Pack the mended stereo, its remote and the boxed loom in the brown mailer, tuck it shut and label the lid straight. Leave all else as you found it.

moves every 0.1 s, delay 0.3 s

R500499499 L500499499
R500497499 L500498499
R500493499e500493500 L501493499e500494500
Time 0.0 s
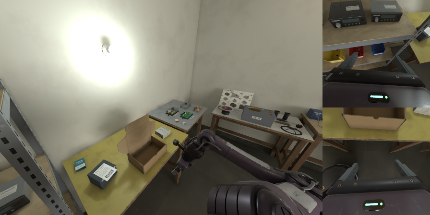C525 R525646362474590534554485583110e603591297 L379623232452565559579501562110e447606130 E455525

R501486499e500486499 L501486499e502486500
R501481499e500480499 L500480499e501480500
R501476499e500478501 L500476499e498478500
R500472499e500477502 L501472499e494476500
R500474499e500478502 L501475499e497477499
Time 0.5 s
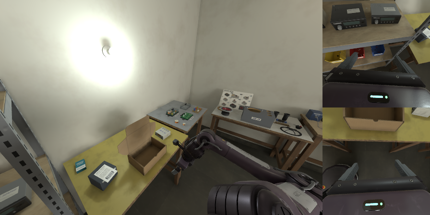C525 R525646362474590534554485583110e603591297 L379623232452565559579501562110e446606130 E455525

R500477499e500479501 L500478499e499478500
R501479499e500479500 L501479499e500479500
R501479499e500479500 L501479499e500479500
R501480499e500479500 L501480499e501480500
R500479499e500479500 L500479499e500479500
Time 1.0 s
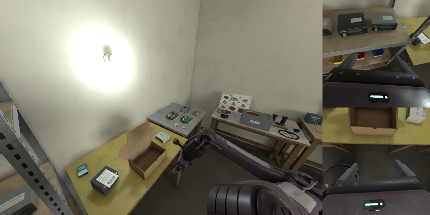C525 R525644362474591534554485583110e603591297 L379622232452565559579501562110e445605130 E455525

R500477499e500478501 L500477499e499478500
R500477499e500478501 L500478499e500478500
R501478499e500478500 L501478499e500478500
R501481499e500479499 L501481498e502480500
R501485499e501480498 L501485498e506482500
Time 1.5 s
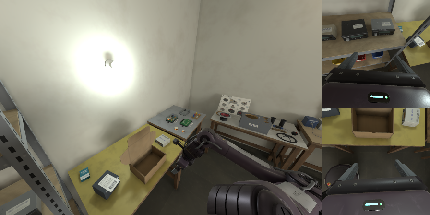C525 R525644362474591533554485583110e603591297 L379622232452565559579501562110e445605130 E455525

R501492499e500488499 L500492499e504489500
hold
hold
hold
hold
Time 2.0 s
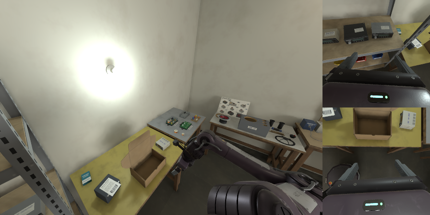C525 R525647362474591533554485583110e603591297 L379624232452565559579501562110e447606130 E455525

hold
B500498500
B501492498
B503483496
B505474494
L504498504 B506466493
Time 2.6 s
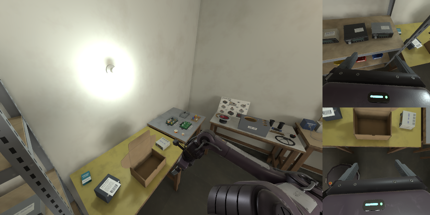C525 R525646362474591534554485583110e604591298 L379624232452565560579501562110e447606131 E455525

B506458491
B507452490
R502499499 B509448489
B510445488
B510442487
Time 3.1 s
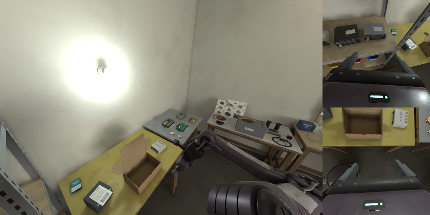C525 R526646362474591534554485583110e605591297 L380624232453565560579501562110e448606131 E455525

B510441487
B510441488
B509443488
B508445488
B508450489
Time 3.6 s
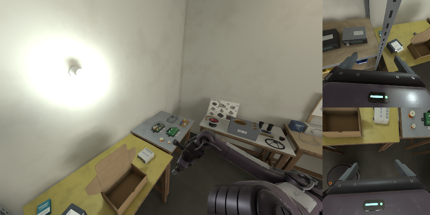C525 R525646362474591533554485583110e606591299 L379624232452565559579501562110e448606133 E455525

B508455490
B507462492
B505469493
B504478495
B502486497
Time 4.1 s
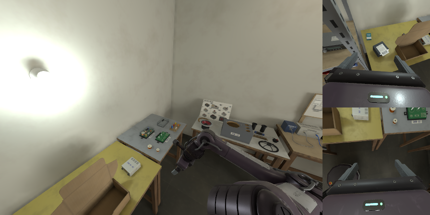C525 R525646361474591533554485583110e604591297 L379623231452565559579502562110e447606131 E455525

B501494499
B505498500
B512496500
B521492500
B529489500
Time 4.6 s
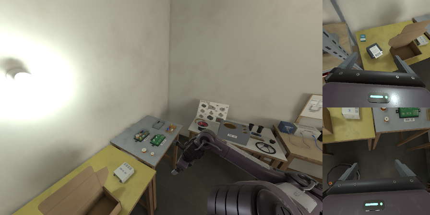C525 R524646361474590533554485583110e602591296 L378623231452565559579502562110e446606130 E455525

B537486500
B543483500
B548481500
B551480500
B554479500
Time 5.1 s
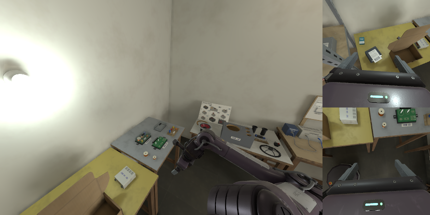C525 R525646362474590534554485583110e601591300 L379623232452565560579501562110e445606134 E455525

B555479501
B555479501
B554479500
B552480500
B547482500
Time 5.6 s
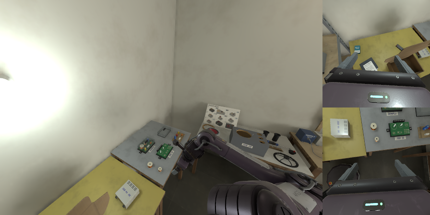C525 R525646362474591534554485583110e603591297 L379623232452565559579501562110e446606130 E455525

B542484500
B535486500
B528489500
B520492500
B512496500
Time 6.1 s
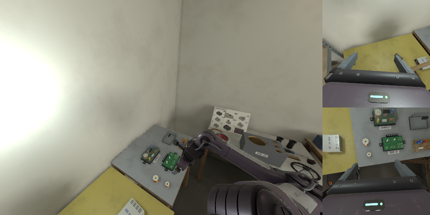C525 R525646361474591533554485583110e603591297 L379623231452565559579501562110e447606131 E455525

hold
hold
hold
hold
hold
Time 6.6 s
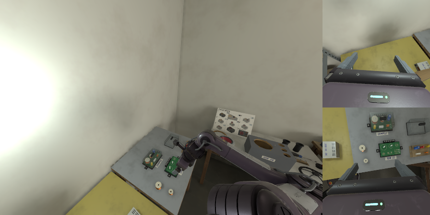C525 R525646361474591533554485583110e604591295 L379623231452565559579502562110e448606129 E455525

hold
E511507
E536523
E569545
E601565
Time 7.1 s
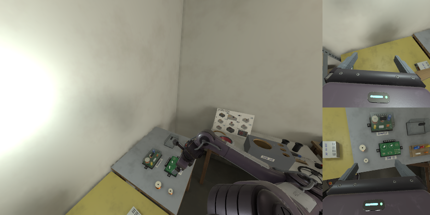C525 R525646362474591533554485583110e603591297 L379623232452565559579501562110e446606130 E455525

E622579
E629583
E621578
E599564
E565542
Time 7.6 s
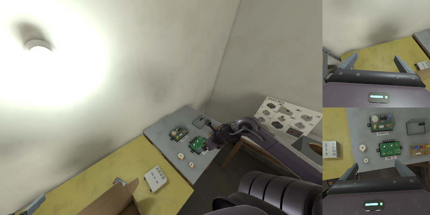C542 R582640340491591542585485551110e624584248 L393617288483565574598501521110e409600167 E481542

hold
hold
hold
hold
hold
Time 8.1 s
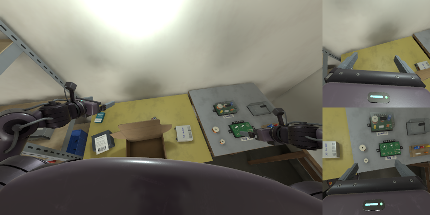C558 R621634301509591541598485511110e620579199 L427612331516565575598501478110e392594215 E506558

hold
R491507502500502501494
R481515506501505503500
R472524510501508505500
R464531512501511507500
R459533512501514508500
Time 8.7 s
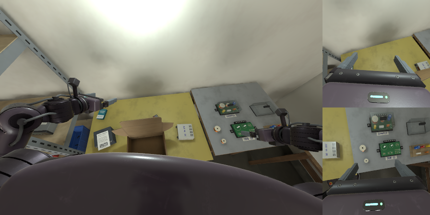C558 R618637301509591541599486508110e621579200 L428611332516565574597501478110e392594216 E506558

R455531510501515508500
R453527507501516507500e499520522
R451524505501517507500e489533519
R451524508500517505500e478546521
R453524513500517503500e468552523
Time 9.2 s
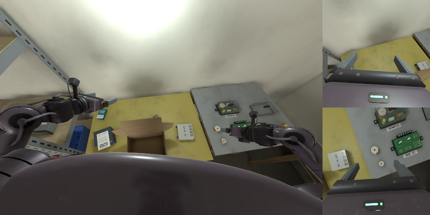C558 R597654306508592540599499484104e623584211 L428612332516565574597501478110e392594215 E506558

R454525516500515501500
R455527516499514500500
R456527515499513498500
R458527515500512497500
R463526513500511497500
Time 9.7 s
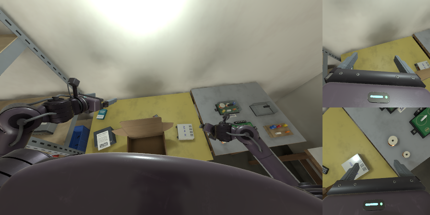C558 R571668313514592536588505453104e607608224 L428612332516565574597501478110e392594215 E506558

R467523511500509498500
R475516508501506499500
R485510505501504500500
R493505502
R498501500500500500500
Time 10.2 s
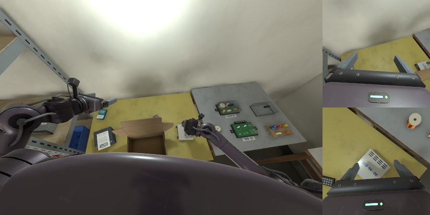C558 R550682320526592531577500436104e598614244 L428612331516565574597501478110e392594215 E506558

hold
hold
hold
hold
R501500498
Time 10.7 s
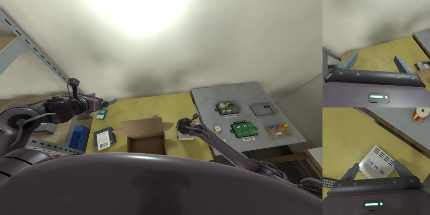C558 R547684321527591530575500434104e596615246 L428612331516565574597501478110e393594215 E506558

R502499497 L501499498
hold
hold
hold
R501508499
R501515499
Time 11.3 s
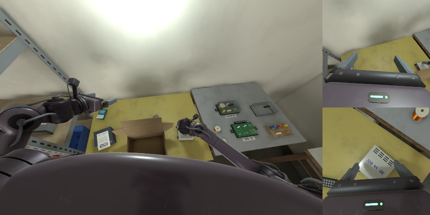C558 R547684321527591530575500434104e597615246 L428612331516565574597501478110e393594215 E506558

R502517500
R501516500
R501512499500499501500
R500507498500498501500
R501507496500493500500
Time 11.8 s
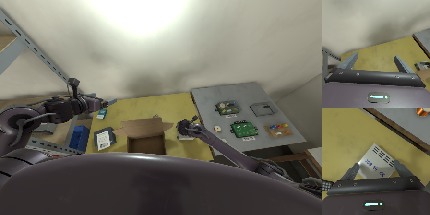C558 R548691321527591530575499434104e597613249 L428612331516565574597501478110e393594215 E506558

R501507495500487500500
R502507495500483501500
R502507494499481501500
R503507494499481501500
R502507494499480501500
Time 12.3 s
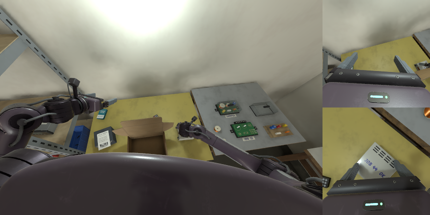C558 R547692321523591535583500444104e601611251 L429612332516565574597501478110e393594216 E506558

R501507494500480500500
R501507493500480500500
R501507492499480500500
R501507492499480500500
R501507492499480500500
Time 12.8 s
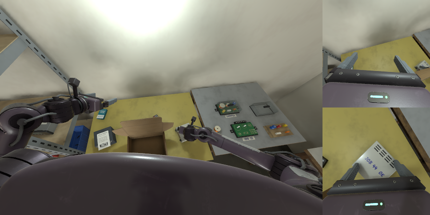C558 R547692319509591541598500479104e610602255 L428612332516565574597501478110e393594216 E506558

R502507492499480500500
R502507492499480500500
R501507492499480500500
R501507492498480500500
R501507492498480500500
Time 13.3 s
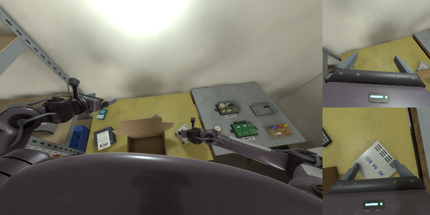C558 R546692317494591542599500513104e616595256 L428612332516565574597501478110e393594216 E506558

R501507491499480500500
R500507491499480500500
R501507491499480500500
R501507491499480500500
R501507491499482499500
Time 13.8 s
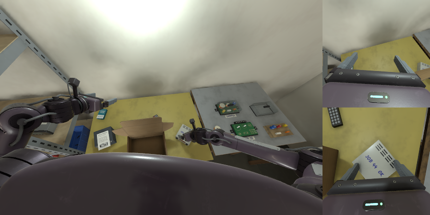C558 R546692314480591537588500547104e620590256 L428612332516565574597501478110e392594216 E506558

R501505492499485499500
R502497493499491499500
R502488495
R500481499
R500481499500499500500
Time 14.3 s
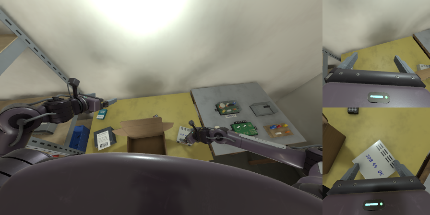C558 R546691311472591530573500568104e621587256 L428612332516565574597501478110e392594215 E506558

R499488499
hold
hold
hold
R499500495499505500503
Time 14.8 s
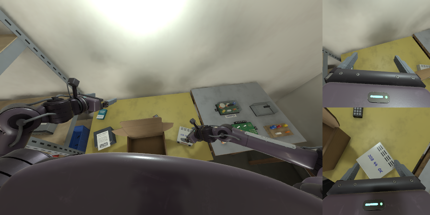C558 R546684311471591530572500569104e623583256 L428611331516565574597501478110e392594215 E506558

R498499491498511499500
R496499488496516499500
R496499486495521499500
R497499487495523498500
R496499488495524498500
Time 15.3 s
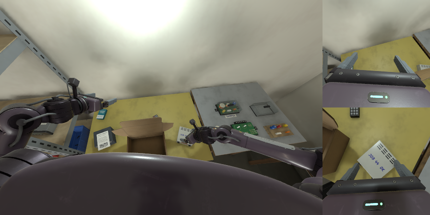C558 R545684309476592530579501561105e623584255 L428611331516565574597501478110e392594215 E506558

R497500488495524498500
R497501487495524498500
R497501487495524499500
R497502486495524499500
R497503486496522499500
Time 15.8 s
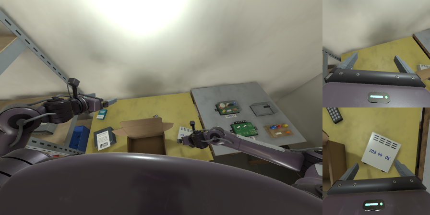C558 R543684301494596528599502515107e618592255 L428611331516565574597501478110e392594215 E506558

R496504487496519499500
R496504490497513499500
R497503493499508500500
R499501495
hold
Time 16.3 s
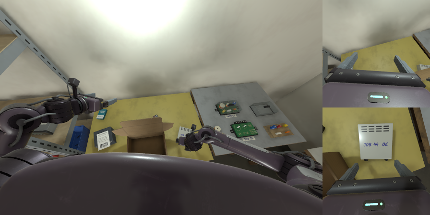C558 R541686295505598520598500478107e611601254 L428611331516565574597501478110e393594215 E506558

hold
hold
R501510500499500500500
R502521501
R502527501
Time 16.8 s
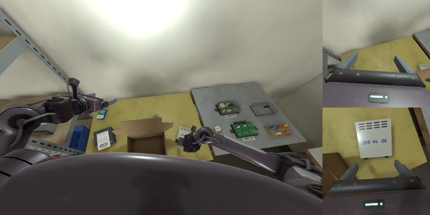C558 R541686294505598520597500475107e610602253 L428611331516565574597501478110e392594215 E506558

R501528501501499500500
R501522500
R501516500500500500500
R501509501
R501504502
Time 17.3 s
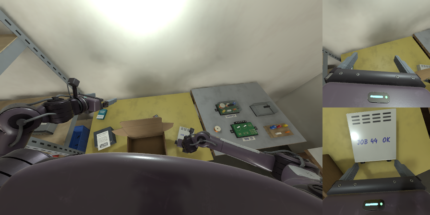C558 R542699294505598520597500475107e609603255 L428612331516565574597501478110e392594215 E506558

hold
hold
R500499499500500500478
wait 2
R501500499
hold
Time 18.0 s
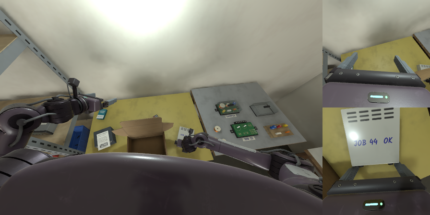C558 R542702295506598519597499475107e608603256 L428612331516565574597501478110e392594215 E506558

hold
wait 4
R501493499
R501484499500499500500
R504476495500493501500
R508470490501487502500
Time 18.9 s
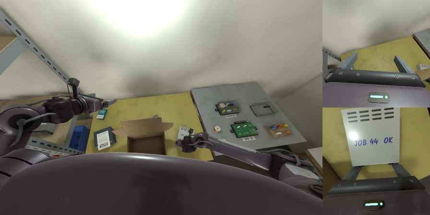C558 R542702295506598519597499475094e608603256 L428612331516565574597501478110e393594215 E506558

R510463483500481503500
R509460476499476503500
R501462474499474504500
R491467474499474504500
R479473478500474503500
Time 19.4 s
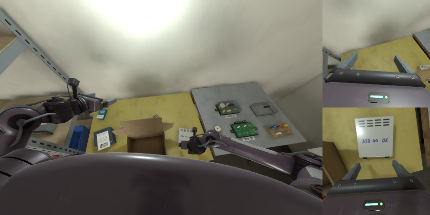C558 R546684289496598518600503504095e620592252 L428611331516565574597501478110e393594215 E506558

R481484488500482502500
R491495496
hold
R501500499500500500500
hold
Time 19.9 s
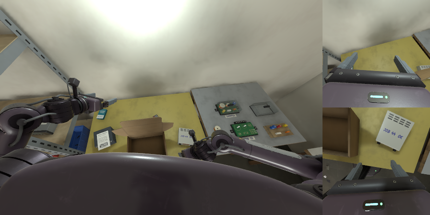C558 R539672280485598515592508539085e623587252 L428612332516565574597501478110e392594215 E506558

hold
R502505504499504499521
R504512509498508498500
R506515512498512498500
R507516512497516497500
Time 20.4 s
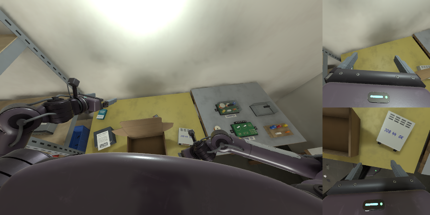C558 R539672280486598514592508538085e623587252 L428611331516565574597501478110e392594215 E506558

R507516512496518497500
R507515511496518497500
R506514510497516497500
R505513509497514497500
R505510507498511498500
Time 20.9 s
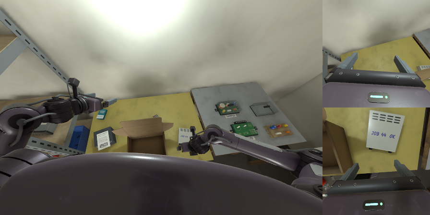C558 R543682288495599510600504507106e616594256 L428612331516565574597501478110e392594215 E506558

R504507505499507498500
R502504502499503499500
hold
hold
hold
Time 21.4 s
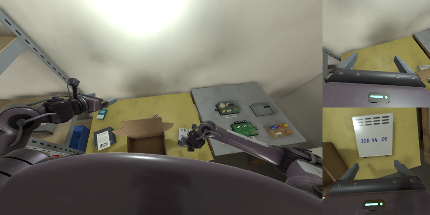C558 R545687292501600507599500490106e612598259 L428612331516565574597501478110e393594215 E506558

R501509501
R501520502
R501527501
R501528501
R501523501
R500516501
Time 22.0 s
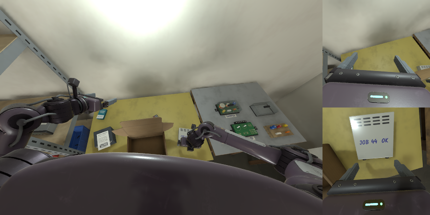C558 R545691292501600507599500490106e611599259 L428612331516565574597501478110e393594215 E506558

R501509501
R501504501
R501501501
hold
R501499500501500500476
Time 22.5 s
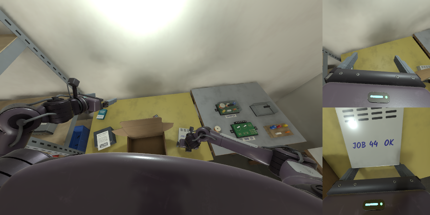C558 R545703293501600507599500490106e608601259 L428612331516565574597501478110e393594215 E506558

R500499500
hold
hold
hold
hold
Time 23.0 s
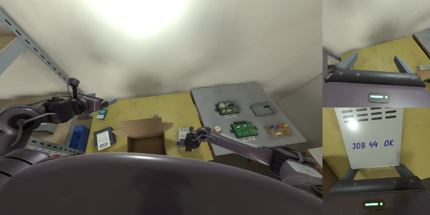C558 R545703294501600507599500490095e608602259 L428612331516565574597501478110e392594215 E506558

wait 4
R501500500505500500500
R501499500511500499500
R501496499515500498500
R500493499516500498500
R500490500515500499500
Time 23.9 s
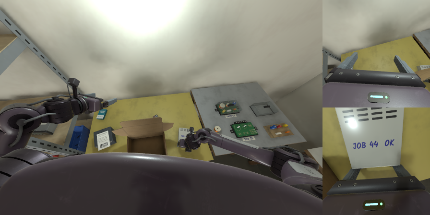C558 R545703294501599512599500490095e609601258 L428612331516565574597501478110e393594215 E506558

R500488500514500499500
R500485500512500498500
R501484498510499499500
R500481494506495501500
R499478488503490502500
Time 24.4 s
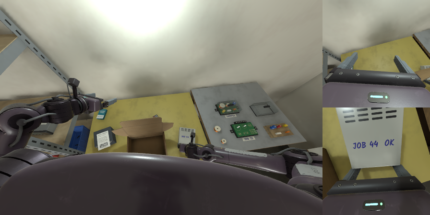C558 R545699294504593537599500490095e614596256 L428611331516565574597501478110e392594215 E506558

R497476479504483505500
R494476472505477507500e519477487
R489477473506475506500e516483480
R482479476506475506500e510489480
R475482481506475505500e506494486
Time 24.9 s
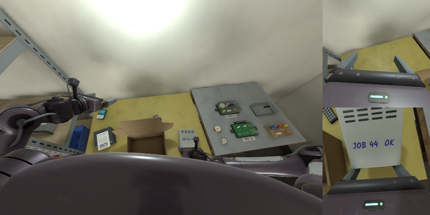C558 R544688287490589545599506511095e620587258 L428612331516565574597501478110e393594215 E506558

R470485486507474504500
R467486490507474503500
R465487492506474501500
R465490496505474499500
R464492502505474499500
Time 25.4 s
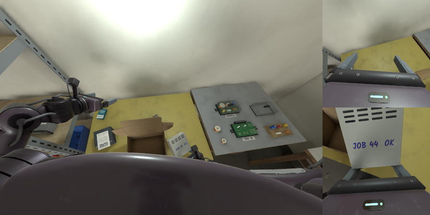C558 R530677276457581540578510562095e626581251 L428611332516565574597501478110e392594215 E506558

R464494507504474497500
R465496512504474495500
R466499515502474494500
R466501517501475494500e463501550
R466502519500476493500
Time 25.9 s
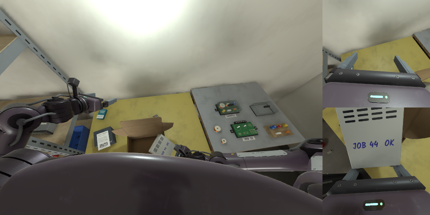C558 R510674278446581521537500593095e617584267 L428611332516565574597501478110e392594215 E506558

R467504520499476492500
R472507518498479493500
R479511514499484495500
R489520508500492496500
R498528502501498495500
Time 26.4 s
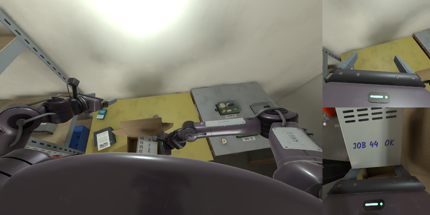C558 R492677287455589496491499600095e592584291 L428611331516565574597501478110e393594214 E506558

R502534498501499492500
R502536498502500488500
R500531499503500484500
R500524499503500483500
R500514500502500486500
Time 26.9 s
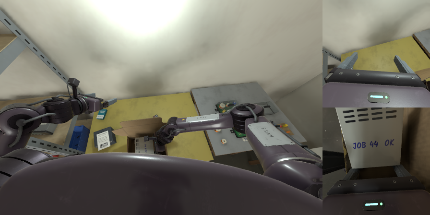C558 R488692289468595494482500598095e579589294 L429611331516565574597501478110e392594215 E506558

R501505499501500491500
R502500499501500496500
R503500498500500499511
R502500499500500500500
hold
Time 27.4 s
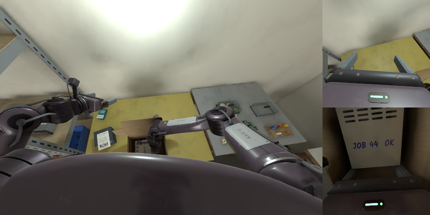C558 R489702289493600499483500598095e559594294 L429611331516565574597501478110e393594215 E506558

hold
hold
hold
hold
hold
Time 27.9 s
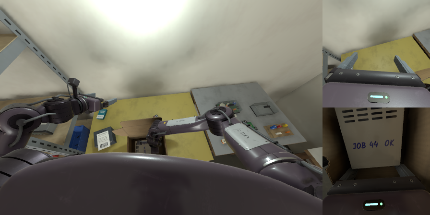C558 R489702289493600499483500598106e558594294 L429611331516565574597501478110e393594215 E506558

R502489498
R504478498
R505469498
R508463497
R514461497501503502500
R522465498502505504461
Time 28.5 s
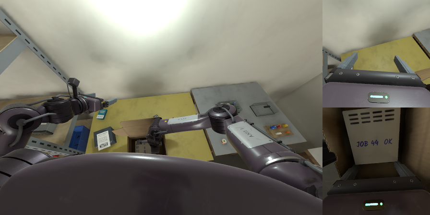C558 R490694289493600499483500598106e561590296 L429611331516565574597501478110e393594215 E506558

R535471501503507506500
R545477505504509507500
R549484510504510508500
R550490515504510509500
R547494522504511509500
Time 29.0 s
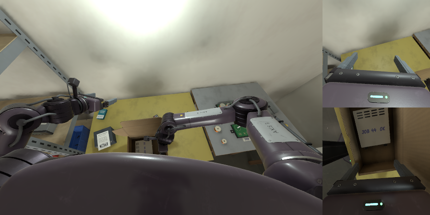C558 R502677289486599504492495600097e578583298 L429611331516565574597501478110e393594215 E506558

R542497529503512508500
R534500538502513508500
R526502547501514508500
R516504551500514507500
R506505553500514506500
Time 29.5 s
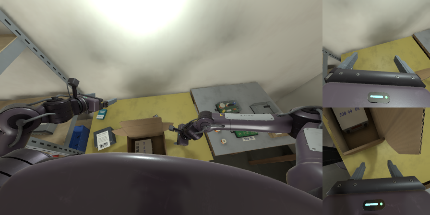C558 R526673303472595514514490598067e610573283 L428611331516565574597501478110e392594215 E506558

R497505552499515505500
R490505551498516504500
R482507548498516502500
R474509543498517501500
R465512534498517501500
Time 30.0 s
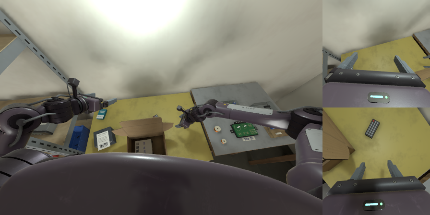C558 R530675332466592522542494590067e611574282 L428611331516565574597501478110e392594215 E506558

R459516523497516500500
R455520509497516499500
R454521499498515498500
R459521492498513498500
R465518490499511499500
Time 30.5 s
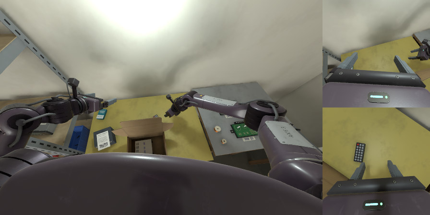C558 R511683351472593526568500573067e588583293 L428611331516565574597501478110e393594214 E506558

R475513491500508499500
R485508493500504499500
R494503496500502500500
hold
R501499499
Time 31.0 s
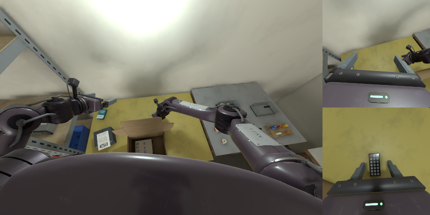C558 R492693347481594528582500557067e564593294 L429611331516565574597501478110e393594214 E506558

hold
R500500499
R499506501
R498512503
R497513504
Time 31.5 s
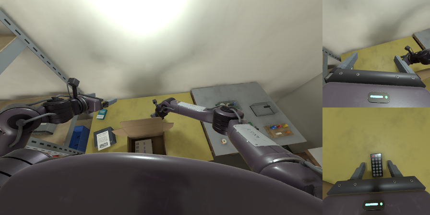C558 R491694347481594528583500556067e563593294 L429611331516565574597501478110e393594214 E506558

R498513504
R499511502
R500506501501500500500
R500502500
hold
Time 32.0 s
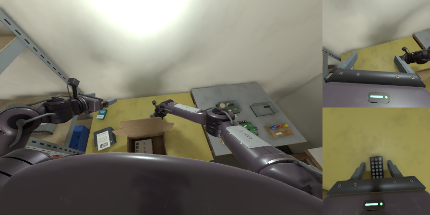C558 R489701349481594528583500556067e556596292 L429611331516565574597501478110e393594214 E506558

hold
R501499499500501500465
hold
hold
hold
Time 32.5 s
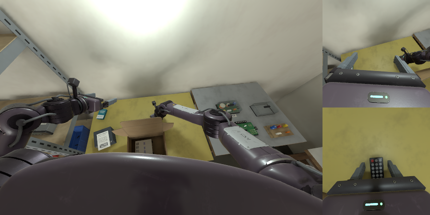C558 R489702350481594529583500556067e555596292 L429611331516565574597501478110e393594214 E506558

hold
hold
hold
hold
R501499498500500500490
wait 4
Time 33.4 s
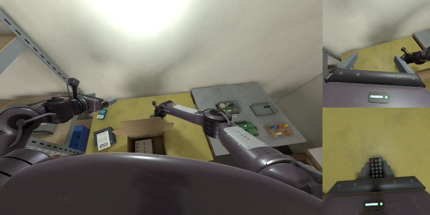C558 R489702349481594528583500556039e555596292 L429611331516565574597501478110e393594214 E506558

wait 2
R501491499
R503483500
R514479502501499501500
R526478504501498502500
R539479505502498504500
R547481503502498505500
R551484497502499506500
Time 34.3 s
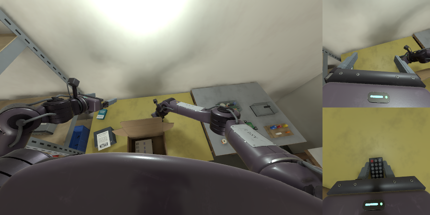C558 R493695350480594529583500556039e561594293 L429611331516565574597501478110e393594214 E506558

R550486490502500506500
R548489481502501505500
R544490472502501505500
R536491463502501505500
R528490456501502504500
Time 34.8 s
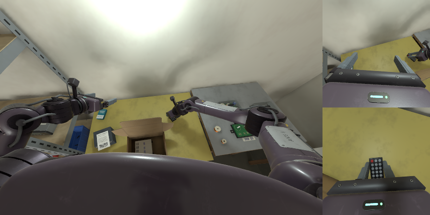C558 R521685348470590533582506558039e596586287 L428611331516565574597501478110e393594214 E506558

R518489451500503503500
R509487449501503503500
R499486448500504502500e520491474
R491486449499504502500e513493481
R481488452499505501500
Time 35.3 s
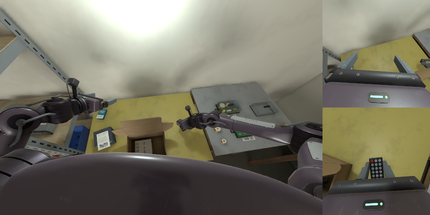C558 R535679325465587536583511554039e618581269 L428611331516565574597501478110e392594214 E506558

R473489456499506500500
R465491462498506499500
R458493468498506498500
R453496475498507497500
R450499482498508497500
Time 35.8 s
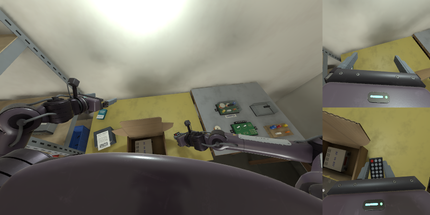C558 R524673300468587537588513545039e619583264 L428611331516565574597501478110e392594215 E506558

R449502488497508497500
R449504491497508496500
R449506495497508495500
R449507498497508495500
R450509501498507496500
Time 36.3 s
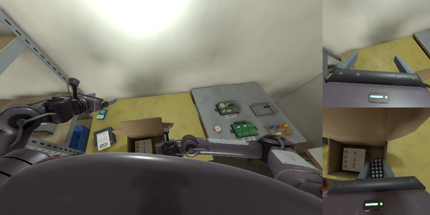C558 R497673290479591537595509531039e595607268 L428612331516565574597501478110e393594215 E506558

R451511503498506496500
R456512505498504497500
R463513505499502498500
R478518504500501499500
R492521501
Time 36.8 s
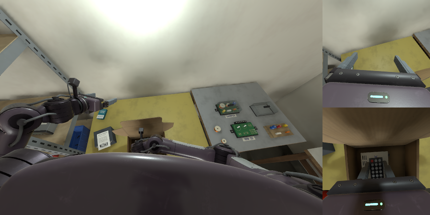C558 R472678290492594534598502519039e566618264 L429612331516565574597501478110e393594215 E506558

R499520500
R501516500500500501510
R502509499500500500509
R501502499
hold
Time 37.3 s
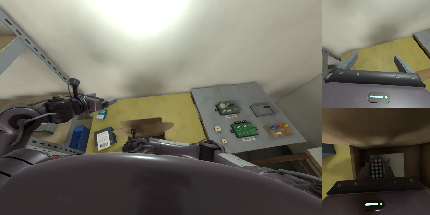C558 R463689292494594534599500517039e552616267 L429612331516565574597501478110e393594215 E506558

hold
hold
hold
hold
hold
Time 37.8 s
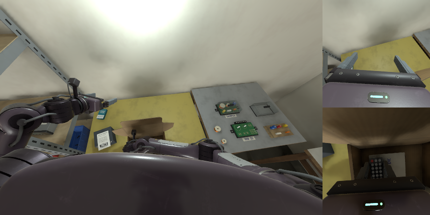C558 R463690291494594534599500517048e552616268 L429612331516565574597501478110e393594215 E506558

hold
R501490499 L495508501499500500471
R502482499 L489518505498501499500
R509481498501497502500 L483529508497502498500
R518484497501494503500e529502498 L477536509495502497500
R531486497502490505500e546497503 L475540510494501496500
R541487495503486508540e561487512 L475542511494501497500
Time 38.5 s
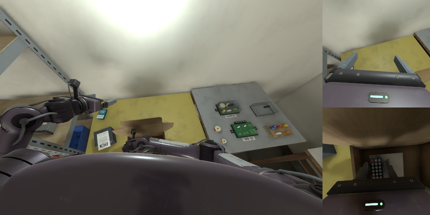C558 R464685291493594534598500518048e555617267 L425617333518566573597500476107e394595214 E506558

R545488495504485509540e567474520 L474542511493501498500
R544488495504484509540e564461522 L473541511493500498500
R543488496504484509540e560452519 L472542511494499499500
R543488497506485509540e556451510 L472542511495499501500
R542487502508486509529 L472541511495497502500
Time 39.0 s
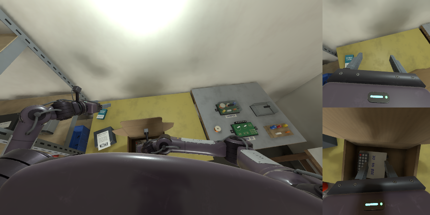C558 R483677290473590535591511540049e587606276 L410640339524573564596490475081e391595222 E506558

R542486507509486508500 L471541510496496502500
R545488509511487507500 L471541511497495503500
R549490508513489507500e542473456 L471540511497494505500e506510523
R553492507514490505500e537477449 L474535509498493506500
R553494505514492503500e529477452 L478530507499493505500
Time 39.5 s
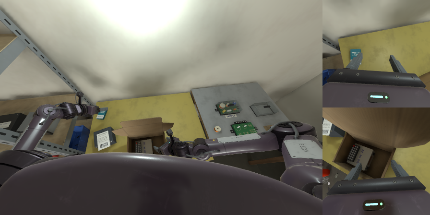C558 R504671292451580535575518564088e611585276 L395663345522579558597489479081e389595231 E506558

R549495504513494502500e520479460 L478529506499494505500
R543497504511495501500 L478529505500494505500
R532498504507496501500 L483522503500495503500
R521499503504497501500 L490514500500497502500
R510500501 L495506499
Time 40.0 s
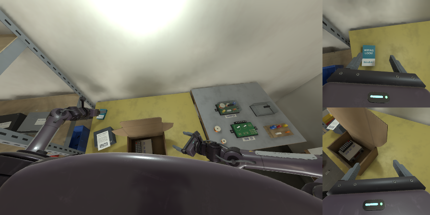C558 R530666297438565544561506579100e629571252 L380683350508583556599497491081e392601242 E506558

hold
hold
hold
hold
hold
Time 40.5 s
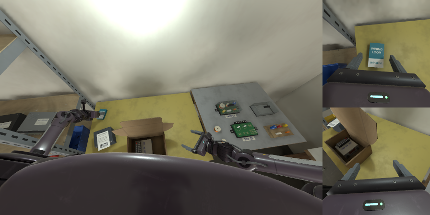C558 R540666298435561545558501582100e632567246 L375690351503583556600500495081e394602245 E506558

hold
L501498499
hold
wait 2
L501508502
L502517505
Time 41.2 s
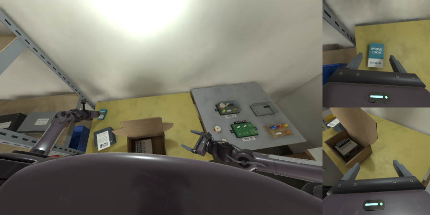C558 R540666298435561545558501582100e632567246 L375690351502583556600500495081e394602245 E506558

L502520507
L502519506
L501514504500500500500
L501509502
hold
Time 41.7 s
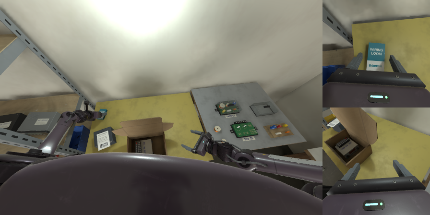C558 R540666298435561545558501582100e632567246 L375697353503583556600500495081e396604251 E506558

L500500499
L500499498500500500465
hold
hold
hold
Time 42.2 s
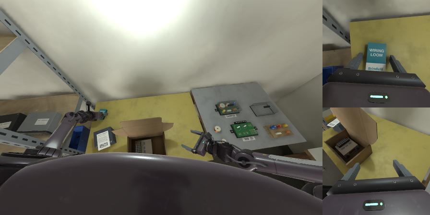C558 R540666298435561545558501582100e632567246 L375701355503583556600500495081e399605255 E506558

hold
hold
hold
hold
hold
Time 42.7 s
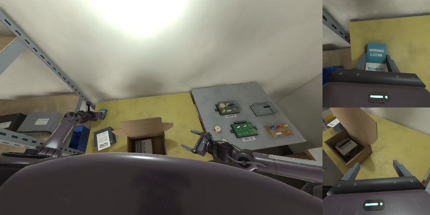C558 R540666298435561545558501582100e632567246 L375701355503583556600500495054e399605255 E506558

L500499499500500500492
hold
hold
L501499499
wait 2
L501492499
L501485498
L503478495499500501500e493498484
L508473489e491496477
L513468479498500502500e487491468
L517465469496500502500e485486462
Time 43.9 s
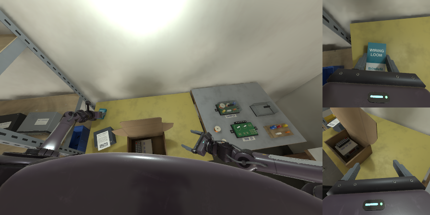C558 R540666298435561545558501582100e632567246 L375698354503583556600500495053e397605253 E506558

L520468461496501502500e486484461
R501499499 L520473457496501502500e489483461
L520479454495502502500e493483463
L521483453495504502500e496483464
L523488451496509502500e497481465
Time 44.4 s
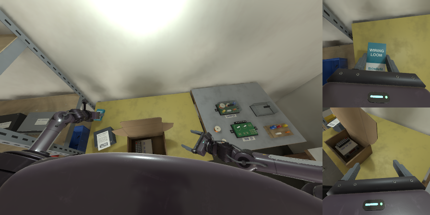C558 R540666298435561545558501582100e632567246 L384680339500586550600504495053e390597229 E506558

L524491450496513501500e498479467
L526493450496516499500e501480469
L528494452496517498500e509488469
L531496453496518498500e521502467
L533497456497518498500e530511467
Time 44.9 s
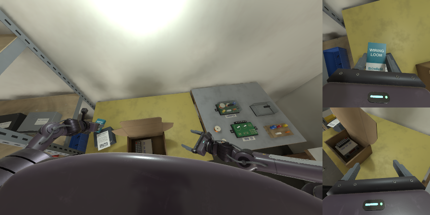C558 R540666299435561545558501582100e632567246 L397672313504590543597506478053e389586210 E506558

L536497460498518497500e527507472
L539498463499518496500e516497480
L542500469499518496500e506492487
L544501474500518496500e503494494
L546501480501518496500e501498500
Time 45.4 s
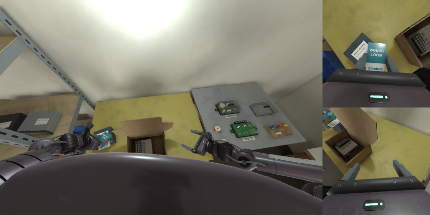C558 R540666299435561545558501582100e632567247 L416670290521592534585500447053e402586194 E506558

L548502485501518496500e498504505
L550503493502518495500e494510514
L551505498502518495500e489513523
L552506503503518496500e492520528
L551508507503517496500e500529531
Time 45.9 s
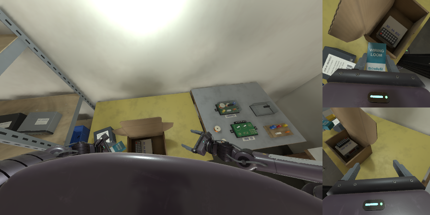C558 R540666299435561545558501582100e632567247 L442671280538589524561496421053e401587194 E506558

L551509511503517496500e505533535
L550510514504516496500e501528543
L543512515504513497500e498521547
L533514513503510498500e499516543
L518518508501506498500e500510531
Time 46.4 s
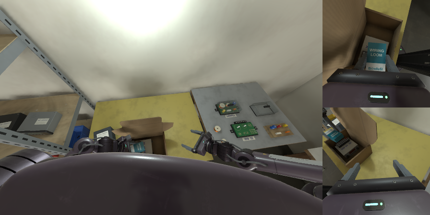C558 R540666299435561545558501582100e632567247 L468675284550585515534497406053e400598208 E506558

L506522503500503499500e499504520
L501521500e497500514
L499516499501500500510e496499512
L499509499e497499507
L499502500
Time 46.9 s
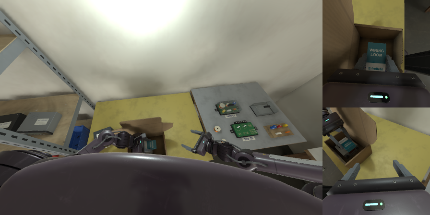C558 R540666298435561545558501582100e631567246 L483685289555583509517499401053e399606227 E506558

hold
hold
hold
hold
hold
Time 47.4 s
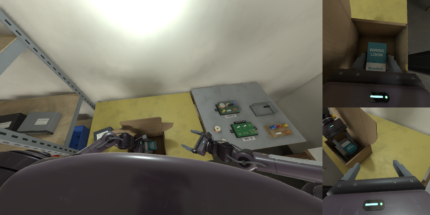C558 R540666299435561545558501582100e631567246 L483689290555583510517500401063e397605230 E506558

hold
hold
L499500499
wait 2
L499500499
hold
L499498499
L500490499e493495506
L500481498e487489510
L501473492499500500500
L502469483498500500500
L503470477
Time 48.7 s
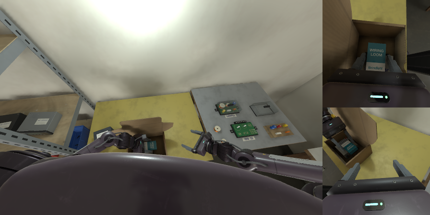C558 R540666299435561545558501582100e631567246 L483686290555583510517500401063e396604231 E506558

L503472475
L503479480501500499500
L502487486
L500494493501500500500
hold
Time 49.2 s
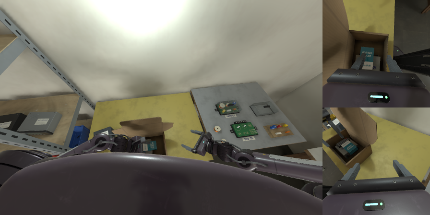C558 R540666299435561545558501582100e632567247 L485670279555583509517499401063e387594230 E506558

hold
hold
hold
B494500503
B484501508
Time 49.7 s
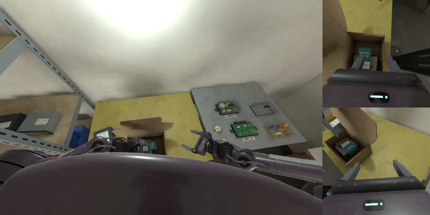C558 R540666299435561545558501582100e632567246 L485668277555583509517500401063e386592229 E506558

B473502513
B463503518
B454503522
B446503526
B441503529
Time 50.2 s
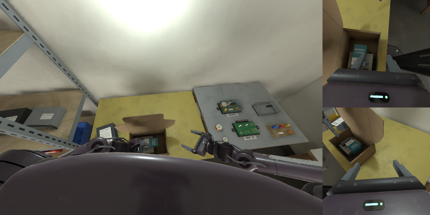C558 R540666297435561545558501582100e631567244 L485668276555583509517500401063e385591226 E506558

B438503531
B436503532
B436503532
B438504531
B442504528
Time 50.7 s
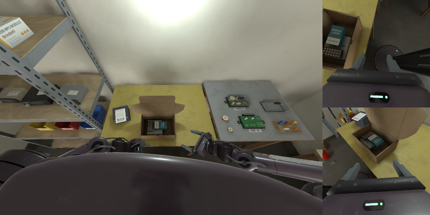C558 R540666298435561545558501582100e633567248 L485668277555583509517500401063e387592233 E506558

B447503525
B455502522
B464502518
R501501501500500500500 B474502513
B485501508
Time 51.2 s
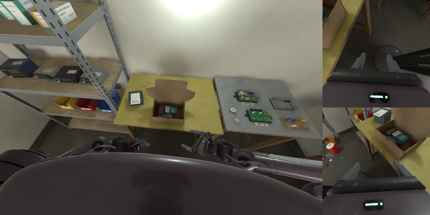C558 R541666299435561545558500582100e633567249 L485669278555583510517500401063e387592234 E506558

hold
hold
hold
hold
hold
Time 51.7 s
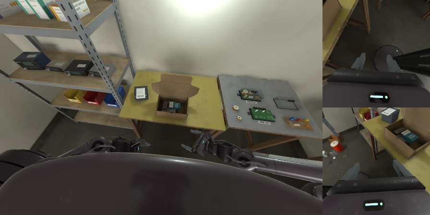C558 R540666299435561546558500582100e632567248 L485668278555583510517500401063e386592230 E506558

hold
hold
hold
hold
hold
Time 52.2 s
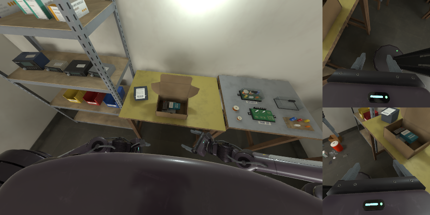C558 R540666298435561545558500582100e632567247 L485668278555583509517500401063e386592229 E506558

R503498509500501499507 L499498510500500500540
R508496521499502499500 L499497523500500500540
R513495535498502498500 L499496538500498500540
R516495546498503497500 L500494549500497499540
R518494550497505497500 L500494554500496499540
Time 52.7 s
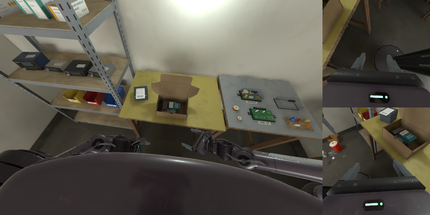C558 R542665304437562546559500581100e632567248 L485668283555583509517500401063e387594232 E506558

R519493550497505497500 L499493554501494499535e517518525
R519493549497505496500 L499493553501493498500e518516524
R518492548497505496500 L499493553501493498500e518513528
R518492549497505496500 L499493554501492498500e518511530
R518493550497505496500 L499493555501491498500e519509530
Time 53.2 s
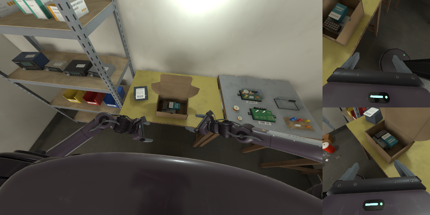C558 R551662330444568547565501576107e629565255 L484665312555582515526500404106e395604245 E506558

R518493551497505497500 L499492555501491498500e519507530
R518493549497505497500 L499492555501491498500e520505530
R517493545498504497500 L498493554501491498500e520503530
R515494538498503497500 L498493554502491498500e521500531
R510494528499502498500 L498492554502492499500e521497532
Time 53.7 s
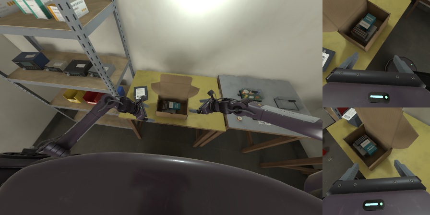C558 R560659356452574548571501570107e625565266 L483662340555580524540500408106e402608258 E506558

R506495517500502499500 L498493553501492499500e522494534
R503498507500501499500 L497493549501493499500e522491532
R501499501 L497494542501495499500
L498495530501496499500
L499497519
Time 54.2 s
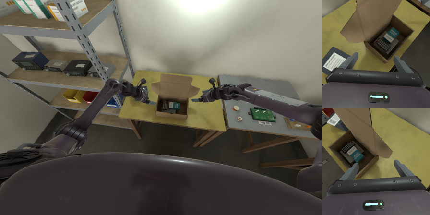C558 R565657373457576548575500566107e618564277 L481658370553578534554499416106e413607275 E506558

L499498509
L499498501501499500500
hold
hold
hold
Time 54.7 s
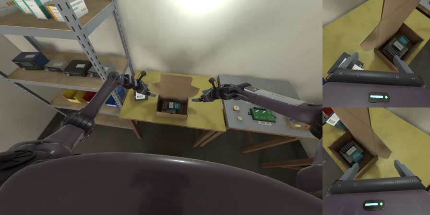C558 R565657373457577548575500567107e617565277 L480657383553576537558500418106e419603285 E506558

hold
R499499499
R498499499
hold
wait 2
R498502501 L502503500
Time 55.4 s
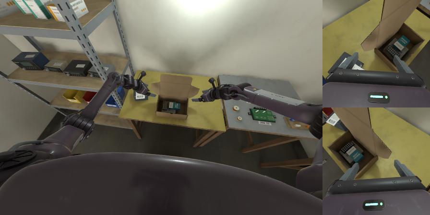C558 R565657373457577548575500567107e617565277 L480657383552576538558500419106e419603285 E506558

R496506503 L504507502
R493511506 L507511505
R492515509500501500460 L510514506500500500460
R492514508500501500460 L510515505499500500460
R493511506500501500460 L507511504500499500460
R495505502500502500500 L505506501500498500500
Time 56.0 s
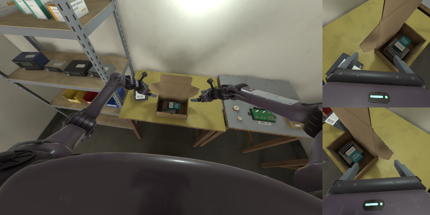C558 R563661376457577548575500566107e613568281 L482661385552576537558500419106e423603288 E506558

R497501499501503500460 L502502498500497500500
R497499497501504500460 L501499496500496500460
R495499497500504500460 L502498495500495500460
R495498498500505500460 L502498496500495500460
R495498497500505500460 L502499497500494500460
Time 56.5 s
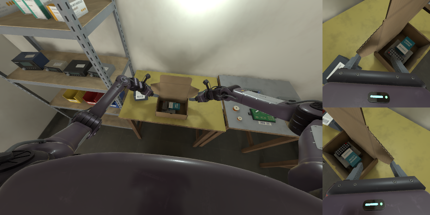C558 R561666378460577550578500563068e611570282 L485666386551577539561499421075e425604287 E506558

R494499497500506500460 L503499496500493500460
R494499496500508500466 L504499495501492500460
R494499496500510501500 L504500495501491500470e505510491
R499500498500513500500e497502503 L502500496500488500500
R501499498500516499500 L498500498500484500500
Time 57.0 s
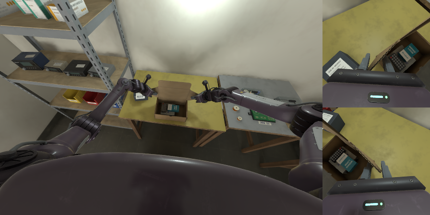C558 R560665377465577553583500555021e612571281 L486665385546577544569500428030e424606284 E506558

R500500498501519500500 L499500497500482500500
R499500497500520500500 L500500496500480500500
R498500498500520500500 L502500496499480499500
R498500498500521500500 L504500496499480499500
R497500499501521500500 L505500496500480500500
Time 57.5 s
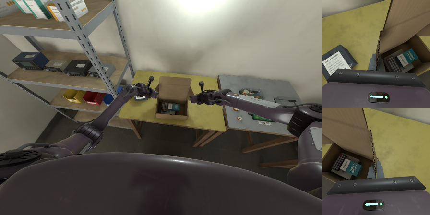C558 R555665375480577561595500532002e610573282 L490665383533576555586501448002e427613276 E506558

R496500499501520500500 L506500496500481499500
R495501499502519500500 L506501496501482499500
R496502497505516499500 L506503495504485499500
R496504495508512499500 L505505493507490498500
R496507493513507498500 L502508491512495497500e497501497
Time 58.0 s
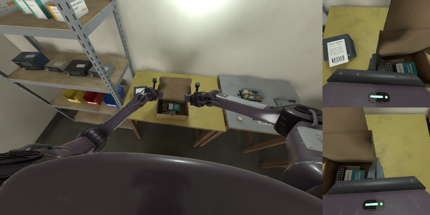C558 R551665375500576565600500499002e606577285 L493665382513576564598500480002e430615275 E506558

R497509491516502497500 L501510489515499497500
R498510490516500496500 L500513489515500497500
R498512491516500496500 L500515491515501497500
R498513492516501495500 L499517491515501497500
R498513493515501495500e468520508 L499518492515501496500
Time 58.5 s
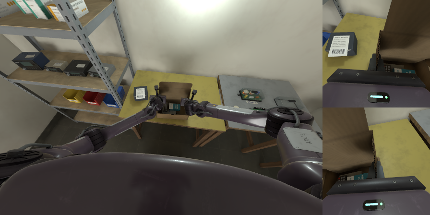C558 R550668372514561578598504480002e601581286 L494667379502560580600499498002e429614276 E506558

R499513494513500495500e472527499 L498519493513502497500
R500513494511499495500e475528493 L498519494511503498500
R501511496508497494500e482524491 L498517495508504500500
R502509498504496493500e491518490 L497516496505506502500
R502507499501497494500e498511492 L497514498502505502500
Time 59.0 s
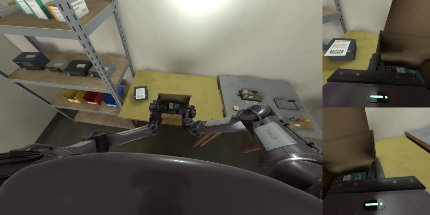C558 R549674369515529595598506483002e585589292 L494672375505529596600497496002e435617273 E506558

R501505499499498495500e501506495 L497513498500504502500
hold
hold
hold
R500499501497501500500 L499504499
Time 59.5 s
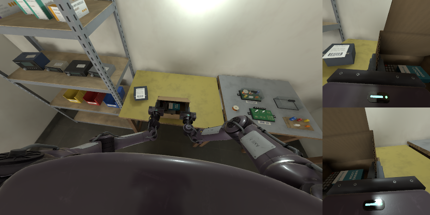C558 R550677367509513599600500491002e578600287 L493675374510513599599501490002e440619273 E506558

R500497500e510495500 L500499499496500500500
R500496500496500500500e512494500 L500497500496500500500
R500496500497500500500e510494500 L499497500496500500511
Re505497500
hold
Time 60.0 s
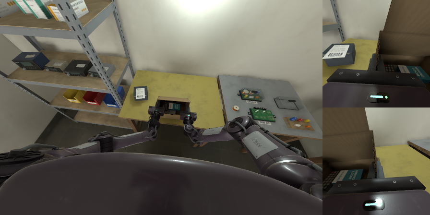C558 R550677366509516598600501491002e580599286 L493674373509516598600501490002e439618271 E506558

R499498499500501499500
L500498498
L500499495
L499500493
L499506491501499500500
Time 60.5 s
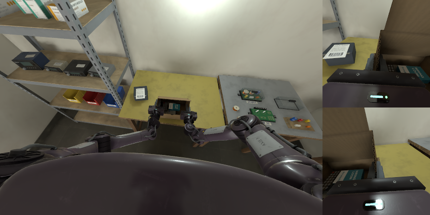C558 R550676366509519598600500491002e583597286 L493674373509518598600501490013e436618271 E506558

L499511491
L500508494
hold
hold
L499499499500500500487
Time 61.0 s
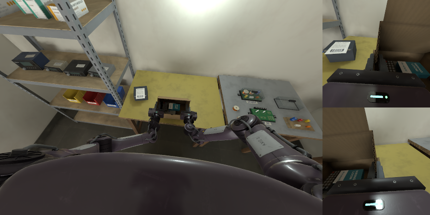C558 R550676366509519598600500491002e583597286 L493677370509518598600501491013e438619269 E506558

hold
hold
hold
hold
hold
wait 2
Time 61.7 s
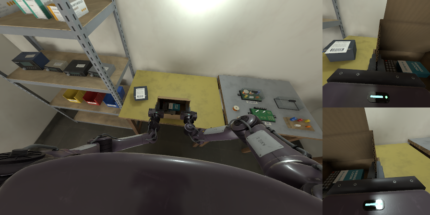C558 R550676366509519598600500491002e583597286 L493677370509518598600501491002e438619269 E506558

R500499500501500499516
hold
hold
R500498499501501500500
hold
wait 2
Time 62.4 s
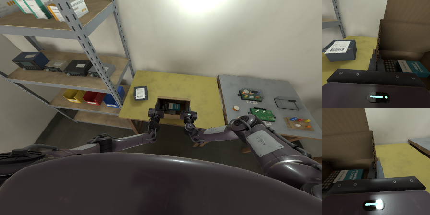C558 R550676366508519598600500492004e583597286 L493677370509518598600501491002e438619269 E506558

hold
R499499493500500500504
R498497483e505504494
R498495477e507506490
R497495475e506507490 L500500499
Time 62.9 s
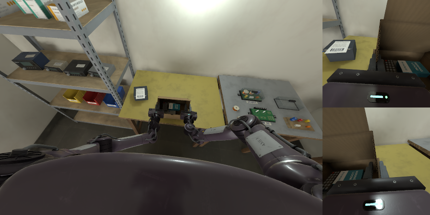C558 R550676366509518598600500491022e583597286 L493677370509518598600501491002e438619269 E506558

R495492474500502504538e508507489
R492488471499505511500e511508486 L500500499501500500500
R489481471499507517500e515507483
R485474473498508521500e517508479 L500500499501500500500
R483469478498508524500e518509474
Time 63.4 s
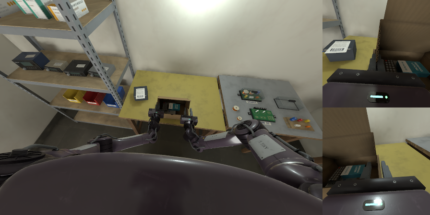C558 R549673353510520597599505489044e588600280 L493677370509517598600501491002e439619269 E506558

R483466485498509524500e514509474 L500500499
R483465490497509524500e509507480
R483465494496509524500e506505487
R484466499495509523500e502503493
R486466502494510523500
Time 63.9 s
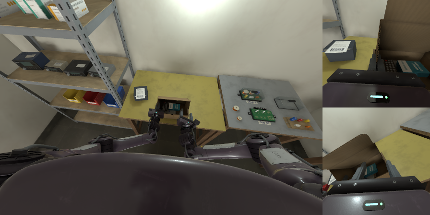C558 R542660342514530594588539474060e596604270 L493678370509516598600501491002e439619270 E506558

R487467507494510523500
R488469512493510522500
R488472518492511521500
R486474523492512521500
R484477526492513521500
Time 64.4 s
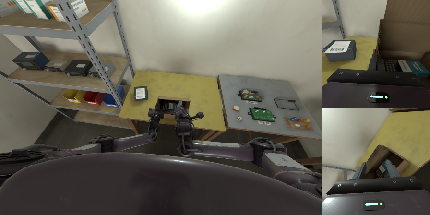C558 R533639343513550586553570451060e596605269 L493678370509516598600501491002e440619270 E506558

R481482529491513520500
R479491528492512518500
R479502525493510516500
R484511515496507511500
R492516501499503505500
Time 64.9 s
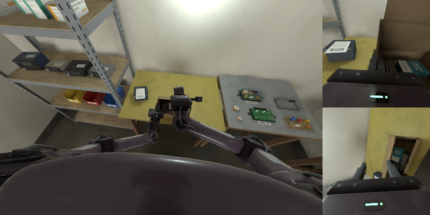C558 R525628356510567574514572432060e584611269 L493678370509516598600501491002e439619269 E506558

R498520491500501501500
R500525486
R499528487499500500500
R499530489496500500500e486510479
R500533495492499500500e480508483
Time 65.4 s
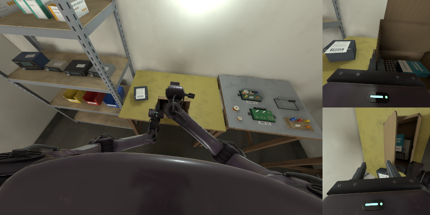C558 R518636360506574567494567426060e568619262 L493678370509516598600501491002e440619269 E506558

R501534502489500501500
R502530508486500501500
R502524512484500501500
R502519512483500502500
R502515511483500502500
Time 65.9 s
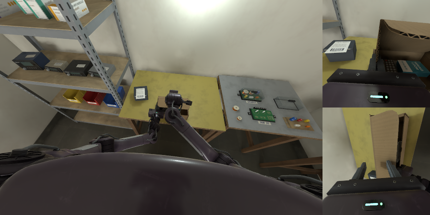C558 R518652359505583556493556417060e559622257 L493678370509516598600501491002e440619270 E506558

R501510507487500501500
R501504503e499496509
Re507501500
R501499500501500500500
R501500501500500500483e504499502
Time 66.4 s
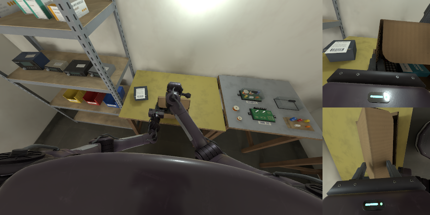C558 R519661363503596529492529405061e550617266 L493678370509516598600501491002e440619269 E506558

R502503503495500501500e499495509
R502505504493500501500
R501503503496500500500
R500501501499500500500
hold
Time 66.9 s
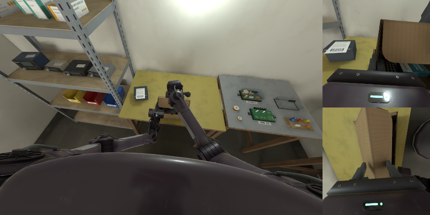C558 R519662364502597523492523403054e550616268 L493678370508516598600502491002e440619270 E506558

L500500498500500499522
R500501500500500500497
R500500500500500500508
hold
hold
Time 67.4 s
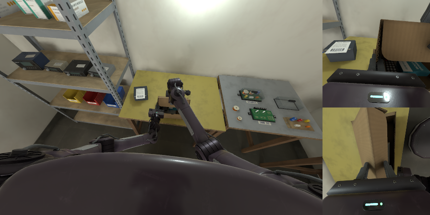C558 R519662365502598521492521403044e550615269 L493678370508516598600502492002e440619269 E506558

L500498500
hold
R500499499 L500499499
hold
hold
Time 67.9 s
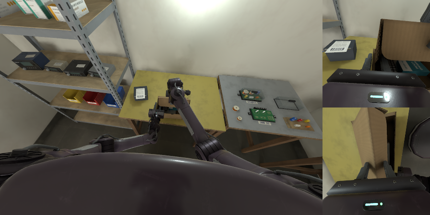C558 R519662365502598521492521403043e550615269 L493678370508516598600501492024e440619269 E506558

hold
hold
L499498488
R500500499 L497496475
R500502498502500500500 L495493461
R500504496505500500500 L494492454500499499500
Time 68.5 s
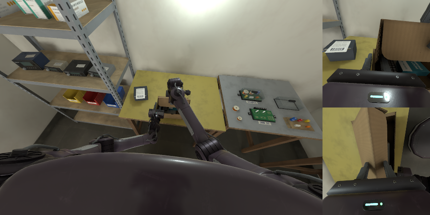C558 R519662364502598521492521403043e550615269 L493678368508516598600501492024e439620268 E506558

R500509493509500499500 L489494461500497491500
R500513491513501498500 L484496475500494483504
R500516490515501499500 L479498491500492478500
R500517491516500499500 L477500504499491475500
R500518492516500498500 L477502512499491475500
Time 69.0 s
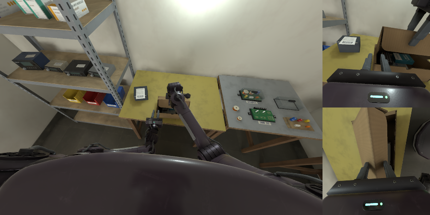C558 R519665362503594533492534406043e555619263 L488675349506516599599488496024e429621258 E506558

R500518493515500498500 L479504515499492475500
R500516494510500499500 L481505517499492475500
R500513495504499500500 L482504518499492475500
R500509497495499501500 L483505518499491475500
R500505498487499501500 L483505518499491475500e504500505
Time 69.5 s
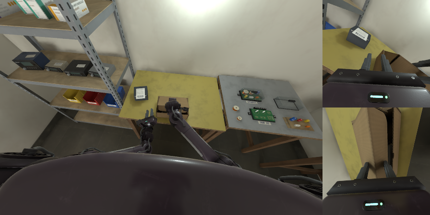C558 R518673359505583556493556418043e563622254 L477676354498515599584447510028e427621256 E506558

R500501499483499501500 L483506519499492475500
R500501498484499501500 L482506521499492474500
R500502497489499501500 L483506521498492474500
R500503494494499501523 L483505521499493475500
R500504491 L483505520499493477500
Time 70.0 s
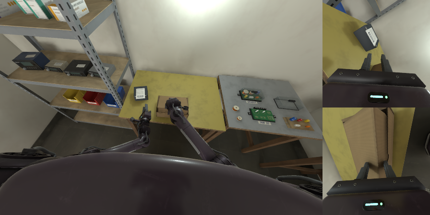C558 R518676357503592539494540408043e558622256 L466680365489519598542412522028e430622257 E506558

R499505488500500500500 L484505519499494480500
R500507489502500500500 L488503515499496485500
R500510493503500500500 L493502509499497491500
R501513495503500500500 L496501504500498496500
R501515495503500500500 L500500501
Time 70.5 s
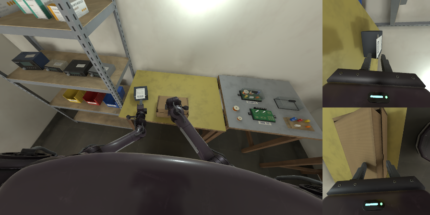C558 R518678353502593536495536407066e558623253 L457683376487525596501403525028e432621260 E506558

R501515496504500499500 L501499499500500500500
R501516496504500499500
R501513497
R500507497501500500500
R500496498
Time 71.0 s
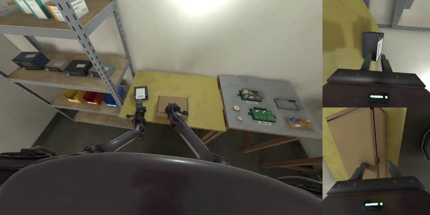C558 R518686352503590543495543410066e560623250 L456684377486526596496403525028e432621260 E506558

R500485498500500500500 L500499500
R500471500e501500501
R500464500
R501469499
R501477499
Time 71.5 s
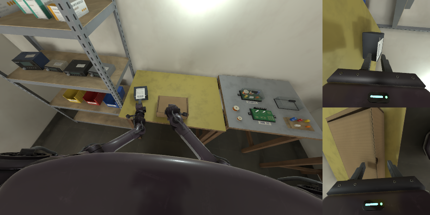C558 R518684351503590544495544410066e561623249 L456684377486526596497403526028e432621260 E506558

R501488499
hold
hold
R500499499
hold
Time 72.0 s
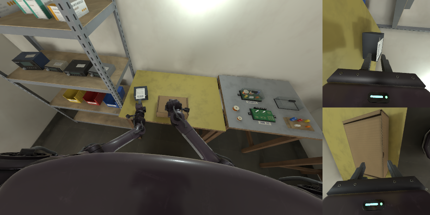C558 R518672351503590544495544410066e563623250 L456684377486526596497403526028e432621260 E506558

hold
L501498499
R501499499
hold
L501499499
R501500499
hold
R502499501500499500500 L500499502
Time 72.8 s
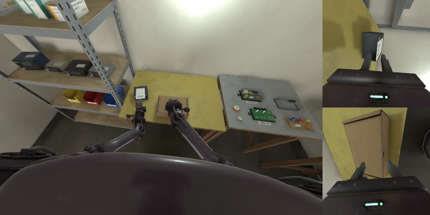C558 R518671351503590544495544410066e563623250 L456684377486526596497403526028e432621260 E506558

R503497503501497500500 L499499507
R507495509502493501460 L498499514
R511492516503488501460 L498499520
R514490521504485501460 L499499520
R515489523504484501460 L499499515
R515489522504484501460 L499499507500500500472
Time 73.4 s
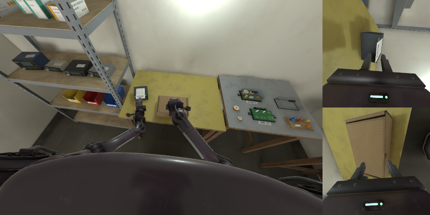C558 R520670355499589546502546411066e562624249 L455684382486526596497403525028e435620265 E506558

R515489522505484501466 L500498502
R516489522505483501500 L500499499
R515489522504483501500
R513490519504486501500
R510492514503489501500
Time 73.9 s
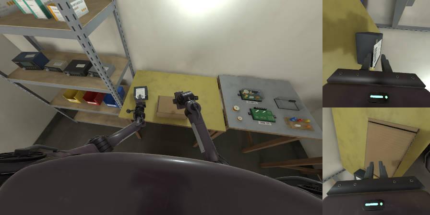C558 R527665367484585549525552418007e557623251 L454684388486526596496403525028e437619268 E506558

R506494508502493501500e495494514
R502497503501497501500
hold
hold
R501499498
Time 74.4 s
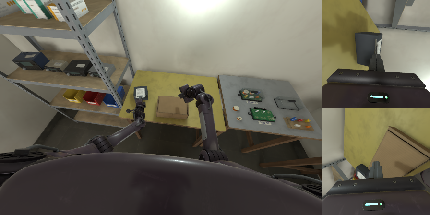C558 R533661376470582549543557430000e552619260 L454683388486525596497403525000e437619268 E506558

L500497498
L500493497
L502485496
L505478495
L509471494500500500500
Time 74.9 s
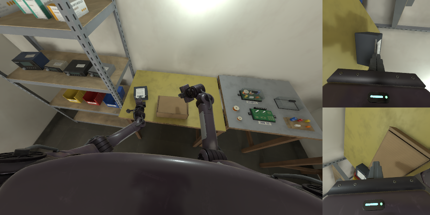C558 R533661376470582549543557430000e553619260 L454682388486525596497403525000e436619267 E506558

R500499499 L516469492
L525472491500501500500
L534479488500503500500
L541487483500504500500
L546493480500505500500
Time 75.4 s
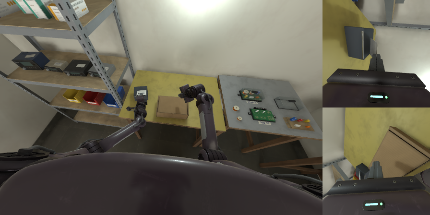C558 R533661376470582549543557430000e553620260 L460669386487526596496403526000e430620264 E506558

L549498479500505500500
L550500479500506500500
L550499479501506500500e521502501
L550499479501506500500
L547500480500505500500
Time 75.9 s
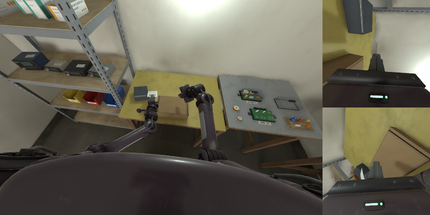C558 R533661376470582549542557430000e552619261 L487665376496527596499404527000e437622260 E506558

L545502480500505500500
L541504481500504499500
L534506484
L525506488
L517504492
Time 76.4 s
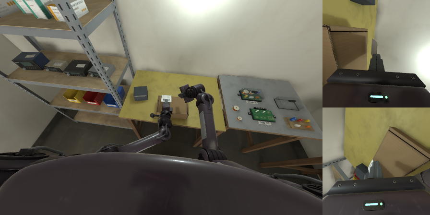C558 R533661376470582549542557430000e552619261 L513666366506526596501404526000e451623260 E506558

L509502495
hold
hold
hold
hold
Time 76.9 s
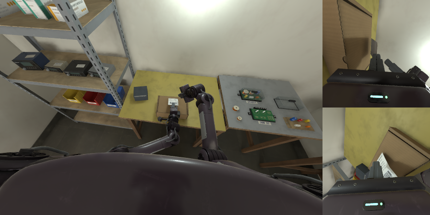C558 R533661377470582549542558430000e552619261 L522669362506526596501404526000e459622259 E506558

hold
hold
L498500499
hold
L499500499
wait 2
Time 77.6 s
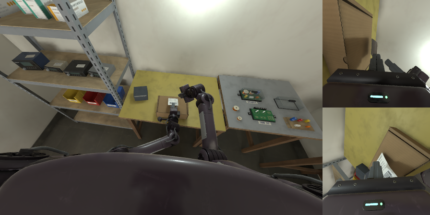C558 R533661377470582549542558430000e552619261 L521669362506527596501404527000e458622259 E506558

hold
Le497498510
Le494496518
Le494495519
Le495494518
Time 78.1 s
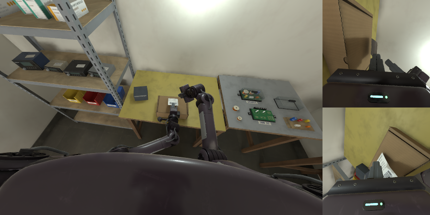C558 R533661377470582549542558430000e552619261 L522669362506527596501404527000e459622259 E506558

Le495494518
R499500499 L500500499e497494516
R495504501 L499504499e502496509
R491508503 L500508499501500501500
R487511504500500499500 L500511497
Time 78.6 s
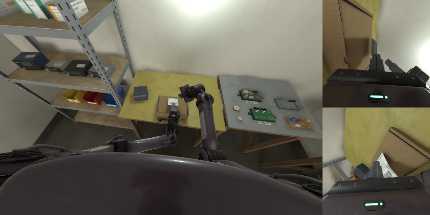C558 R533661376470582549542558430000e552619261 L521669362506526596501404526000e455619270 E506558

R486513506 L499514495
R486515506 L499514494
R487518504 L499513495
R488521502 L500510496
R491522501 L499508496
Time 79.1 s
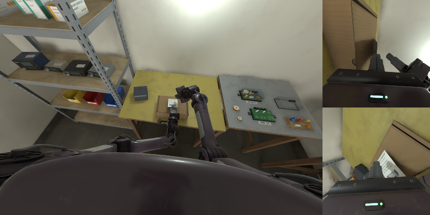C558 R526668380470582549543557430000e553618264 L521676361506526596502403526000e459619268 E506558

R494521500 L499504497
R496518500 L499501498500500500512
R499514499 L499500499
R500511498
R499506499
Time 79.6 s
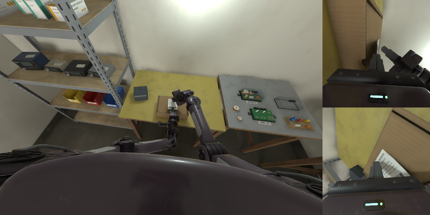C558 R522680381470582549543557430000e553617267 L521680360506526596502403526000e462619267 E506558

R499504499
hold
hold
L499499497e496500503
R499503499 L498498490e492501501
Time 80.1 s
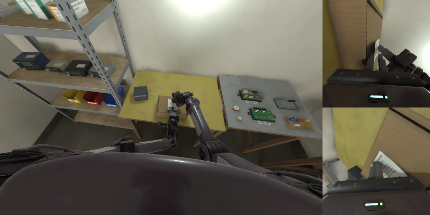C558 R522682382470582549543558430000e554616268 L521680360506526596502403526012e463619268 E506558

R499498498 L497496479
R499493496 L497492468500500500540
R498489487e496506487 L496486460500500500540
R497490478 L495480455500500500540
R497498478 L495473456501500500540e480506484
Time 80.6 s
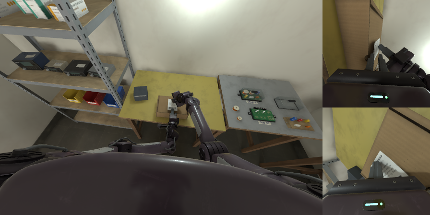C558 R522682381470582549543557430000e554616267 L521679353506526596502403526012e459620266 E506558

R499506485 L497471463501500500529e484506478
R500511494 L498478477e491504481
R500510499 L498487489e496502488
R500502500 L499495496
R499495497
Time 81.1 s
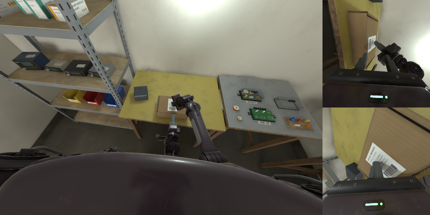C558 R521682373470582549543557430000e554621259 L520666332506527596502404526052e447624256 E506558

R499490490 L500499499
R498488482
R497495478
R497504480
R499510489
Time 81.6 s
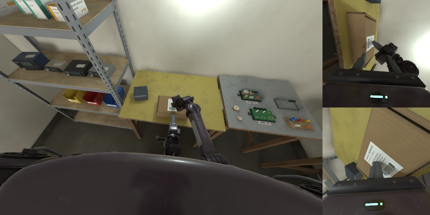C558 R521680368470582549543557430000e554622253 L520665330506526596502403526059e447624253 E506558

R500510497
R500504500
R500495500
R500484499
R500476498
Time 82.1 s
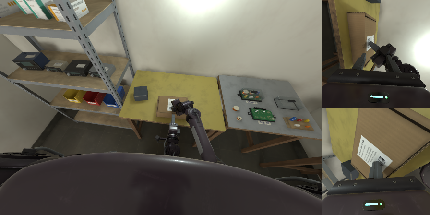C558 R521683364470582549543557430000e555623249 L520665330506526596502403526059e447624254 E506558

R500484498e505500502
R500495499e515499506
Re521498509
R502497499500500500540e523498508
R510484493500500500540e519500500
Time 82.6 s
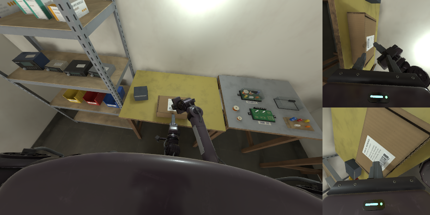C558 R521676363470582549543557430000e556624249 L520665330506526596502403526059e447624254 E506558

R519470487500500500540
R525463482500499500540
R528463481500499500540
R526469484500500500540
R520476488499500500540
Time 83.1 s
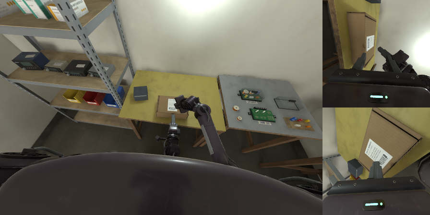C558 R528665359470582549543557430008e565624247 L520665330506526596502403526059e447624254 E506558

R511487493499500500534
R503496497
hold
hold
hold
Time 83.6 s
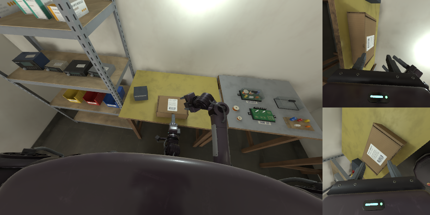C558 R538654354470582549543557430070e561624245 L520665330506526596502403526059e447624254 E506558

hold
hold
R498499499
hold
hold
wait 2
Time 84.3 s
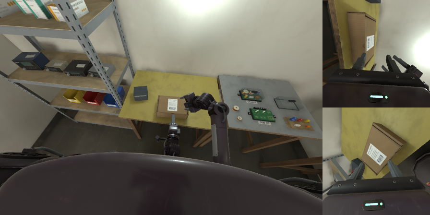C558 R537654354470582549543557430070e561624245 L520665330506526596502403526059e447624254 E506558

hold
hold
hold
hold
hold
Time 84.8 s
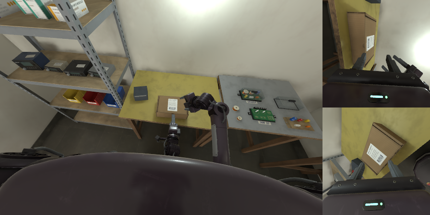C558 R537654354470582549543557430070e561624245 L520665330506526596502403526059e447624254 E506558

hold
hold
hold
hold
hold
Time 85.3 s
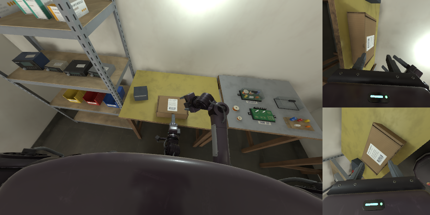C558 R537654354470582549543557430070e561624245 L520665330506526596502403526059e447624254 E506558

done
